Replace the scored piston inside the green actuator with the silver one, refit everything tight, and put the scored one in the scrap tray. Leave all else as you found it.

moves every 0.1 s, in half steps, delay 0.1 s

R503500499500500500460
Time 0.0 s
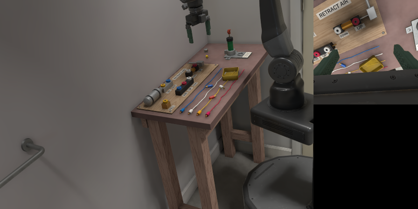C528 R527639661500600500578500562110e589554597

R506498502500504500460
R510498508500508500460
R520496515500518500500
R533492521500528500460
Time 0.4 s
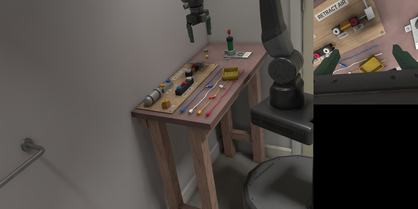C528 R528639662500600500581500558095e589554597

R541486528500534500460
R545484531500536500500
R545484531500538500500
R543482529500538500500
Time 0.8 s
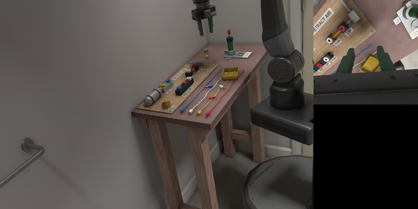C528 R537636668500600500593500536044e592554598

R543480529502538501500
R543480531503538499500
R545482531501538498500
R543484531500538500500
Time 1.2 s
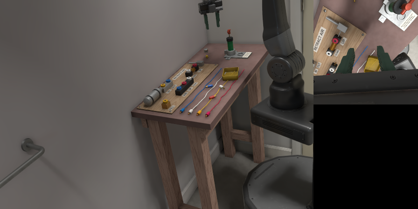C528 R546632675500600500600500507044e594553598

R543484531500538500500
R545486529500536500500
R545488529500536500500
R545492531500538500500
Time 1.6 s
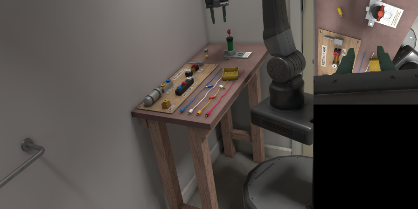C528 R556629682500600500598500478044e596553600

R545498531501538498500
R543504531501536498500
R532506523500528500500
R521508513500518500500
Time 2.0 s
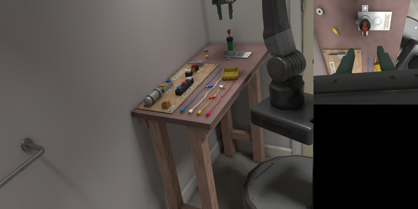C528 R565629689500600500588500452044e596554603

R513504506500510500500
hold
hold
hold
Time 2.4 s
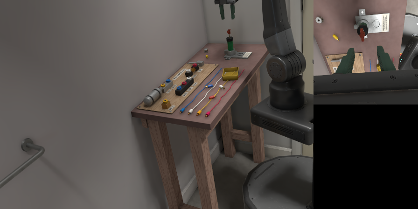C528 R568630690500600499585500447044e596554604

hold
hold
hold
R499498496
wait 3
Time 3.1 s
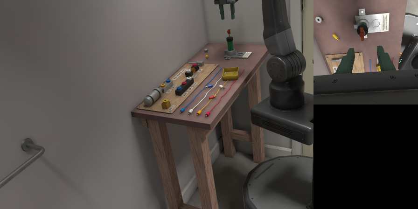C528 R567630690500600500585500447044e596554604

R500516506502500501486
R502536513
R503564518501500498500
R501584517
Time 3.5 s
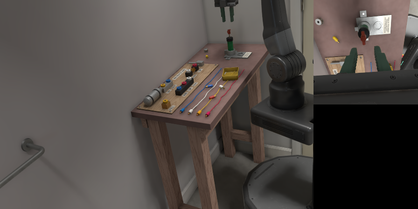C528 R568636692500600500585500447030e596554606

R501572511
R501548503
R501522498
hold
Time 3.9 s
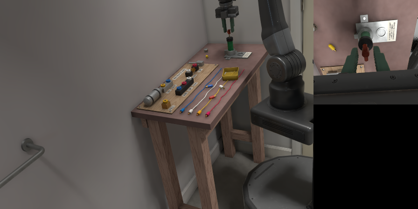C528 R568650694500600500585500447030e593556612

R501498498
R501498498500500500470
hold
hold
hold
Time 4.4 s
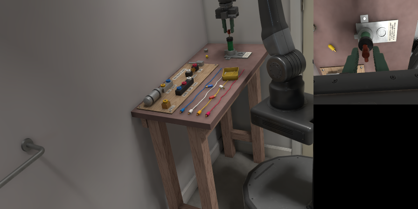C528 R568650694500600500585500447017e592556612

R501498498
R501492498
R501486498
R501480498
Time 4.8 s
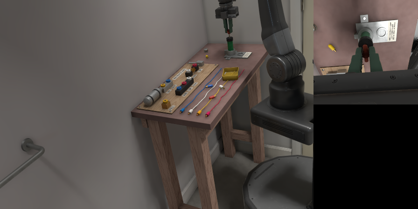C528 R568649694501600500585500447013e592556612

R501476498
R501478498
R499478497
R487484496
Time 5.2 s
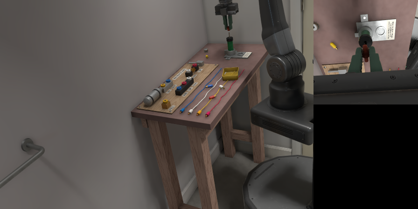C528 R568645694500600500585500447013e593556610

R470496495
R451528490
R437558488
R437582488
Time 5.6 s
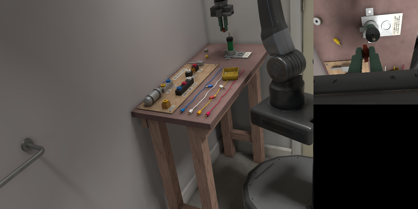C528 R561646693501600500585500447013e591556611

R445594488
R458598493
R472592495
R487570496
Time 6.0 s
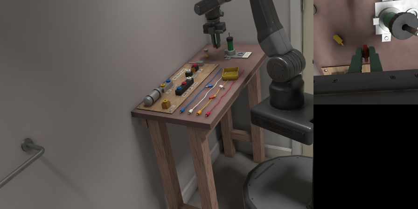C528 R548668691501600500585499447013e582560618

R495544496
R501520498
hold
hold
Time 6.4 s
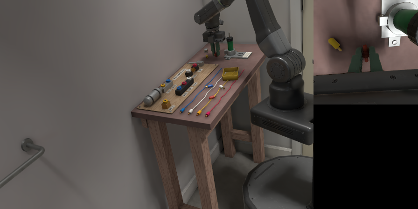C528 R547677691500600500585500447013e578563623

hold
R501500498
R501502498
R499512496
R499520496
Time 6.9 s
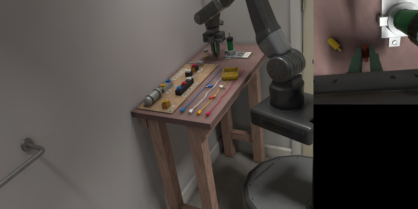C528 R547678691500600500585500447013e578563623

R499520496
R501512498499500502518
hold
hold
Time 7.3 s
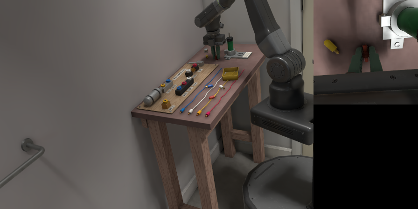C528 R547681690500600500585500447013e576564625

hold
hold
hold
R501496498500500500519
R503488499500506500500
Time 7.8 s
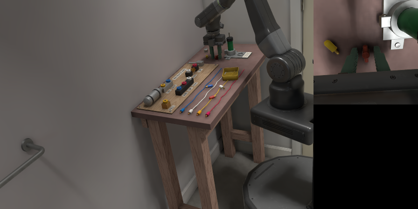C528 R547681690500600500585500447031e576564625

R504478499500512500500
R511464499500520500500
R516454501500528500500
R520446502500532500500
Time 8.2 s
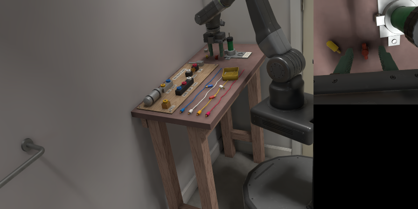C528 R548677691500600500580500440050e578563623

R522444503500534500500
R524446504501534498500
R528446503501534498500
R528446503500534500500
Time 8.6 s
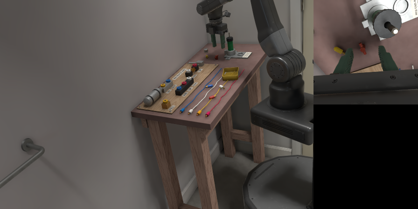C528 R552665692500600500562500421050e584560618

R530448504500534500500
R532450504500534500500
R534452505500534500500
R536456505500534500500
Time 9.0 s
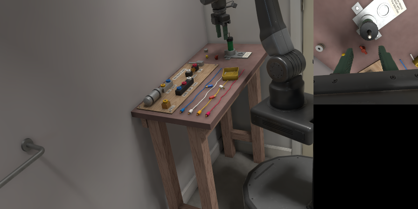C528 R559654693500600500539500408050e589557614

R536466505500530500500
R530482504500520500500
R520496502500512500500
R510502501501506498500
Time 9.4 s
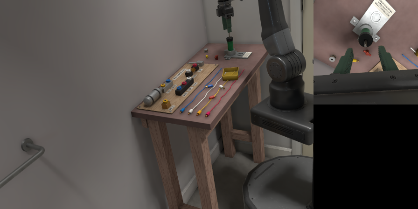C528 R566647694500600500519500402050e593556611

R503500499
R499498497500500500500
hold
R501502498
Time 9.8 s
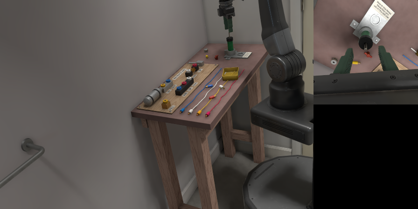C528 R568647694500600500516500401050e593556611

R501512498
R501524498
R501542498
R501554498
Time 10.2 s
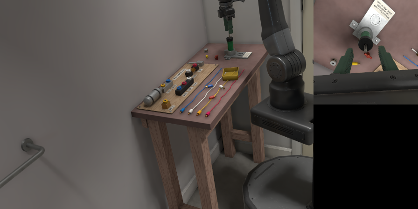C528 R568650694500600500516500401050e592556612

R500548500
R501532498
R501514498
hold
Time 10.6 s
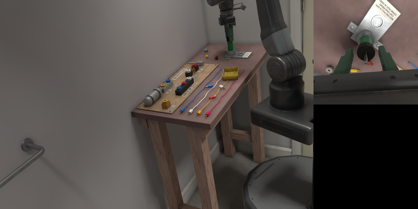C528 R568660694500600500516500401050e591558616

hold
R501498498500500500460
R501498498500500500460
R501498498500500500460
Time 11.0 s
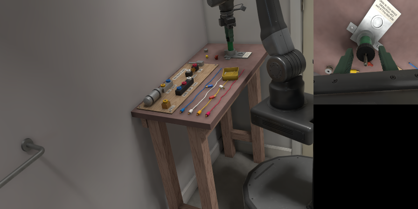C528 R568660694500600500516500401050e590558616

R501498498500500500463
R501498498500494500500
R501498498500468500500
R501498498500436500500
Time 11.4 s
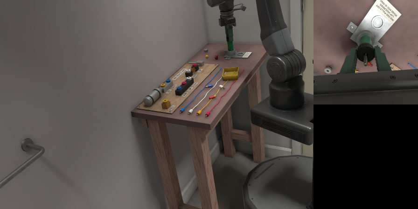C528 R568660694500600500520500402033e590558616

R501498498500410500500
R501498498500396500500
R501498498500390500500
R501498498500390500500
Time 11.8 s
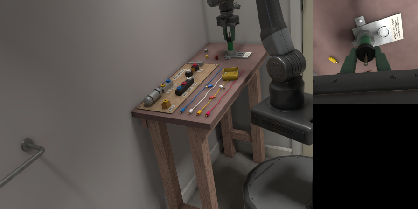C528 R568660694500600500578500437033e590558616

R501498498500390500500
R501498498500390500500
R501498498500390500500
R501498498500388500500
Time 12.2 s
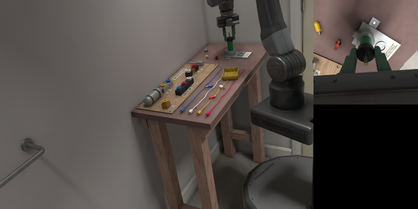C528 R568660694500600500599500516033e590558616

R501498498500388500500
R501498498500390500500
R501498498500390500500
R501498498500390500500
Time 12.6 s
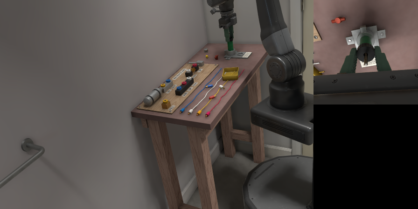C528 R568660694500600500554500584033e590558616

R501498498500390500500
R501498498500390500500
R501498498500390500500
R501498498500388500500
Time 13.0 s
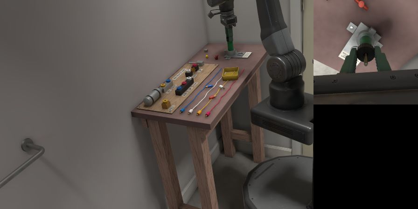C528 R568660694500600500474500597033e591558616

R501498498500388500500
R501498498500390500500
R501498498500390500500
R501498498500392500500
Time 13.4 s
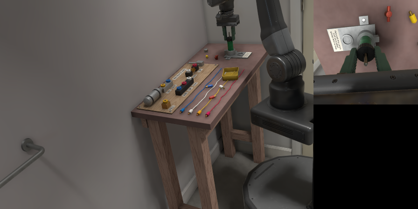C528 R568660694500600500411500545033e591558616

R501498498501404498500
R501498498501420498511
R501498498500448500500
R501498498500472500500
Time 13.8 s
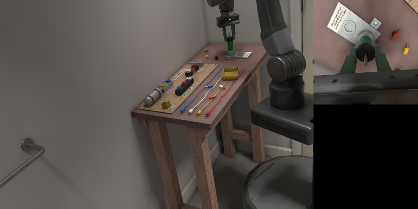C528 R568660694500600500402500481033e591558616

hold
R500500500501498498500
hold
hold
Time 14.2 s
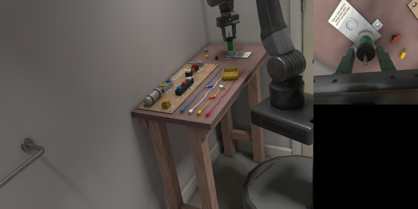C528 R568660694500600500404500473044e590558616

hold
hold
R501498498500542500500
R501498498500586500500
R501498498500604500500
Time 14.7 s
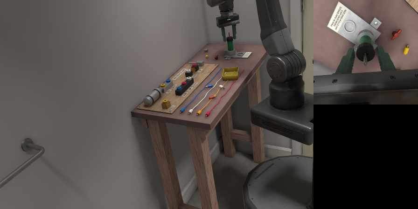C528 R567660694500600500400500495044e590558616

R501498498500608500500
R501500498500610500500
R501500498500610500500
R501500498500610500500
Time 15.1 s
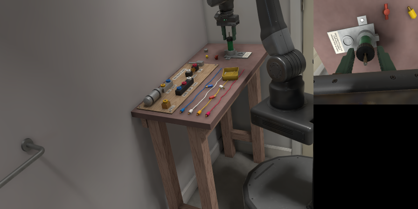C528 R568660694500600500428500569044e590558616

R501498498500610500500
R501498498501610498500
R501498498501612498500
R501500498500612500500
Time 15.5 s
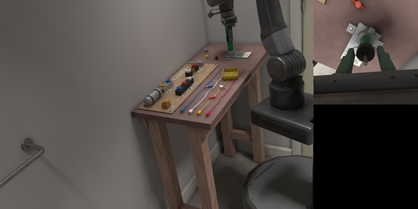C528 R568660694500600500503500600044e590558616

R501498498500610500500
R501498498500610500500
R501498498502610501500
R501500498502610501500
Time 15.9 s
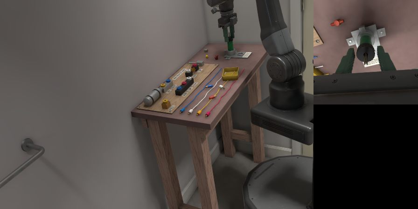C528 R568660694500600500577500564044e590558616

R501500498500610500500
R501498498500610500500
R501498498500610500500
R501498498500610500500
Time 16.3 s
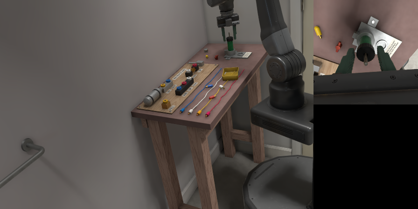C528 R568660694500600500599500486044e590558616

R500500500500610500500
R501500498500610500500
R501498498500610500500
R501498498502610501500
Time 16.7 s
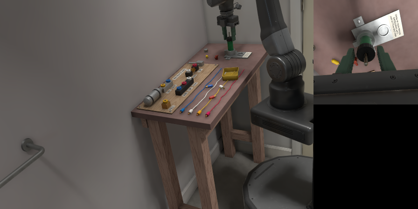C528 R568660694500600500556499417044e590558616

R501498498502612501500
R501498498500612500500
R501500498500610500500
R501500498500606500500
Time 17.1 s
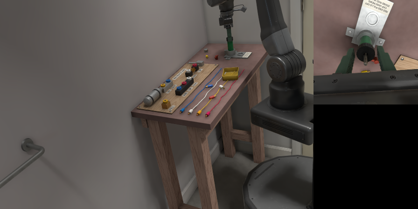C528 R568660694500600500476500403044e590558616

R501498498500596500460
R500498500500566500460
R501500498500534500460
hold
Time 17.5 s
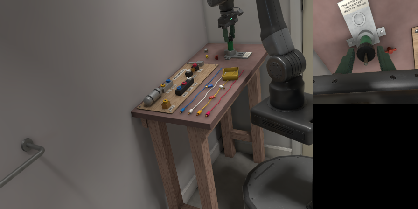C528 R568660694500600500425500434044e590558616

R501498498
R500498500500500500490
R500498500502500501490
R500498500502500501490
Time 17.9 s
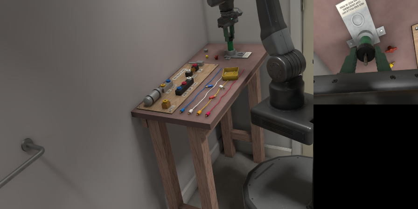C528 R568660694500600499423500436034e590558616

hold
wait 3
R501498498500456500500
R501498498500414500500
R501498498500396500500
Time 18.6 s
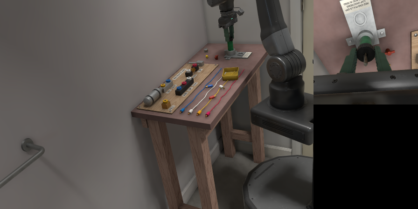C528 R568660694500600500440500420034e590558616

R501498498500392500500
R501498498500390500500
R501498498500390500500
R501498498500390500500
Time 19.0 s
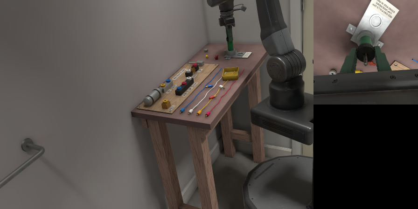C528 R568660694500600500506500400034e590558616

R501498498500388500500
R501498498500388500500
R501498498500390500500
R501498498500390500500
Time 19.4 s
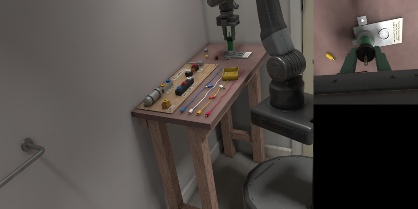C528 R568660694500600500585500447034e590558616

R501498498500390500500
R501498498500390500500
R501498498500390500500
R501498498500390500500
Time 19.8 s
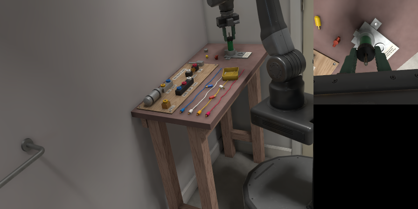C528 R568660694500600500596500527034e590558616

R501498498500388500500
R501498498500388500500
R501498498500390500500
R501498498500390500500
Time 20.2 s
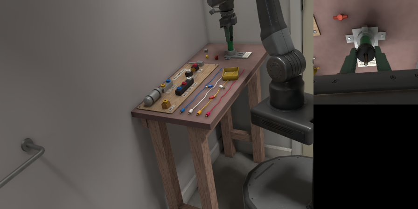C528 R568660694500600500544500590034e591558616

R501498498500390500500
R501498498500390500500
R501498498500390500500
R501498498500390500500
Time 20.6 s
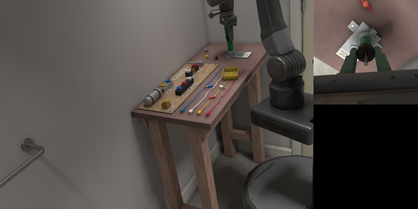C528 R568660694500600500463500593034e591558616

R501498498500388500500
R501498498501388498500
R501498498501390498500
R501498498500394500500
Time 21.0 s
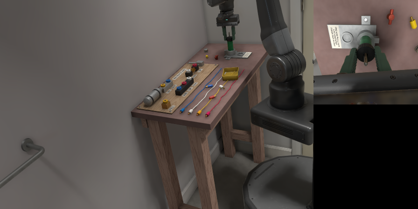C528 R568660694500600500406500535034e591558616

R501498498500402500511
R500498500501434498500
R500498500501468498500
R500498500500488500500
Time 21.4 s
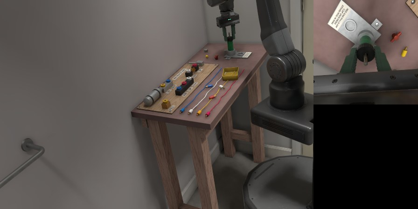C528 R568660694500600500403500476036e591558616

hold
hold
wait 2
R501498496500542500500
R501498498500586500500
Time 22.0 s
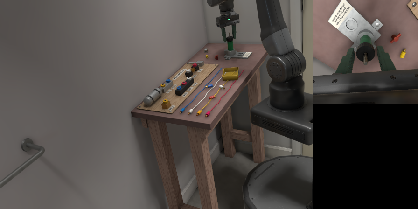C528 R567660694500600500404500473045e590558616

R501498498500604500500
R501500498500608500500
R501500498500610500500
R501498498501610498500
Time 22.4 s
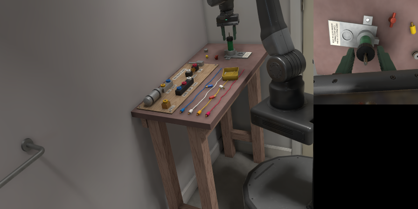C528 R568660694500600500410500544045e591558616

R501498498501610498500
R501498498500610500500
R501500498500612500500
R501500498500612500500
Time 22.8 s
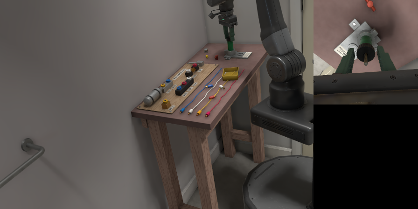C528 R568660694500600500472500596045e591558616

R501498498500610500500
R501498498500610500500
R500498500500610500500
R500500500500610500500
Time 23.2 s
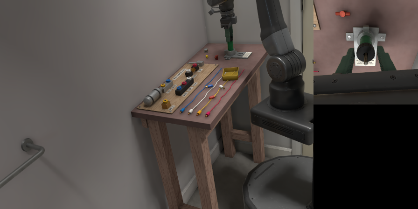C528 R568660694500600500553500585045e591558616

R501500498500610500500
R501498496500610500500
R501498498500610500500
R501500498500610500500
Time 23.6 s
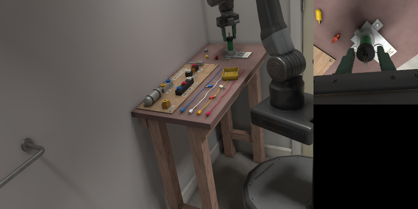C528 R568660694500600500598500518045e591558616

R501500498500610500500
R501498498501610498500
R501498498501610498500
R501498498502610501500
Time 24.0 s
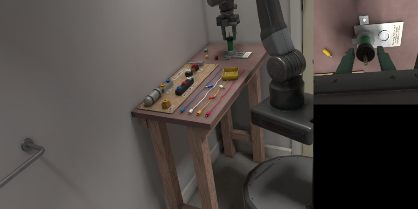C528 R568660694500600500579500439045e590558616

R501498498502612501500
R501498498500612500500
R500500500500610500500
R500500500500608500500
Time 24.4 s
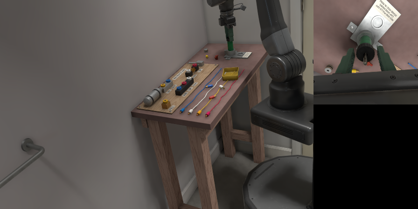C528 R568660694500600500507500400045e590558616

R501498498500606500500
R501498498502598501460
R501498498502566501460
R501500498500532500460
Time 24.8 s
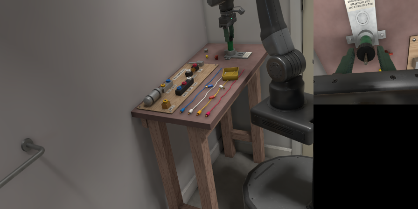C528 R568660694500600500434500425045e591558616

R501500498500512500500
R501498498500504500460
R501498498
hold
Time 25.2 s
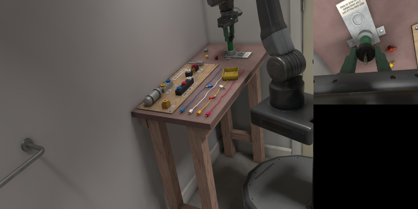C528 R568660694500600500423500436034e591558616

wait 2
R501498498500454500500
R501498498500406500500
R501498498500390500500
R501498498500390500500
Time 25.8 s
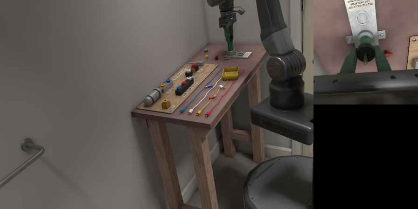C528 R568660694500600500450500414034e591558616

R501498498500390500500
R501498498500390500500
R501496498500390500500
R501496498500390500500
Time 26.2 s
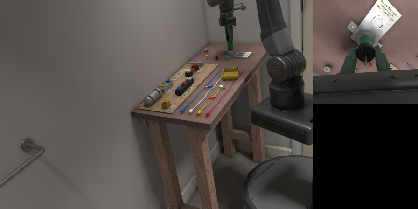C528 R568660694500600500530500405034e591558616

R501496498500390500500
R501496498500390500500
R501496498500388500500
R501496498500388500500
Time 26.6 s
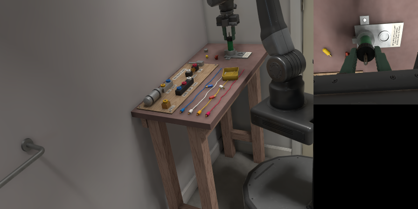C528 R568660694500600500591500458034e591558616

R501496498500390500500
R501496498500390500500
R501496498500390500500
R501496498500390500500
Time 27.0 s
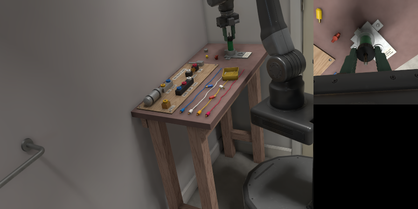C528 R568660694500600500592500540034e591558616

R501496498500390500500
R501494498500390500500
R501494498500388500500
R501494498500388500500
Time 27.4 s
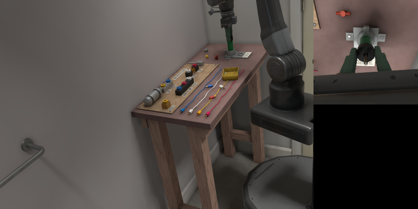C528 R568660694500600500532500595034e591558615

R501494498500390500500
R501494498500390500500
R501494498500390500500
R501494498500390500500
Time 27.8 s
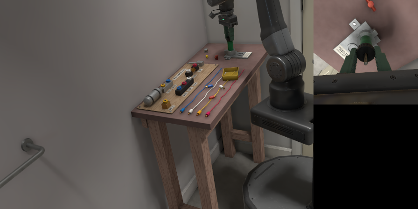C528 R568660694500600500451500587034e591558616

R501494498500390500500
R501494498500388500500
R501494498500388500500
R501494498500398500500
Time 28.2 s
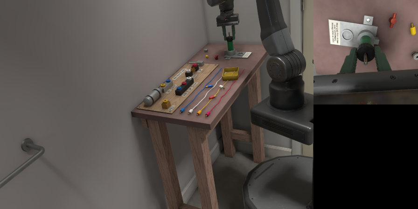C528 R568660694500600500402500522034e591558616

R501496498500436500500
hold
hold
R501500498500500500500
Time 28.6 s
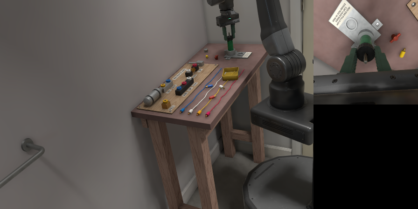C528 R568659694500600500404500473034e591557615

hold
R501496498
R501488498
R501474498
R501456498
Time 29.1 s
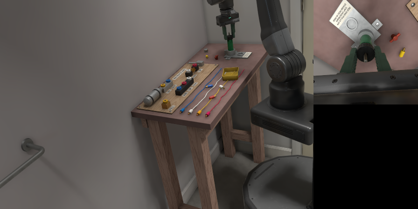C528 R568657694500600500404500473034e591557615

R501444498
R501452498
R501468498500504500500
R501484498500528500500
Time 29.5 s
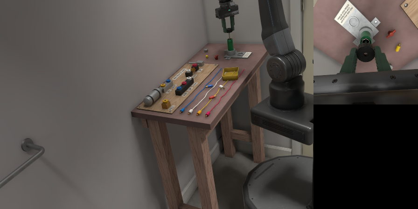C528 R568647694500600500404500473034e593556612

R501494498500556500500
R500500500500582500500
R500500500500600500500
R501500498500608500500
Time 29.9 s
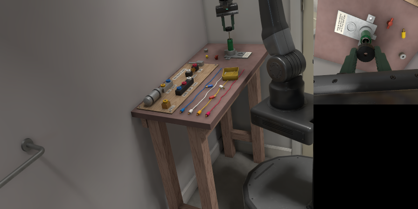C528 R568646694500600500402500521034e593556611

R501498498500610500500
R501498498500610500500
R501498498501610498500
R501500498501610498500
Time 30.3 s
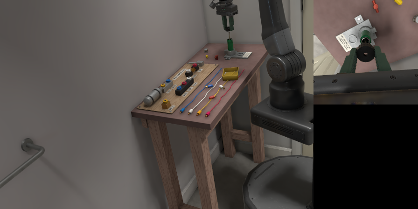C528 R568646694500600500450500587034e593556611

R499500497500610500500
R501500498500610500500
R501498498500610500500
R501498498500610500500
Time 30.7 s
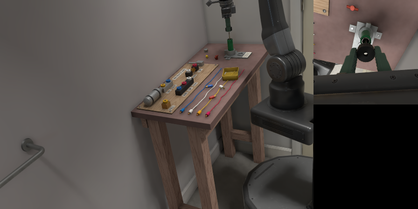C528 R568646694500600500531500595034e593556611

R501498498500606500500
R501498498500592500500
R500498500502572501500
R494492504502544501500
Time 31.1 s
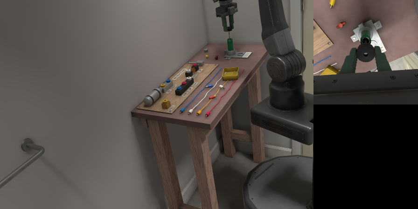C528 R568646694500600500587500550034e593556611

R488488511500524500500
R477502526500522500500
R467520538500530500500
R466540539500536500500
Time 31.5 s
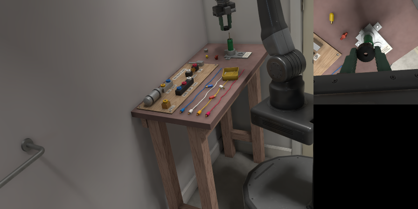C528 R564646699500600500596500529034e591557614

R470556534500538500500
R472564529502538501500
R474566527502536501500
R477566526502536501500
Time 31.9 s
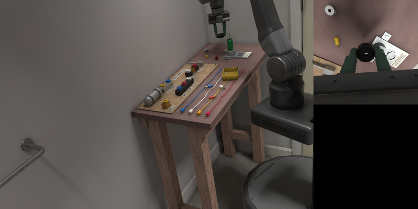C528 R557659706501600500600499500034e584562625

R479566525500538500500
R481564521500538500500
R481560519501534503500
R487544515501524503500
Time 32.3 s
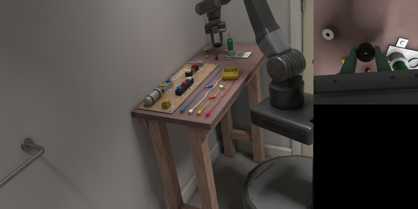C528 R552674712501600500596499472034e578568635

R493526508500516500500
R497512503
hold
R501498498502500501500
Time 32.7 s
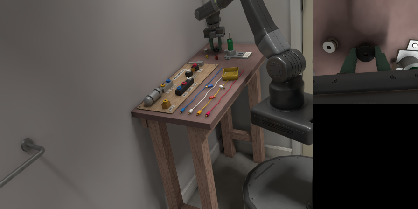C528 R550679714500600500593500462034e575572639

hold
hold
R501508498
R501516498
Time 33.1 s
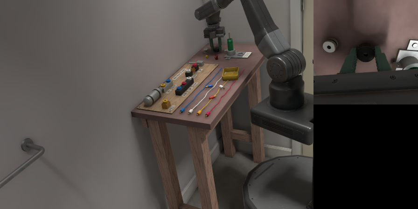C528 R551679714500600500593500462034e575572639

R501514498
R501508498500500500514
hold
R501500498
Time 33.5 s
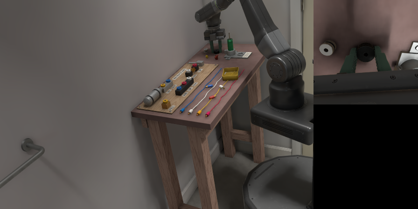C528 R551682714500600500593500462034e575573640

hold
hold
hold
R501494498
R501478498
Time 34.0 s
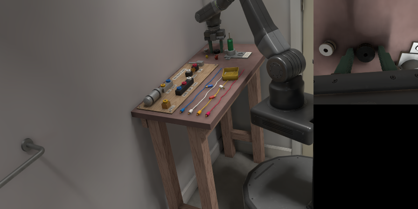C528 R551682714500600500593500462048e575573640

R501460498500502500476
R506446494500510500500
R513440485500520500500
R520426477500528500500
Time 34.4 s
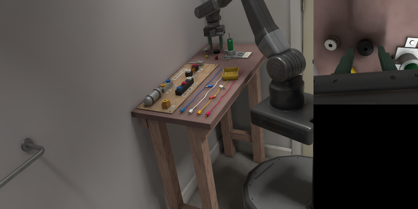C528 R551675713500600500591500459048e577570637

R524414470500534500500
R528410465500538500500
R531412464500538500500
R534418461498536499500
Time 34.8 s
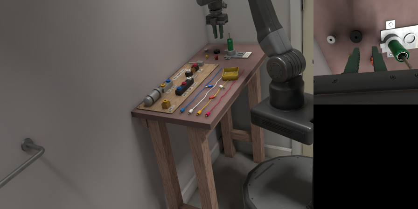C528 R556657708500600500578500438024e583563626

R536428455498534499500
R535456457500530500500
R534490461500526500500
R526534471500528500500
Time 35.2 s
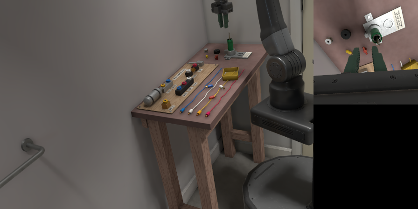C528 R564643699500600500560500420024e591557614

R516566482500530500500
R508570490500526500500
R504554495500520500500
R501530496500510500500
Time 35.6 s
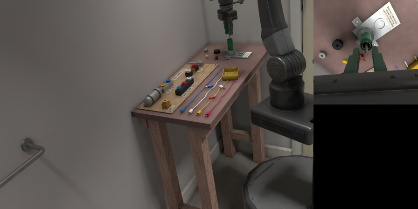C528 R568654694500600500542500409024e592557614

R501510498
R501500498500500500500
hold
hold
R500498500500500500476
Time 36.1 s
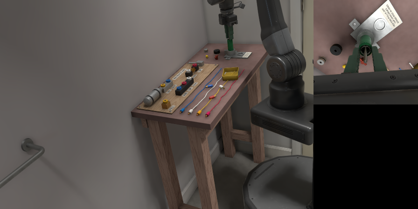C528 R568658694500600500537500407024e591557615

hold
hold
hold
hold
hold
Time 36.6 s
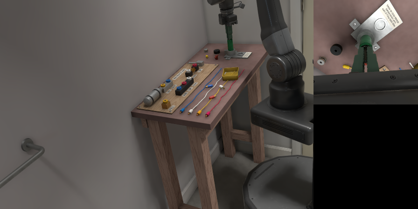C528 R568658694500600500537500407005e591557615

R501496498
R501480498
R501460498
R501434498
R499418497
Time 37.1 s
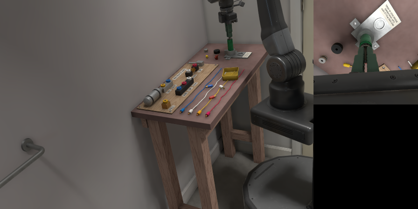C528 R568654694500600499537500407005e592557614

R499414497
R501424496
R509444492500508500500
R518468489500516500500
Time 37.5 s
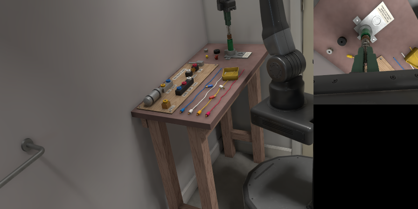C528 R568638694500600500537500407005e594555609

R529502482500524500500
R535522476500530500500
R533540477500532500500
R526552483500532500500
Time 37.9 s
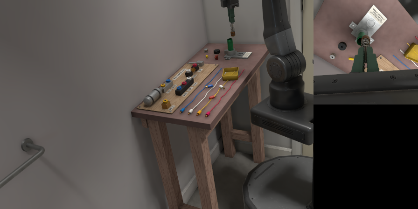C528 R573636691500600500521500402005e597554604

R519560487501534498500
R514560490501534498500
R509558490500532500500
R508552494500528500500
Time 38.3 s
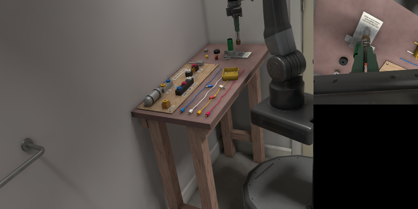C528 R578649688500600500496500400005e598554605

R506538496500522500500
R503522497500514500500
R501508496
hold
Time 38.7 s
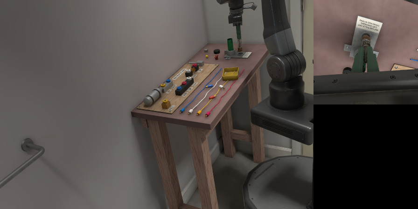C528 R579658687500600500479500402005e596555608

hold
R500510500
R500520500
R500518500
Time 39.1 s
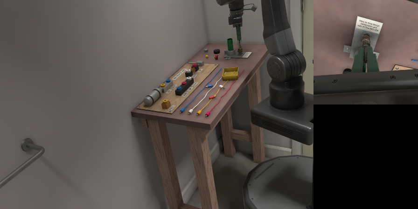C528 R579660687500600500479500402005e596555608

R501508498502500501500
R501502498
hold
hold
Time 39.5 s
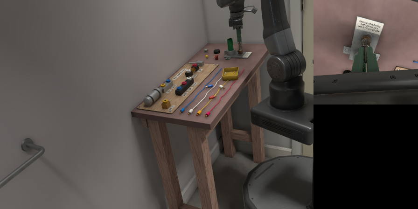C528 R579662687500600500478500402005e596555609

R501500498500500500530
hold
hold
hold
R500500500
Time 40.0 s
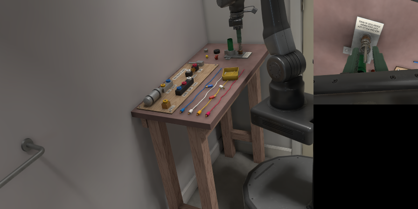C528 R579662687500600500478500402034e596555609

hold
R500500500499500502500
R501502498500500506500
R499506497503500511500
R498510499506500519500
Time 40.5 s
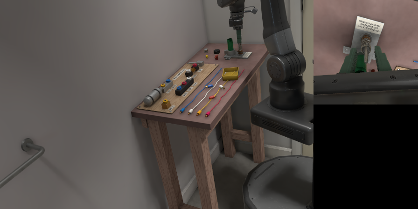C528 R579662687498600500479500402035e596555610

R500514500506500527500
R501518498507500532500
R499520497507500532500
R498524499507500532500
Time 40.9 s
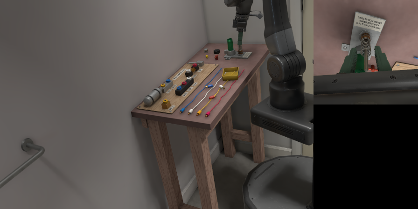C528 R579666687479598504478500402035e599555609

R498530499507500530500
R498538499506500527500
R499538497504500520500
R500530500505500512500
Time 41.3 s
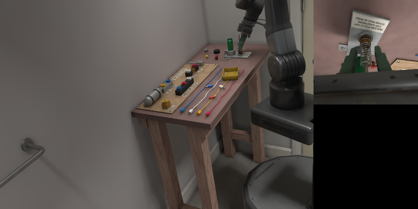C528 R578672687458590509479500402035e601556613

R501520498502500507500
hold
hold
hold
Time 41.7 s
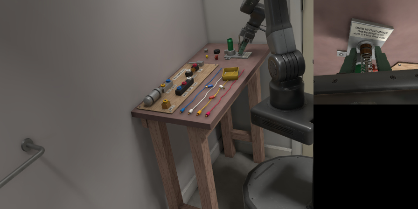C528 R579677687452587511478500402035e602557618

R499500497501500498465
hold
R500498500500500500500
R500498500
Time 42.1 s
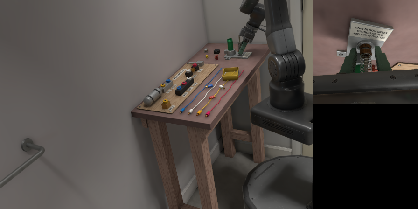C528 R578677687453588511478500402026e602557617

hold
hold
R501490498
R499474497
R499452497
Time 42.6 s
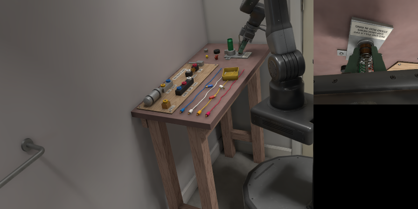C528 R578676687453588511478500402022e602557617

R501432498
R501422498
R500418500
R498422499
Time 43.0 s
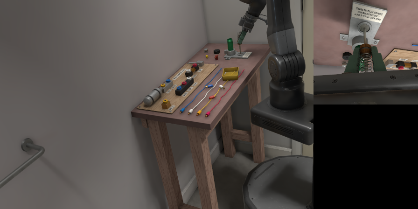C528 R578661687453588511478500402022e603554607

R499428497
R492444491
R483468480
R467500464
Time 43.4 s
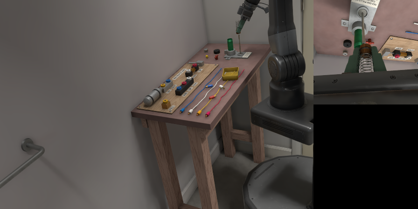C528 R577647686453588511478500402022e605553598

R454532447
R448558439
R450576442
R460588454
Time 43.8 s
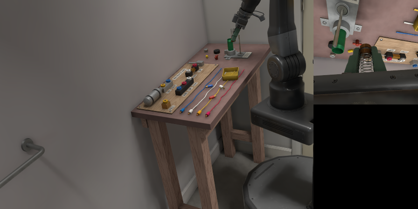C528 R567656675453588511478500402022e605552592

R471594465
R482582477
R493556489
R499532496
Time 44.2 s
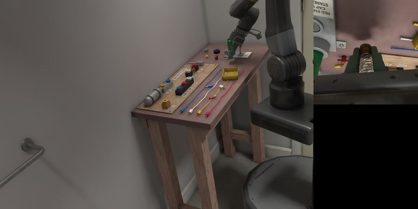C528 R562673669453588511478500402022e601553600

hold
hold
hold
R498506499
R498514499
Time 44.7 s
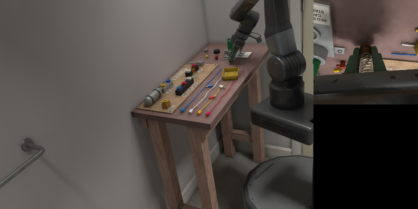C528 R562677668453588511478500402022e599554603

R500516500
R500510500500500500512
R501504498
hold
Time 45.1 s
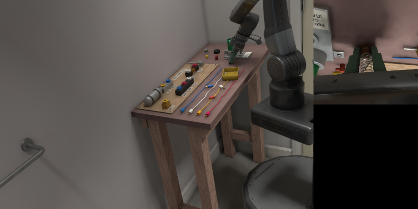C528 R562680668453588511478500402022e598554606

hold
R500498500
R500488500
R500474500
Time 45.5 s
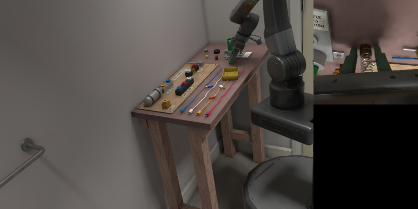C528 R562680668453588510479500402034e598554606

R501452498
R501436498
R501434498
R500440500500500500490
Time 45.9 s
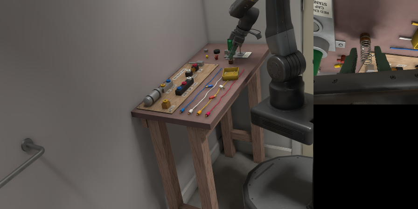C528 R562671668453588511478500402034e602553597

R501448503497494495500
R504454506497486489500
R512452514497480482500
R520448523499476479500
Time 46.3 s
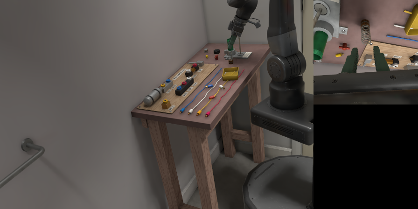C528 R562659669456590507483500401024e604552590

R528452530499476477500
R534460536499476477500
R539472542499476477500
R542486547501474477500
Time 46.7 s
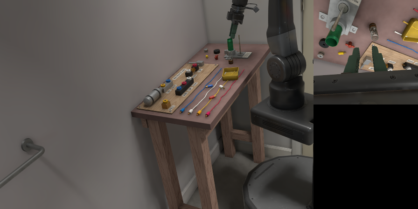C528 R568649675471596500501500400024e603552593

R540510545503474478500
R536530537503476478500
R526544525505478478500
R514550515506480481500
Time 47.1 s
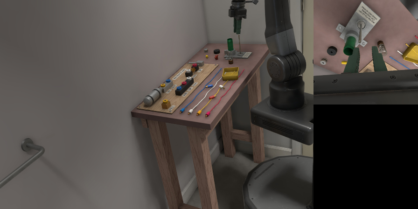C528 R577650685488599497521499402024e599554603

R504540506505484485500
R502524501503490490500
R501510498
hold
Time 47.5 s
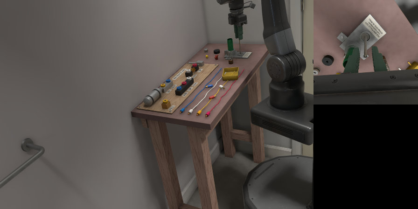C528 R579659687500600499532499405024e596555608

hold
hold
R502498501502500501476
hold
R501500498
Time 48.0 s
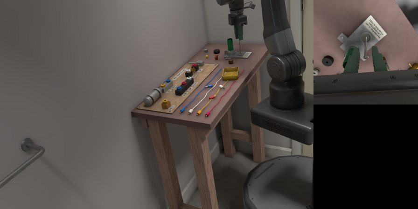C528 R579659687500600500532500405024e596555608

hold
hold
hold
R501496498
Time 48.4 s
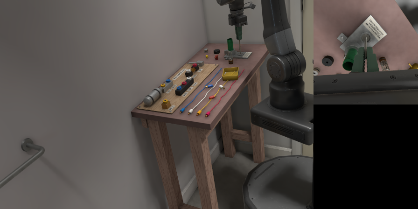C528 R579659687500600500532500405004e596555608

R501488498
R501476498500498500500
R498462499500490500500
R496452501500480500500
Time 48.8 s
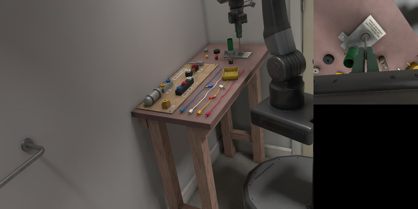C528 R579656687500600500534500406004e597555607

R491440503500470500500
R485430508500464500500
R479428514500462500500
R471434518500462500500
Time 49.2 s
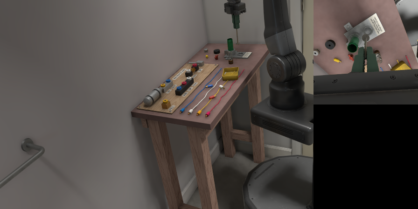C528 R576642689500600500555500417004e598554604

R464456520500466500500
R462478521500470500500
R472500516500476500500
R484514510500484500500
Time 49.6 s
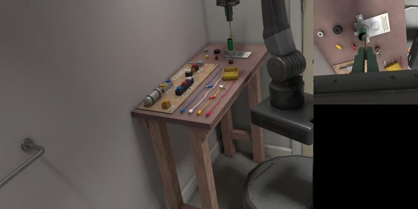C528 R569634693500600500574500433004e596554606

hold
R498502499
hold
R501500498
hold
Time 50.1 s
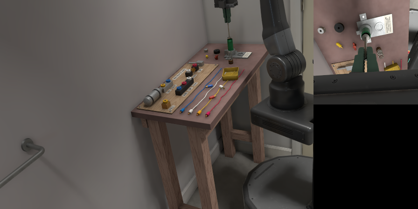C528 R567636694500600500577500436004e594555608

hold
R501502498
R503508499
R503512499
R501512498
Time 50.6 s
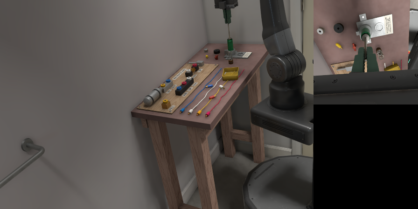C528 R568637694500600500577500436004e594555608

hold
R501502498
hold
hold
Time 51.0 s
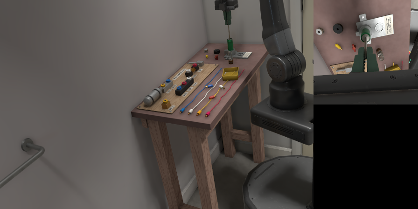C528 R568639694500600500577500436004e594555609

R500510500
R500526500
R501548498
R501562496
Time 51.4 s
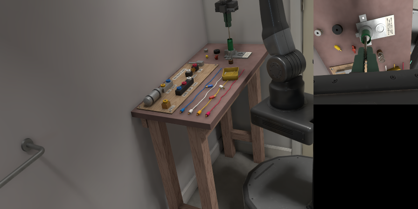C528 R568643694500600500577500436004e594556610

R501558498
R500544500
R501526498
R501514498500500500520
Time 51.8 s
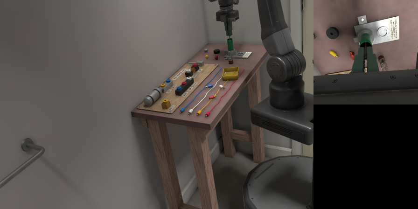C528 R568655694500600500577500436004e592557613

hold
hold
hold
hold
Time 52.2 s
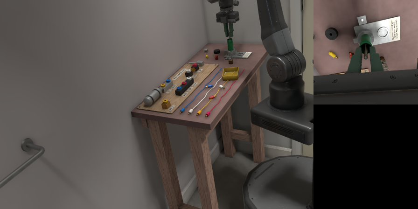C528 R568656694500600500577500436024e591557614

hold
R501496498500500500514
R499484497500498500500
R498466499500496500500
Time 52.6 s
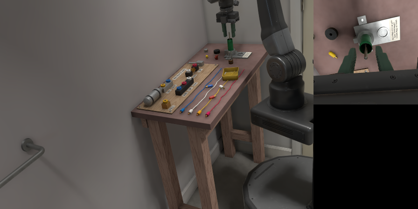C528 R568655694500600500577500436038e591557614

R494444506503492499500
R487430513503486499500
R477440518503476497500
R471464524506468496500
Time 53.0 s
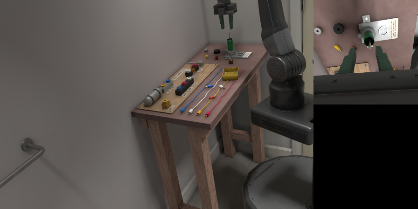C528 R565643697501600501582500443038e592556612

R467490529508464496500
R467506531507464498500
R469520532507464498500
R467526529507464498500
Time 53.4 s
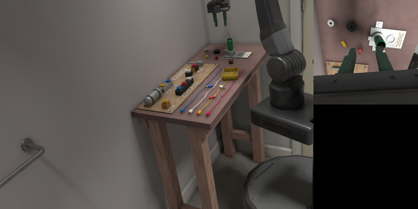C528 R558642703503600507595500467038e589558615

R468532527509464499500
R467536529508462501500
R467542529508462501500
R467546529508464501500
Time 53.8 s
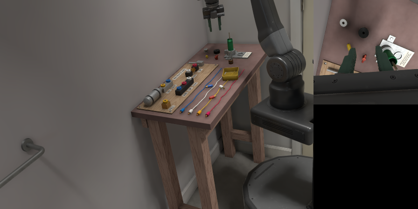C528 R551649710501599513600500496038e584561621

R467548529508464501500
R467550529508464501500
R467552529508464502500
R469552530508464502500
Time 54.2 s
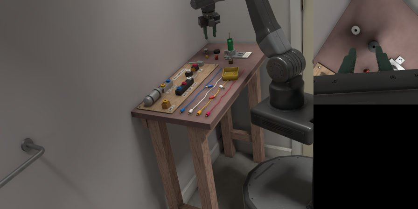C528 R543661717496598518597500523038e579565627

R470554528508466502500
R471552524507468504500
R479538519505476504500
R488522511503484503500
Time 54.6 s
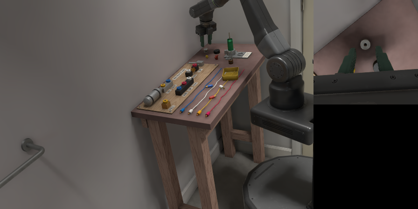C528 R537672723489597521588500547038e574570635

R494510504
hold
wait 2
R503508499
R504518499
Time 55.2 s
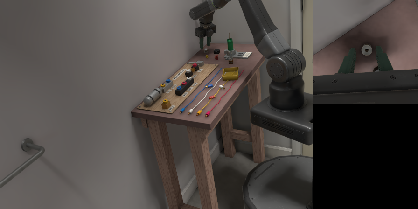C528 R536675724487597521586500551038e573572637

R503522499
R501520498
R501510498
hold
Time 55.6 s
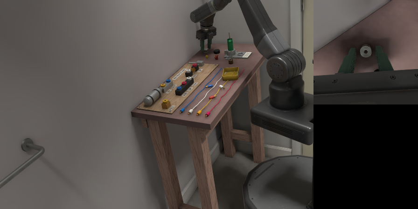C528 R536679725487597521586500551038e572573639

hold
R501498498500500500462
hold
hold
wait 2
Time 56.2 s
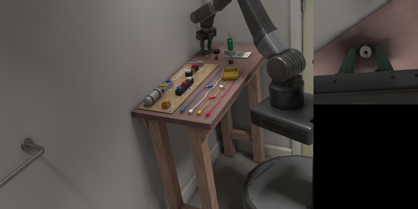C528 R536680725487597521586500551028e572573639

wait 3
R501496498
R501490498
R506476494500494500500
R515456486500486500500
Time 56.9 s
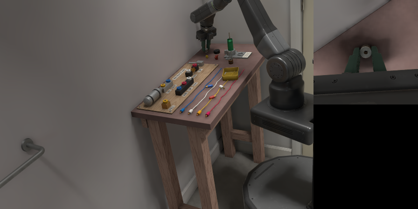C528 R536679725487597521586500551022e572573639

R528436473500480500500
R540420460500472500500
R550414451500468500500
R555416446500466500500
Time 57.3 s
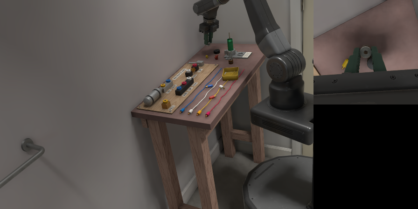C528 R542666719484597519577500563022e579566631

R559422441500466500500
R562428438499466497500
R565440437499468497500
R567456436500468500500
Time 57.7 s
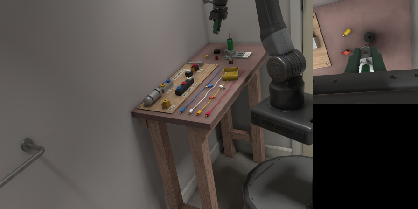C528 R554649707480597515559500581022e591557615

R559476441500474500500
R541498459498482499500
R522508478498490499500
R509506492
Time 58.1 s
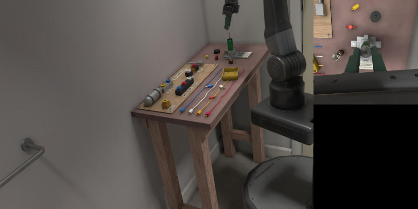C528 R567643695477597511542500591022e599554604

hold
hold
hold
R501508498
R501520498
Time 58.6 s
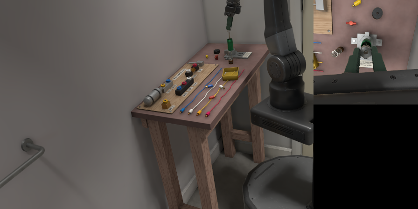C528 R568644694477597510540500592022e599554604

R501536498
R501544498
R501538498
R501528498500502500500
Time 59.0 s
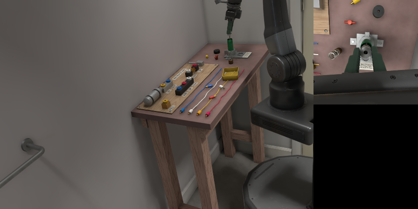C528 R568651694477597510540500592022e598554606

R500516500500514500500
R498508499500528500500
R499502497503536499500
R501504498503538499500
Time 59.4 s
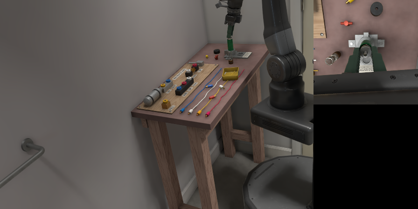C528 R568656694478597512550500587022e597555607

R501508498500536500500
R501512498499534502500
R501510498500522500500
hold
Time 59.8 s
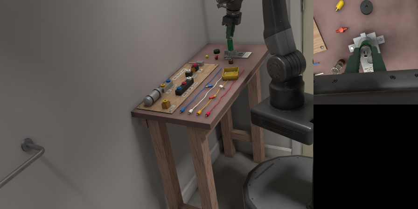C528 R568657694482597518572500570022e597554605

R501506498
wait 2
R501508498
R501510498
R501506498
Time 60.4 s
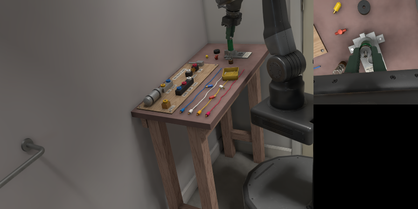C528 R568657694483597519574500567022e597554605

R501502498498498499514
hold
hold
hold
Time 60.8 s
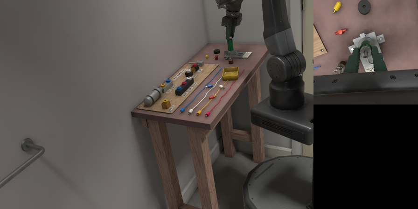C528 R568658694483597518574500567035e597554606

R501496498
R501484498
R501470498
R499452491497492497500
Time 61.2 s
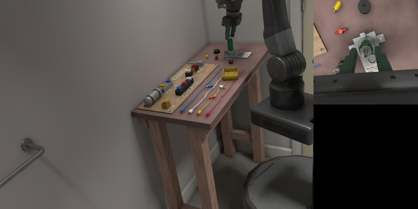C528 R568657694483597518574500568036e597554605

R497442478492482491500
R491458457491478489500
R486486439491476489500
R485522424491474489500
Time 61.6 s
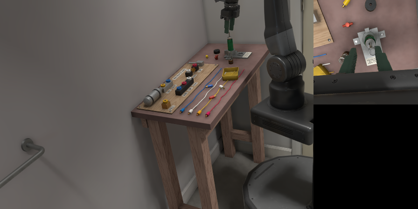C528 R567647689487598512566499575036e599553600

R485548422490472486500
R487562431490472486500
R487564441492474487500
R493552462495482490500
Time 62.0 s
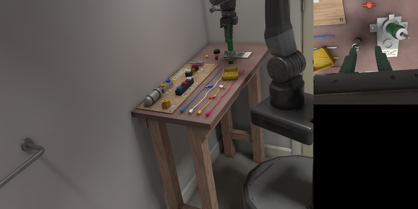C528 R563655673495600503549499587036e599553597

R497534482496488494500
R500518494
hold
R501498498
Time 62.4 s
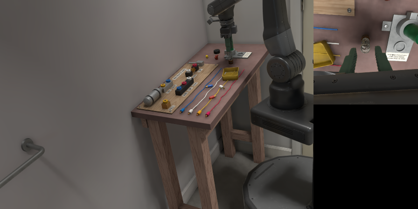C528 R562664668500600500540500592036e596553599

hold
R501500498
R501510498
R501518498
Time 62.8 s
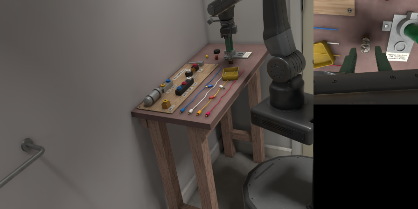C528 R562664668500600500540500592036e596553599

R501522498
R500520500
R500512500
hold
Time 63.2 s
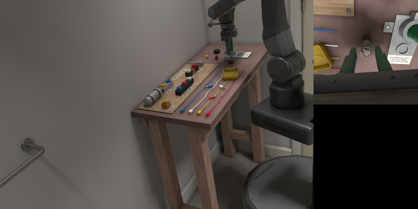C528 R562668668500600500540500592036e594554601

hold
R501500498500500500464
hold
hold
R500498500
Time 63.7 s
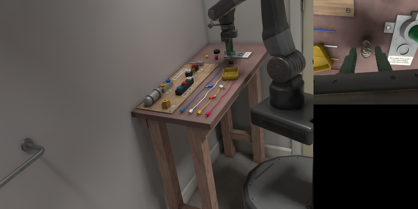C528 R562669668500600500540500592036e594554602

hold
hold
hold
R500494500
R500484500
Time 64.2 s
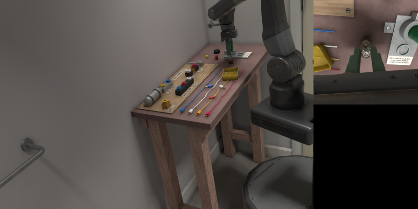C528 R562669668500600500540500592020e594554602

R502464507
R505444518
R508426534
R510414545
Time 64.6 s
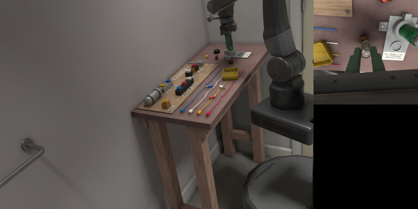C528 R563659671500600500540500592020e596553599

R513412557
R515418564
R513436569
R514456568
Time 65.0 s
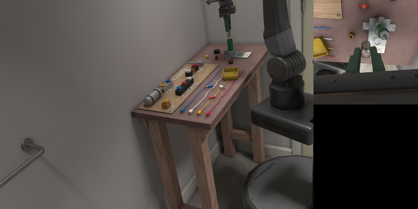C528 R566641684500600500540501592020e597553601

R511484552
R507506532
R504508514
hold
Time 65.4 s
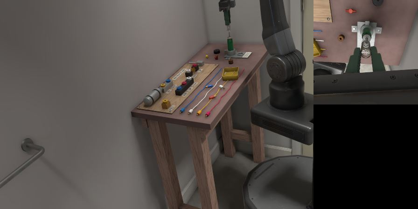C528 R568638694500600499540501592020e594555609

hold
R499500497
hold
hold
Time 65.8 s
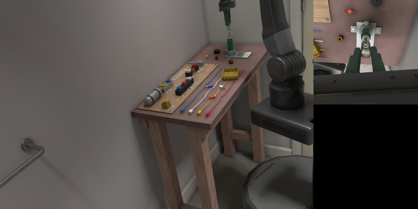C528 R568638694500600500540500592020e594555609

R503508497
R503520497
R501534498
R501544498
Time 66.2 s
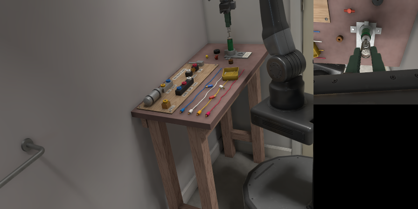C528 R568642694500600500540500592020e594555609

R501540498
R501528498
R500524500
R500526500
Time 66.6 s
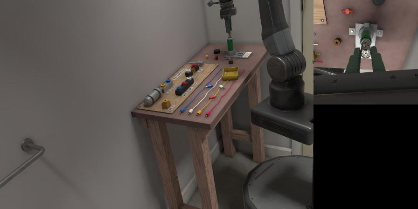C528 R568649694500600500540500592020e593556612

R500520500
hold
hold
hold
R501518498
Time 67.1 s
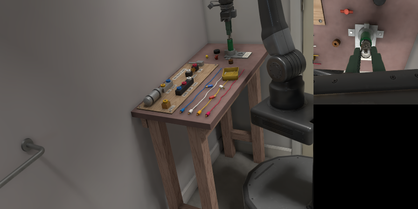C528 R568651694500600499540501592020e592556613

R501532498
R500538500
R500536500
hold
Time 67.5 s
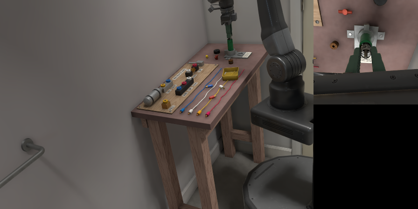C528 R568657694500600499540501592020e591557614

R501508498502500501516
R501502498
hold
hold
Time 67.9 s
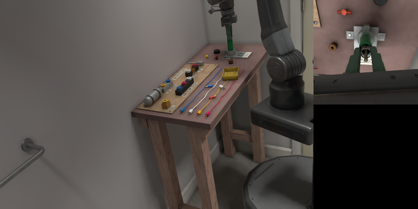C528 R568658694500600500540500592030e591557615

R501496498
R501482498
R499464497
R497446491
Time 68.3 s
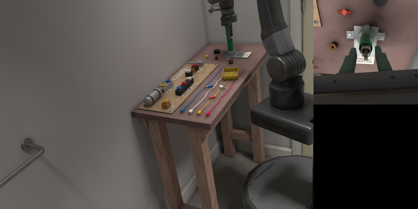C528 R568656694500600500540500592036e591557614

R497438478500500500503
R493456458
R488486439
R485524428
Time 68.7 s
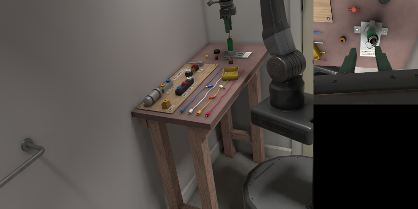C528 R566646688500600500540500592036e594555607

R486552426
R487572435
R490582446
R491586461
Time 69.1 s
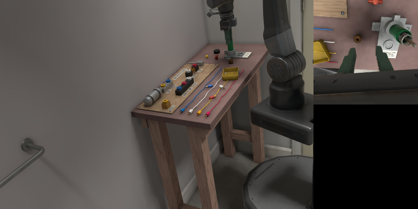C528 R563659673500600500540500592039e596553600

R494580473
R499560485
R500538494
R501518498
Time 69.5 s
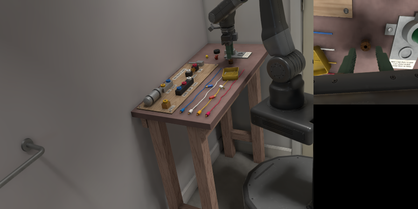C528 R562674668500600500540500592039e592554604

hold
hold
R500510500
R500522500
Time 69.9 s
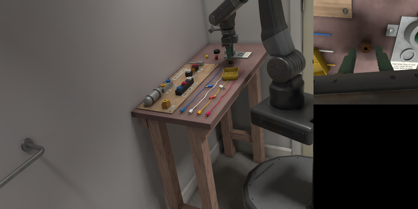C528 R562676668500600500540500592039e591555605

R500526500
R500522500
R500514500
hold
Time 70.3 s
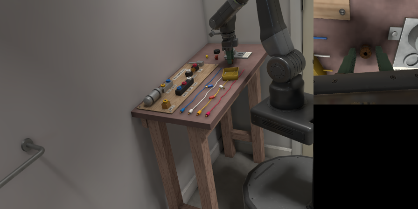C528 R562681668500600500540500592039e588556608

hold
R501498498500500500461
hold
hold
hold
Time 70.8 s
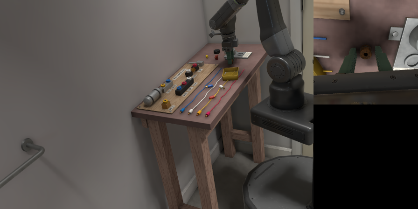C528 R562681668500600500540500592026e588556609

R500498500
R500494500
R500484500
R501464503
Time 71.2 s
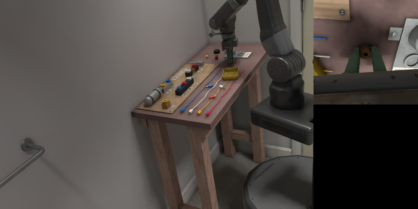C528 R562680668500600500540500592022e588556609

R503442509
R506426519
R507416530
R509414539
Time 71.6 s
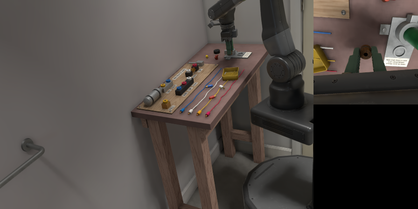C528 R563667671500600500540500592022e593554603

R509418545
R512424554
R513432559
R514452561
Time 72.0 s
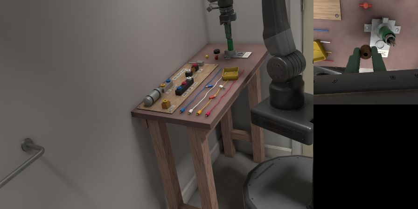C528 R565649682500600500540500592022e596554602

R513472559
R509494543
R505508525
R503508509
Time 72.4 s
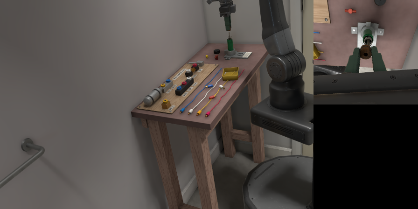C528 R567645693500600499540501592022e594555609

hold
hold
hold
R501510498
R501520498
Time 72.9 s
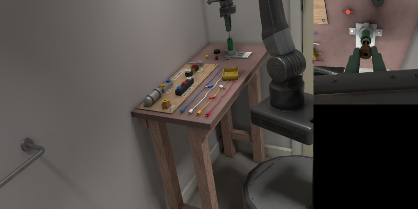C528 R568646694500600500540500592022e593556611

R501534498
R501542498
R501538498
R501528498502502501500
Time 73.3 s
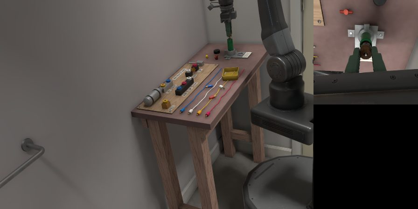C528 R568654694500600500540500592022e592557613

R501524498500514500500
R500520500500530500500
R500516500500536500500
R501514498500534500500
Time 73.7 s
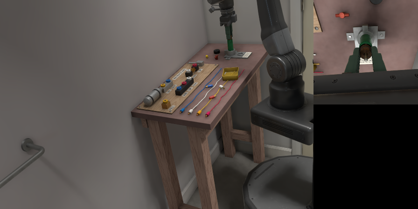C528 R568658694500600500553500585022e591557615

R501512498500522500500
hold
hold
R499492497
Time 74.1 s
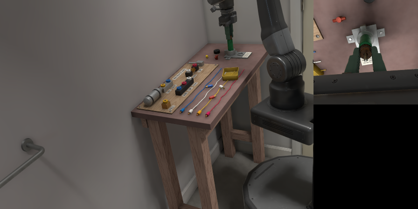C528 R568658694500600500563500577022e591557615

R499470497
R501442498
R501428496
R498444480500496500500
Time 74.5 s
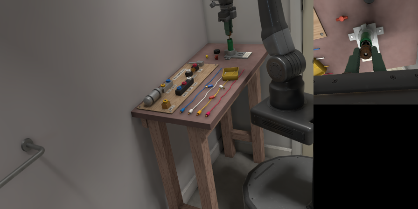C528 R568650694500600500564500577022e592556612

R493474462500492500500
R488514439500488500500
R485550424500484500500
R486576426500482500500
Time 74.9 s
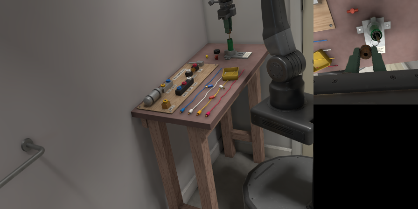C528 R566648684500600500558500582022e595554605

R487590437500482500500
R489596448500482500500
R493596458500482500500
R497582472500486500500
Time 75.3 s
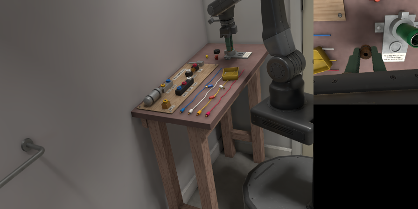C528 R563668671500600500546500589022e594554602

R497562482500490500500
R499540491499494502500
R499524496500498500517
R501512498500500500500
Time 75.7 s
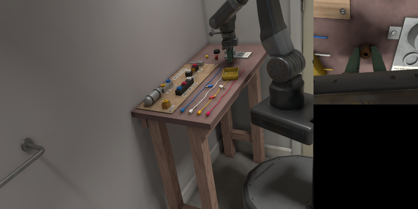C528 R562680668500600500540500592022e589556608

hold
hold
hold
hold
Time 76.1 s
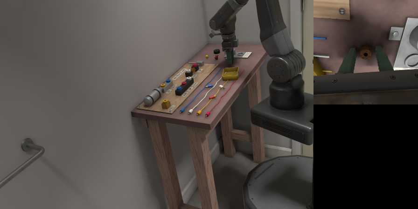C528 R562681668500600500540500592039e588556609

R500494500
R500478500
R500460500500498500511
R500444506500488500500
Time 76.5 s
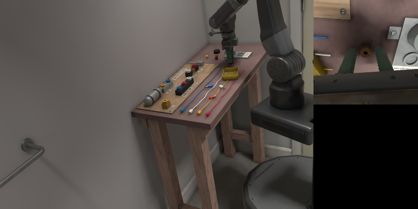C528 R562678668500600500540500592039e589556608

R497436516500478500500
R490438537500470500500
R485448560500466500500
R482468576500466500500
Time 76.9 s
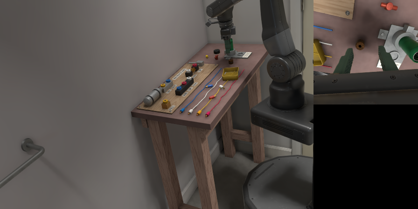C528 R561665674500600500522500597050e593554604

R477488583500466500500
R476506587500464500500
R479516586500464500500
R480526582502466501500
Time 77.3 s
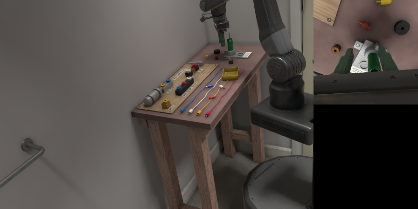C528 R556664693500600499496501600050e586558616

R479536577502466501500
R482542570502468501500
R487544559502470501500
R491534541502478501500
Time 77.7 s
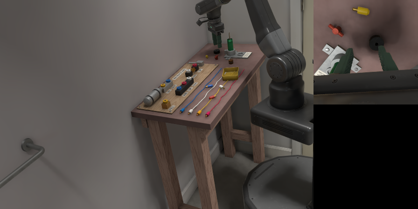C528 R552672709500600500471500596050e579566631

R495522523500486500500
R498510508
hold
R501498498502500501500
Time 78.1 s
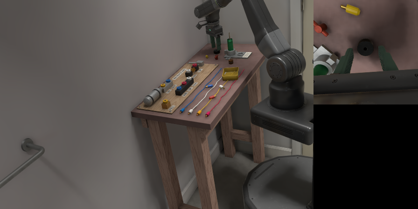C528 R551677714500600499462501593050e576571638

hold
R501500498
R501508498
R499518497
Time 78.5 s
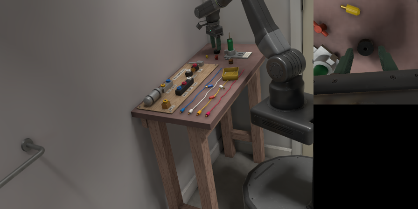C528 R551677714500600500462500592050e576571638

R499524497
R501524498
R501514498
R501504498
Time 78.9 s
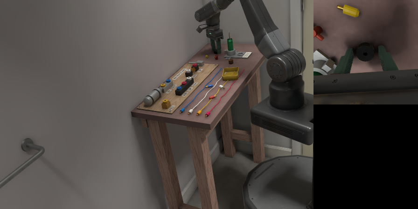C528 R550682714500600500462500592050e575572640

hold
R501498498500500500460
R501498498500500500460
R501498498500500500460
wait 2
R501498498500500500465
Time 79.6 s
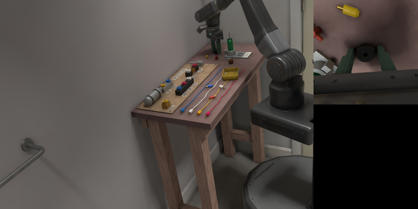C528 R550682714500600500462500592035e575573640

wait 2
R501496498
R501490498
R503476499500494500500
R504460495500484500500
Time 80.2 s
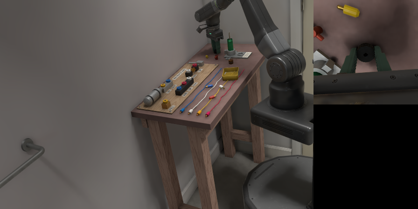C528 R550681714500600500462500592033e575572640

R508444490502474501500
R511430485500468500500
R517426480500464500500
R520426477500462500500
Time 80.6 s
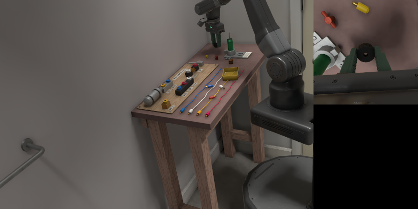C528 R552670712500600500446500584033e578568634

R524426472500462500500
R527428469500462500500
R528432465500462500500
R532438460500462500500
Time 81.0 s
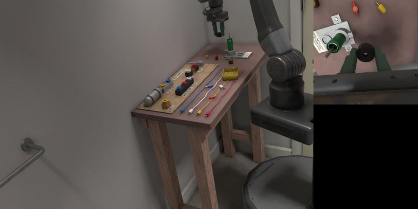C528 R557654707500600500424500565033e585562624

R538454455499464497500
R540476454499466497500
R534498461500472500500
R521512475500480500500
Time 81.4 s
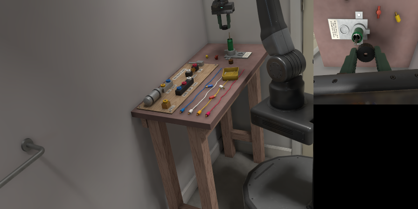C528 R565644698500600500409500542033e591557614

R511514487500490500500
R504508495500496500500
hold
hold
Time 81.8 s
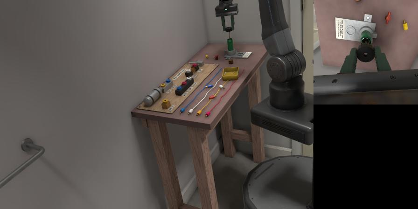C528 R568647694500600500405500533033e593556611

R500508500
R500520500
R499536497
R499544497
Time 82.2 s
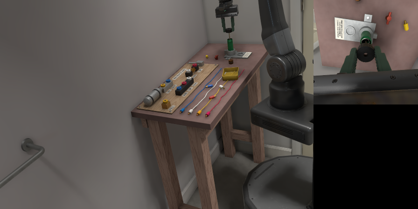C528 R568649694500600500405500532033e593556612

R501538498
R501528498500502500500
R501516498500516500500
R501508498500530500500
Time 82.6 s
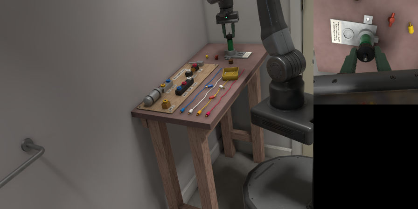C528 R567657694500600500405500533033e591557615

R501502498502536501500
R501500498502536501500
R501500498500536500500
R501502498500534500500
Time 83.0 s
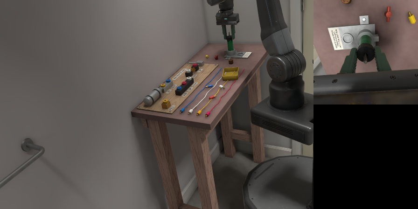C528 R567659694500600501417500555033e591557615

R501502498500520500500
R501500498500506500500
hold
hold
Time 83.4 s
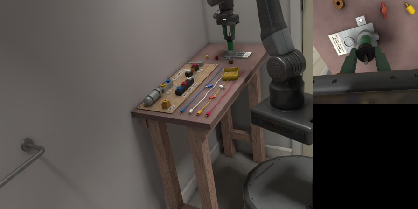C528 R567659694500600500427500568033e591557615

R501502498500516500500
R501506498500534500500
R501504498500546500500
R501502498500558500500
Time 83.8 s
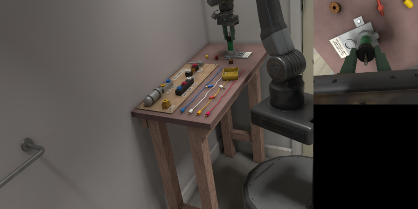C528 R567660694500600500439500579033e591557616

R501502498500580500500
R501502498500600500500
R501502498500608500500
R501502498500610500500
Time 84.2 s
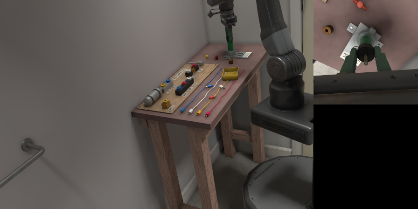C528 R567660694500600500499500600033e591558616

R501502498500610500500
R501502498500612500500
R501502498500612500500
R501502498500610500500
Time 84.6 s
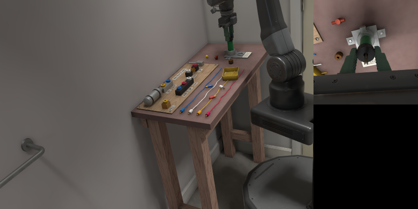C528 R567660694500600500573500568033e591558616

R501502498500610500500
R501502498500612500500
R499502497500612500500
R499502497500612500500
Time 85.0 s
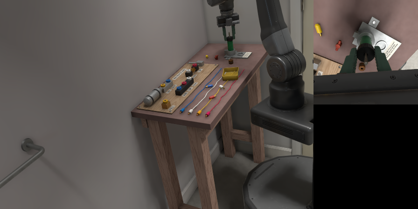C528 R568660694500600500600500491033e591558616

R499502497500610500500
R499502497500610500500
R499502497500612500500
R499502497500612500500
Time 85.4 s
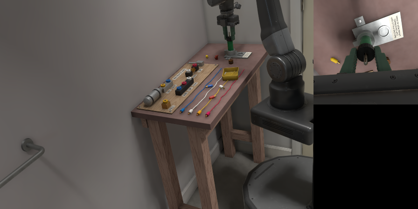C528 R568660694500600500560500420033e591558616

R499502497500610500500
R499502497500610500500
R499502497500612500500
R499502497500608500500
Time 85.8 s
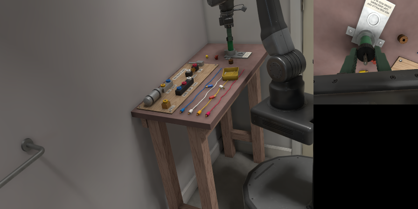C528 R568660694500600500481500402033e591558616

R498502499500590500500
R498502499500568500511
R498502499500542500500
R498502499500524500500
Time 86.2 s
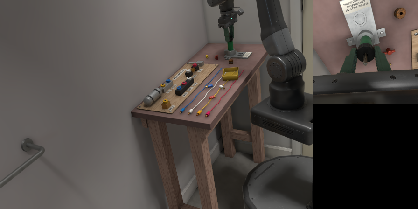C528 R568660694500600500431500428033e591558616

hold
R501500498
R501500498500500500500
hold
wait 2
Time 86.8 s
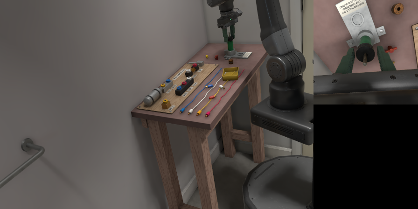C528 R567660694500600500424500436044e590558616

R501498498500458500500
R501498498500414500500
R501498498500396500500
R501498498500392500500
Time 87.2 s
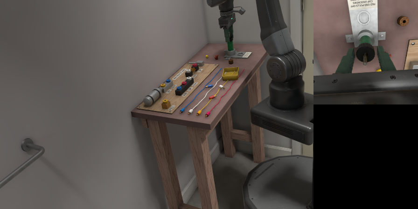C528 R567660694500600500456500410044e590558616

R501498498500390500500
R501498498500390500500
R501498498500390500500
R501498498500390500500
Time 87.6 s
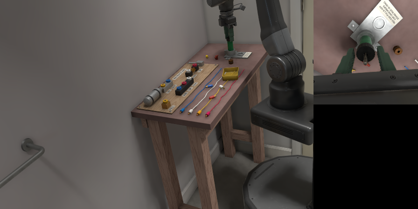C528 R567660694500600500537500407044e590558616

R501500498500388500500
R501500498500388500500
R500498500500390500500
R500498500500390500500
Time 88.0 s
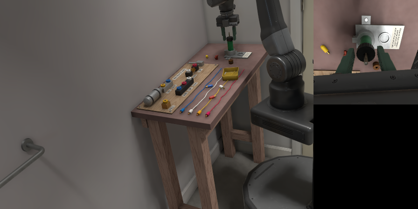C528 R567660694500600500594500466044e590558616

R501498498500390500500
R501498498500390500500
R501498498500390500500
R501498498500390500500
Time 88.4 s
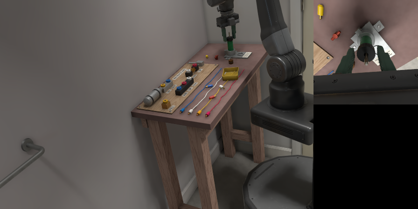C528 R567660694500600500589500547044e591558616

R501498498501390498500
R501498498501390498500
R501500498500390500500
R501500498500390500500
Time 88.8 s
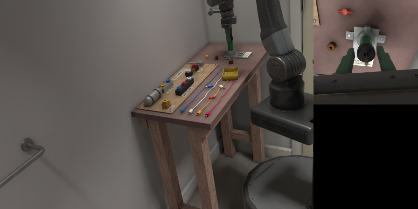C528 R567660694500600500525500597044e591558616

R501498498500390500500
R501498498500390500500
R503498499500390500500
R501498498500388500500
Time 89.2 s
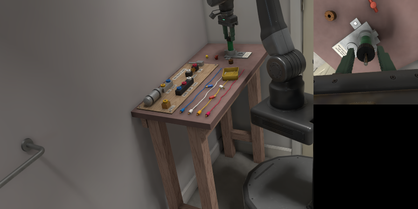C528 R567660694500600500445500583044e591558616

R501498498500388500500
R501498498500390500500
R501498498500394500500
R501500498500402500460
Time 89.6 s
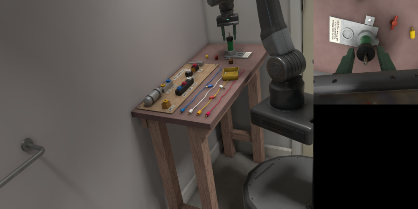C528 R568660694500600500401500515044e591558616

R501500498500434500460
R501498498500468500460
R500498500500488500500
hold
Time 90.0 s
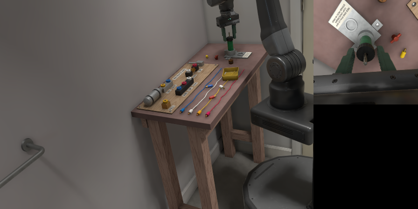C528 R568660694500600500404500473040e591558616

R501500498500500500466
hold
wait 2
R501500498502544501500
R501500498502588501500
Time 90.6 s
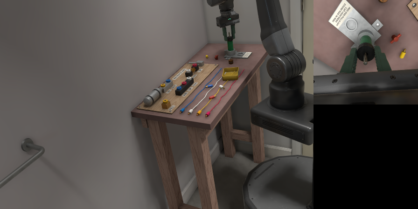C528 R568660694500600500403500477034e591558616

R501500498500604500500
R501500498500608500500
R501500498500610500500
R501500498500610500500
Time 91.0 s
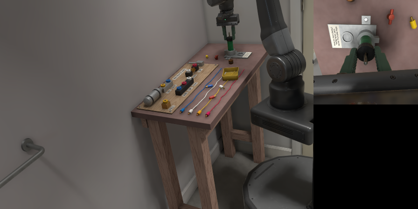C528 R568660694500600500415500553034e591558616

R501500498500610500500
R501500498500610500500
R501500498500610500500
R501500498500610500500
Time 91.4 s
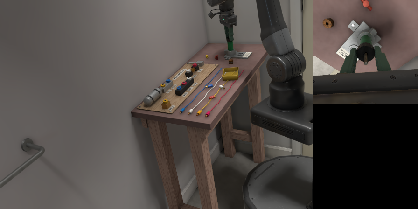C528 R568660694500600500482500598034e591558616

R501500498500610500500
R501500498500610500500
R501500498500612500500
R501500498500612500500
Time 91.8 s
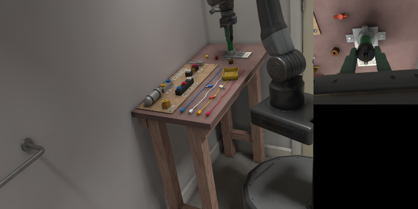C528 R568660694500600500561500579034e591558616

R501500498500610500500
R501500498500610500500
R501500498500610500500
R501500498500610500500
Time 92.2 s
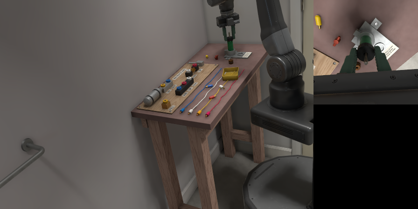C528 R568660694500600500600500507034e591558616

R501500498500610500500
R501500498500610500500
R501500498500610500500
R501500498500610500500
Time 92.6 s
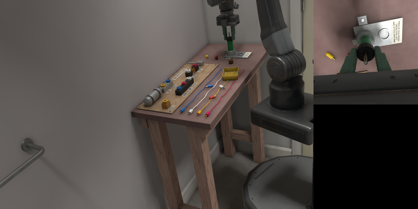C528 R568660694500600500572500431034e591558616

R501500498500610500500
R501500498500610500500
R501500498500612500500
R501500498500610500500
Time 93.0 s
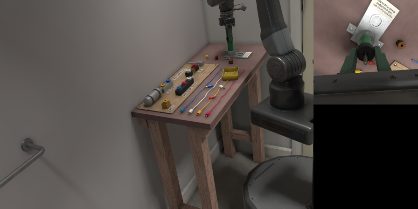C528 R568660694500600500508500400034e591558616

R501500498500606500500
R501500498500598500511
R501500498500566500500
R501500498500534500500
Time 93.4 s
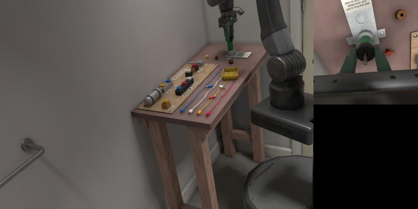C528 R568660694500600500430500429034e591558616

hold
hold
hold
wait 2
R501498498500458500500
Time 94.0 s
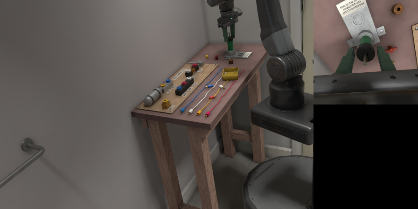C528 R568660694500600500424500436045e591558616

R501498498500414500500
R501498498500396500500
R501498498500392500500
R501500498500390500500
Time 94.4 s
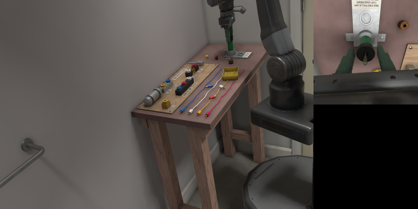C528 R568660694500600500465500406045e591558616

R501500498500390500500
R500498500500390500500
R500498500500390500500
R501500498500390500500
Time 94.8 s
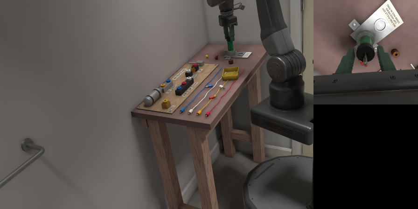C528 R568660694500600500546500411045e590558616

R501500498500388500500
R501498498500388500500
R501498498500390500500
R501498498500390500500
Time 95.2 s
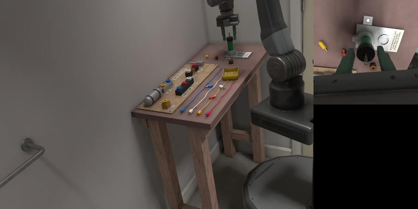C528 R568660694500600500597500476045e591558616

R501498498500390500500
R501498498500390500500
R501500498500390500500
R501500498500390500500
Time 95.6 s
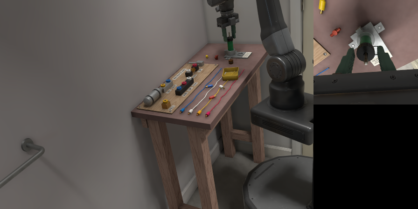C528 R568660694500600500583500556045e591557615

R501500498500390500500
R500498500500390500500
R500498500501390498500
R501498498501390498500
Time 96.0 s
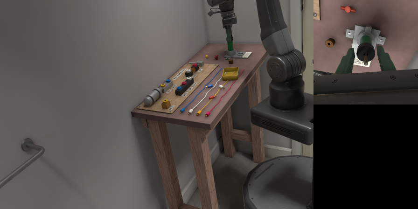C528 R568660694500600500515500599045e591558616

R499500496500390500500
R501500498500390500500
R501498498500390500500
R501498498500388500500
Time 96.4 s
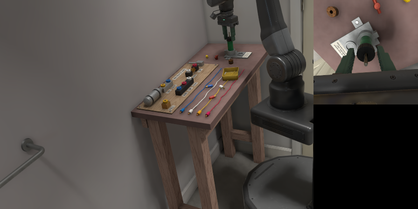C528 R568660694500600500437500577045e590558616

R501498498500390500500
R501498498500394500500
R500498500500402500460
R501500498500434500460
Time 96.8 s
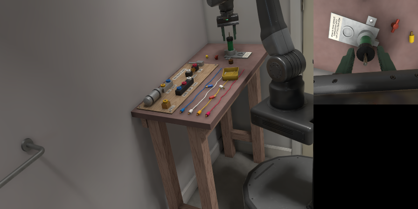C528 R568660694500600500400500506045e590558616

R501500498500468500460
R501498498500488500500
R501498498500496500462
hold
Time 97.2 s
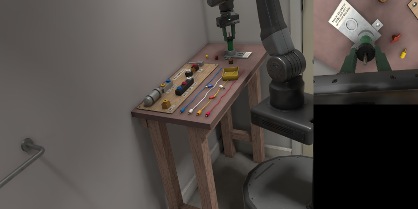C528 R568660694500600500404501473034e590558616

hold
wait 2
R501498498500544500500
R501498498500588500500
R501498498500604500500
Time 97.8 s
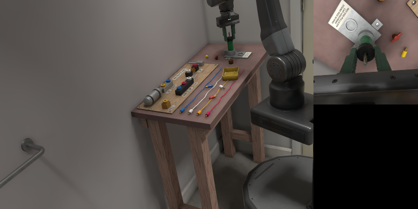C528 R568660694501600500401501485034e590558616

R501498498502608501500
R501498498502610501500
R501498498500610500500
R501498498500610500500
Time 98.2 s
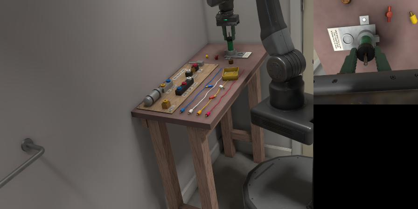C528 R568660694500600500421500562034e590558616

R501498498502610501500
R501498498502610501500
R501498498502610501500
R501498498502610501500
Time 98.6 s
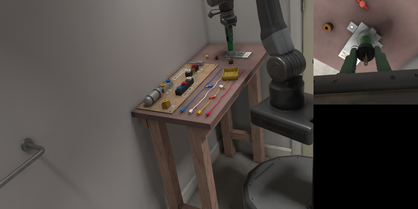C528 R568660694500600500493500600034e590558616

R501498498500610500500
R501498498500612500500
R501498498500612500500
R501498498501610498500
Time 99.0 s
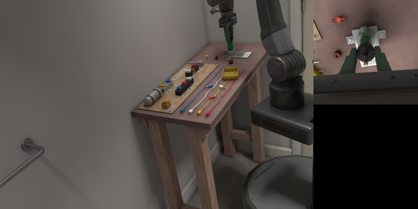C528 R568660694500600500570500572034e591558616

R501498498501610498500
R501498498500610500500
R501498498500610500500
R501498498501610498500
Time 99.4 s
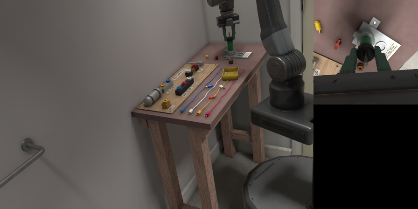C528 R568660694500600500600500497034e591558616

R501498498501610498500
R501498498500610500500
R501498498500610500500
R501498498501610498500
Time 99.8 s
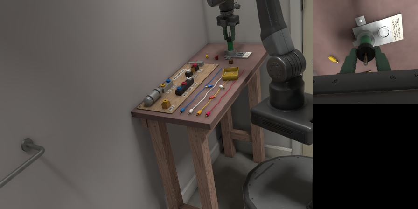C528 R568660694500600500565500424034e591558616

R501498498500610500500
R501498498500612500500
R501498498500610500500
R501498498500606500500
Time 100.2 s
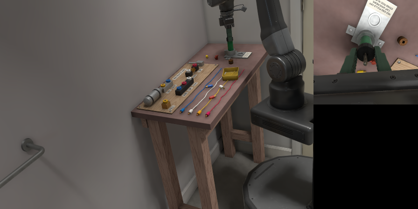C528 R568660694500600500486500401034e591558616

R501498498500598500511
R501498498500568500500
R501498498500536500500
R501498498500518500500
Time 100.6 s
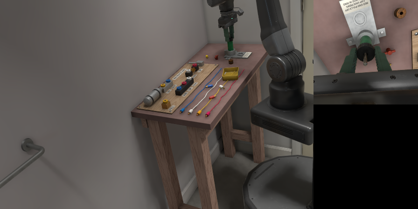C528 R568660694500600500429500430034e591558616

hold
hold
hold
hold
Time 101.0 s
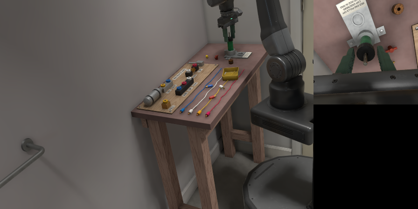C528 R568660694500600500423500436045e591558616

R501500498500464500500
R501500498500428500500
R501500498500408500500
R501498498500396500500
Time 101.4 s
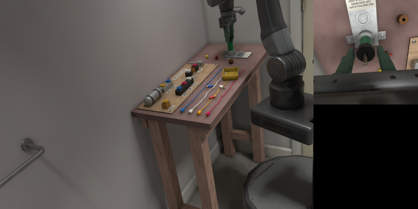C528 R568660694500600500450500413045e591558616

R499498497500390500500
R498498499500390500500
R500500500500390500500
R503500499500390500500
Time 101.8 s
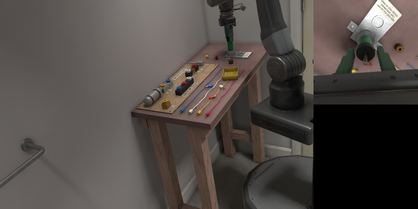C528 R567660694500600500530500405045e590558616

R501500498500390500500
R501498498500392500500
R501498498500400500500
R501498498500416500460
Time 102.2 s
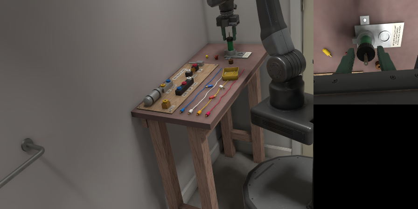C528 R568660694500600500590500457045e590558616

R501500498500444500460
R501500498500472500460
R501498498500490500500
R501498498500496500460
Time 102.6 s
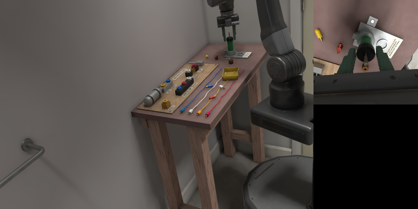C528 R568660694500600500600500491034e590558616

hold
hold
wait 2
R501498498500540500500
R501498498500582500500
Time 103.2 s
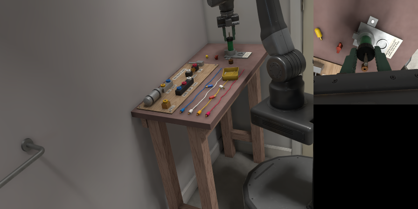C528 R568660694500600500600500493034e591558616

R501498498500604500500
R500498500500614500500
R501498498500612500500
R501498498500600500500
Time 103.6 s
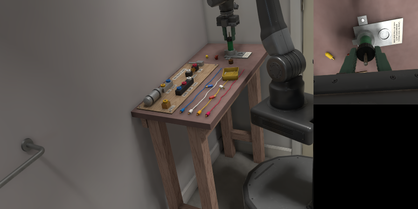C528 R568660694500600500573500432035e590558616

R501498498500564500500
hold
hold
hold
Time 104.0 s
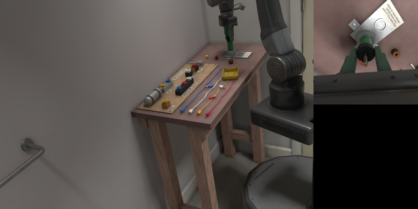C528 R568660694500600500537500407034e590558616

R501498498500506500511
hold
hold
hold
hold
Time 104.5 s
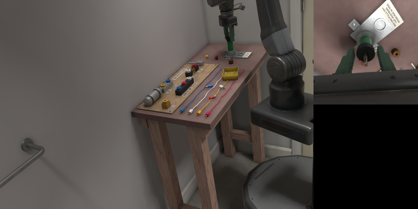C528 R568660694500600500535500406045e590558616

hold
R501490498
R501472498
R495462496500496500487
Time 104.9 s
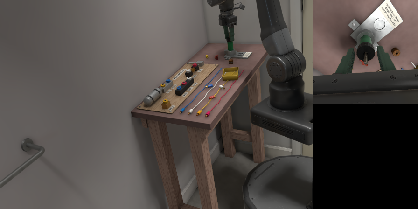C528 R568659694500600500534500406045e591558616

R487464496500488500500
R468480494500478500500
R451498490500470500500
R441516487500466500500
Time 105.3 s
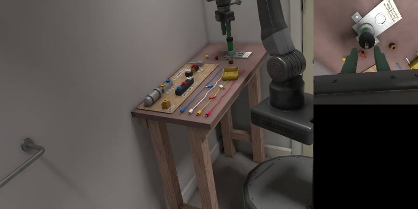C528 R563653693500600500545500411032e591557613

R443532488500464500500
R451546490500464500500
R461556491500464500500
R471560493502464501500
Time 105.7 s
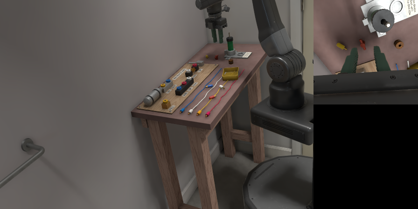C528 R551661691501600500568499426032e585559616

R483560494501466503500
R490550497499472502500
R496534499500482500500
R499518497500490500500
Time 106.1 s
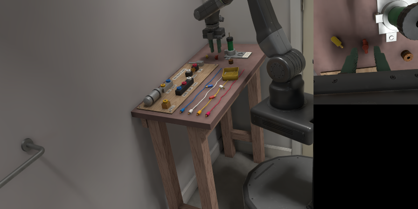C528 R547673691500600500583500444032e579562621

R501506498
hold
hold
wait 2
R501512498
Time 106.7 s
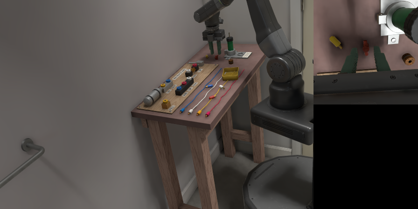C528 R547675691500600500584500446032e578562622

R501526496
R501530496
R501528498
R501516498
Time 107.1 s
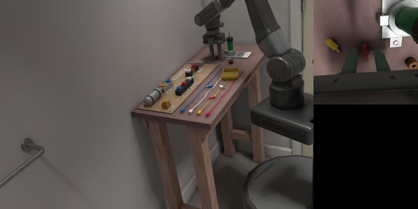C528 R547680690500600500584500446032e577564624

R501504498
hold
R501498498502500501468
hold
hold
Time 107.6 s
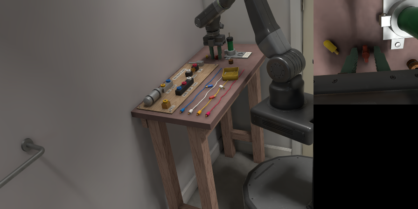C528 R547682690500600500584500446032e576564625

hold
hold
R503494499
R503482499
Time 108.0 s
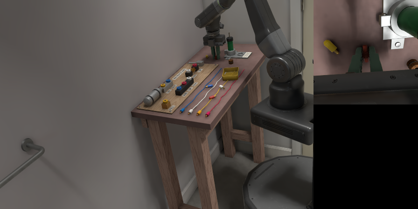C528 R547682690500600500584500446013e576564625

R504456499
R508428501
R518408502
R528398505498498499500
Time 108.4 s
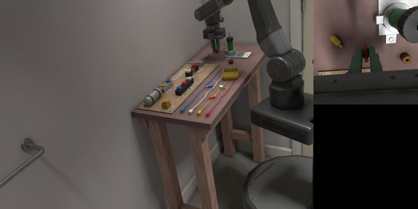C528 R548670690500600501584500446013e580562621

R540396507
R552404508
R562424510
R566450511
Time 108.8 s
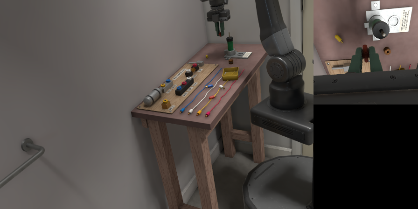C528 R558649692500600500585500447013e589557613

R554482509
R534506505
R515512501
hold
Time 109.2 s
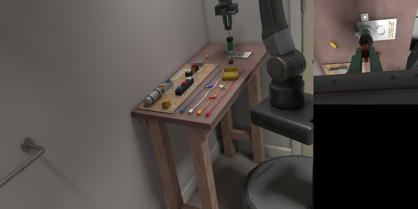C528 R568646694500600500585500447013e593556611

hold
hold
R501508498
R499514497
R499518497
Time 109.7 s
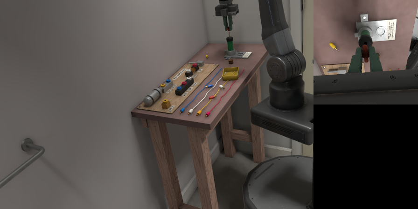C528 R568647694500600500585500447013e593556611

R501518498
hold
R501502498
hold
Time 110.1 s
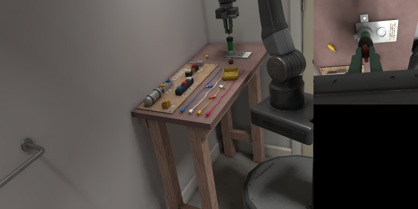C528 R568650694500600500585500447013e592556612

hold
R501500498500500500510
hold
hold
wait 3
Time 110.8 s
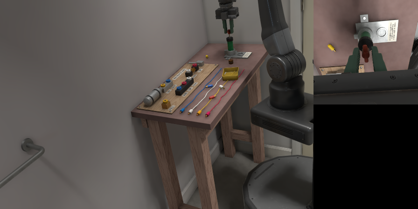C528 R568650694500600500585500447023e592556612

R501492498
R501482498
R500474500
R500472500
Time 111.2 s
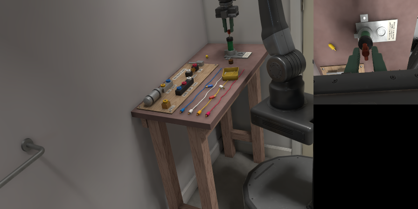C528 R568648694500600500585500447023e593556612

R501480498
R501490498
hold
hold
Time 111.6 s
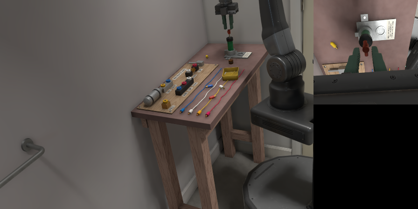C528 R568645694500600500585500447023e593556610

R501500498500500500477
hold
hold
hold
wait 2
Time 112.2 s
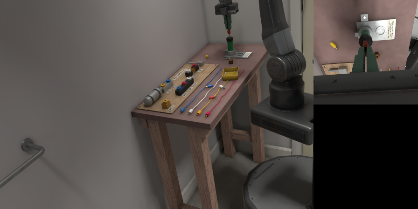C528 R568645694500600500585500447000e593556611

R501506498
R501518498
R500526500
R501534498
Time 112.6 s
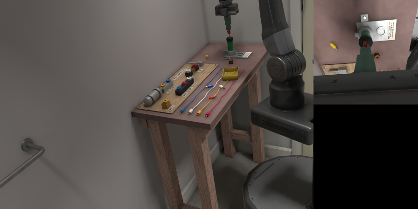C528 R568646694500600500585500447000e593556611

R501540498
hold
hold
R500530500
R500518500
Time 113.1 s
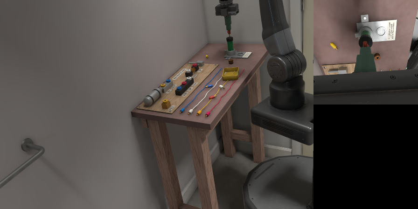C528 R568646694500600501585501447000e593556611

R500506500
R501498498498500499522
R501496498500500500500
hold
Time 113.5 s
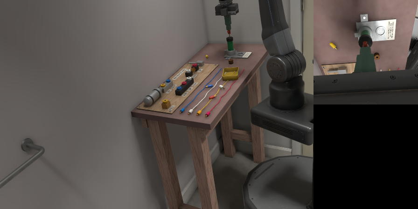C528 R568646694500600500585500447000e593556611

hold
hold
hold
hold
R501512498
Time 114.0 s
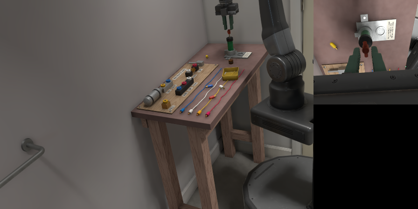C528 R568645694500600500585500447022e593556611

R501522498500500500478
R500516500
hold
hold
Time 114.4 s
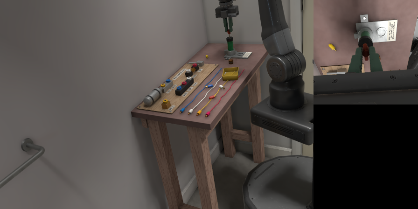C528 R568648694500600500585500447013e593556612

hold
hold
R501498498
R501496498
hold
hold
hold
R501498498500500500510
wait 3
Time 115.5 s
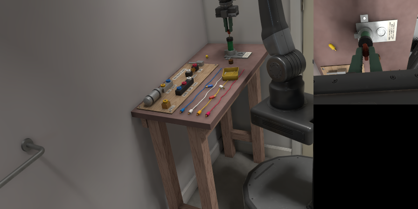C528 R568648694500600500585500447012e593556612

hold
hold
R501490498
R501476498
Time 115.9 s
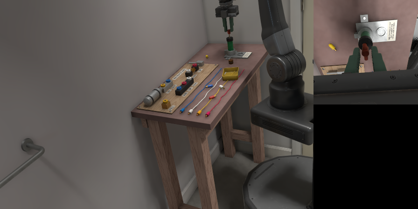C528 R568648694500600500585500447022e593556612

R499468491500504500516
R497472478500510500500
R491486457500518500500
R486508432500526500500
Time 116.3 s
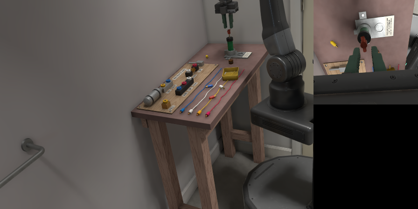C528 R567642691500600500582500443033e594555608

R485534422500530500500
R487556424500532500500
R487572437500534500500
R489582450500534500500
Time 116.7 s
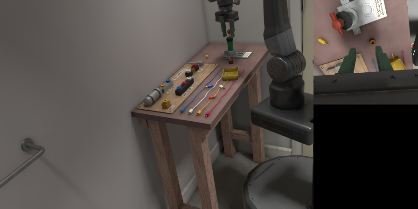C528 R564651675500600500566500425038e597553599

R493588464500534500500
R497586476500532500500
R500572487499526502500
R500548494499516502500
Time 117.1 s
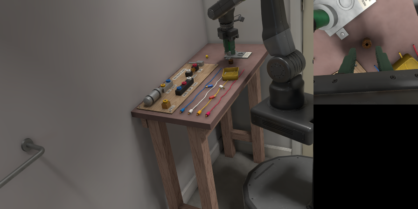C528 R562670668501600500546499411038e594554602

R499526497502508501500
R501508498502504501500
R501500498
hold
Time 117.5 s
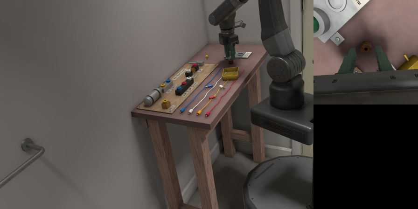C528 R562675668500600500540500408038e591555605

R500500500
hold
hold
R502500501
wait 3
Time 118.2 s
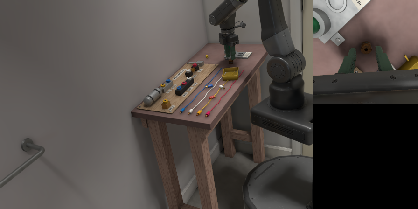C528 R562676668500600500540500409038e591555605

R501510498
R501522498
R501526498
R501524498
hold
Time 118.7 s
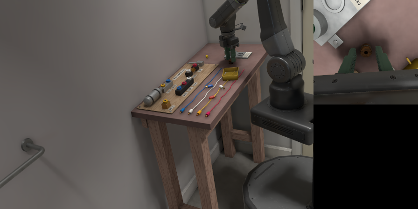C528 R562679668500600500540500409038e589556608

R500504500
hold
R501500498500500500462
R501498498
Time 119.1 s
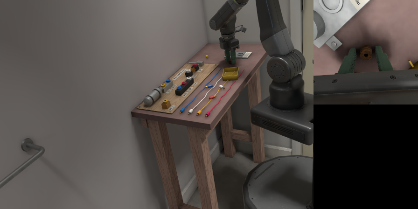C528 R562681668500600500540500409038e588556609

hold
hold
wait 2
R500496500
R500490500
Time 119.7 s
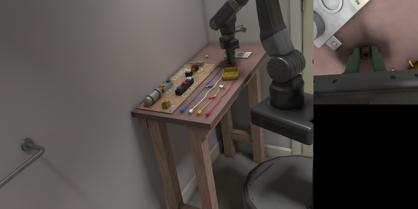C528 R562681668500600500540500409022e588556609

R500484494500504500500
R497478482500510500500
R492474466500518500500
R486470447500526500500
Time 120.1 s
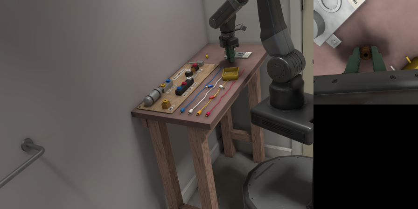C528 R562678667500600500537500407022e590555606

R482472433500530500500
R480476426500534500500
R480482424498534499500
R478486424497534501500
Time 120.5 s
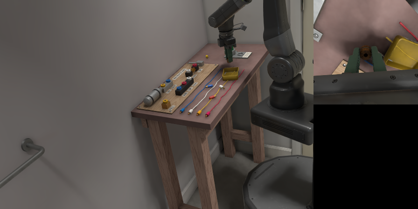C528 R558672653500600501516501401022e596553595

R480492426499532502500
R480500431500530500500
R484504444500526500500
R489506463497518501500
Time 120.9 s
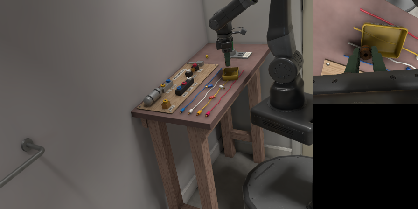C528 R554671637500600501491501400022e603552587

R495504482497510501500
R498502493
hold
hold
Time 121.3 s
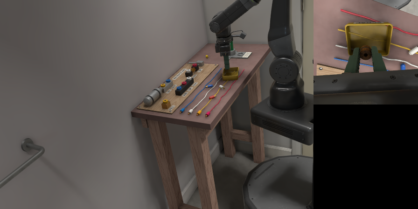C528 R552672632500600500482500402022e604552586

hold
R501512503
R501524504
R501534504
R502536501
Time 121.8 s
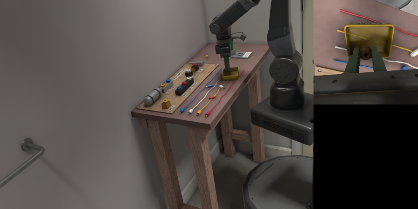C528 R552674632500600500482500402022e602552588

R502526501
R500514500502500501511
hold
R501500498500500500500
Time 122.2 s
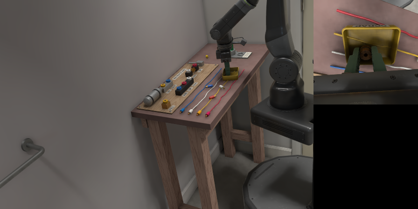C528 R552680633500600500482500402022e597552590

hold
hold
hold
hold
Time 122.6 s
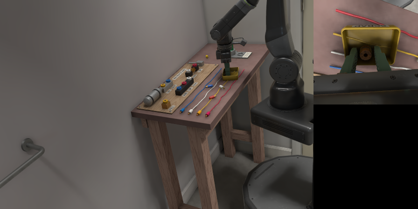C528 R552680632500600500482500402033e597552590

hold
R502486501
R502466501
R503438499
R506416494
R515410486
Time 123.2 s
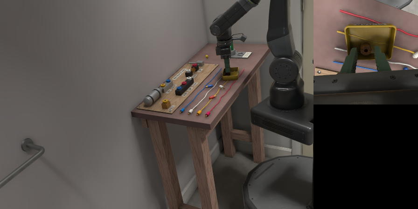C528 R552673632500600500482500402033e603552587

R521414481
R519436485
R514460490
R506482496
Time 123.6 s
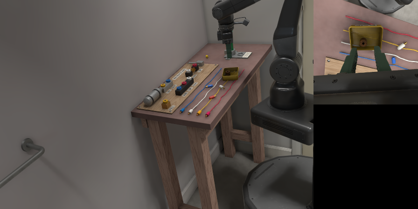C528 R556655629500600500482500402033e620553578

R501496498
hold
hold
hold
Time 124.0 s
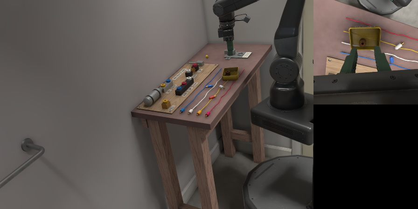C528 R557653628500600500482500402033e622553577

hold
hold
hold
hold
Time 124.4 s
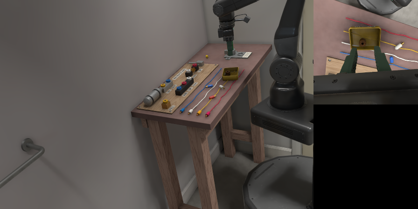C528 R557653628500600500482500402033e622553577

hold
hold
hold
hold
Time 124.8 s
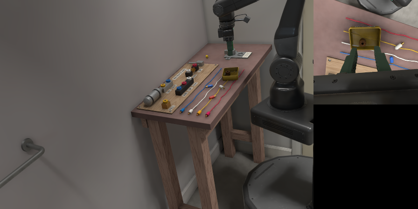C528 R557653628500600500482500402033e622553577

done
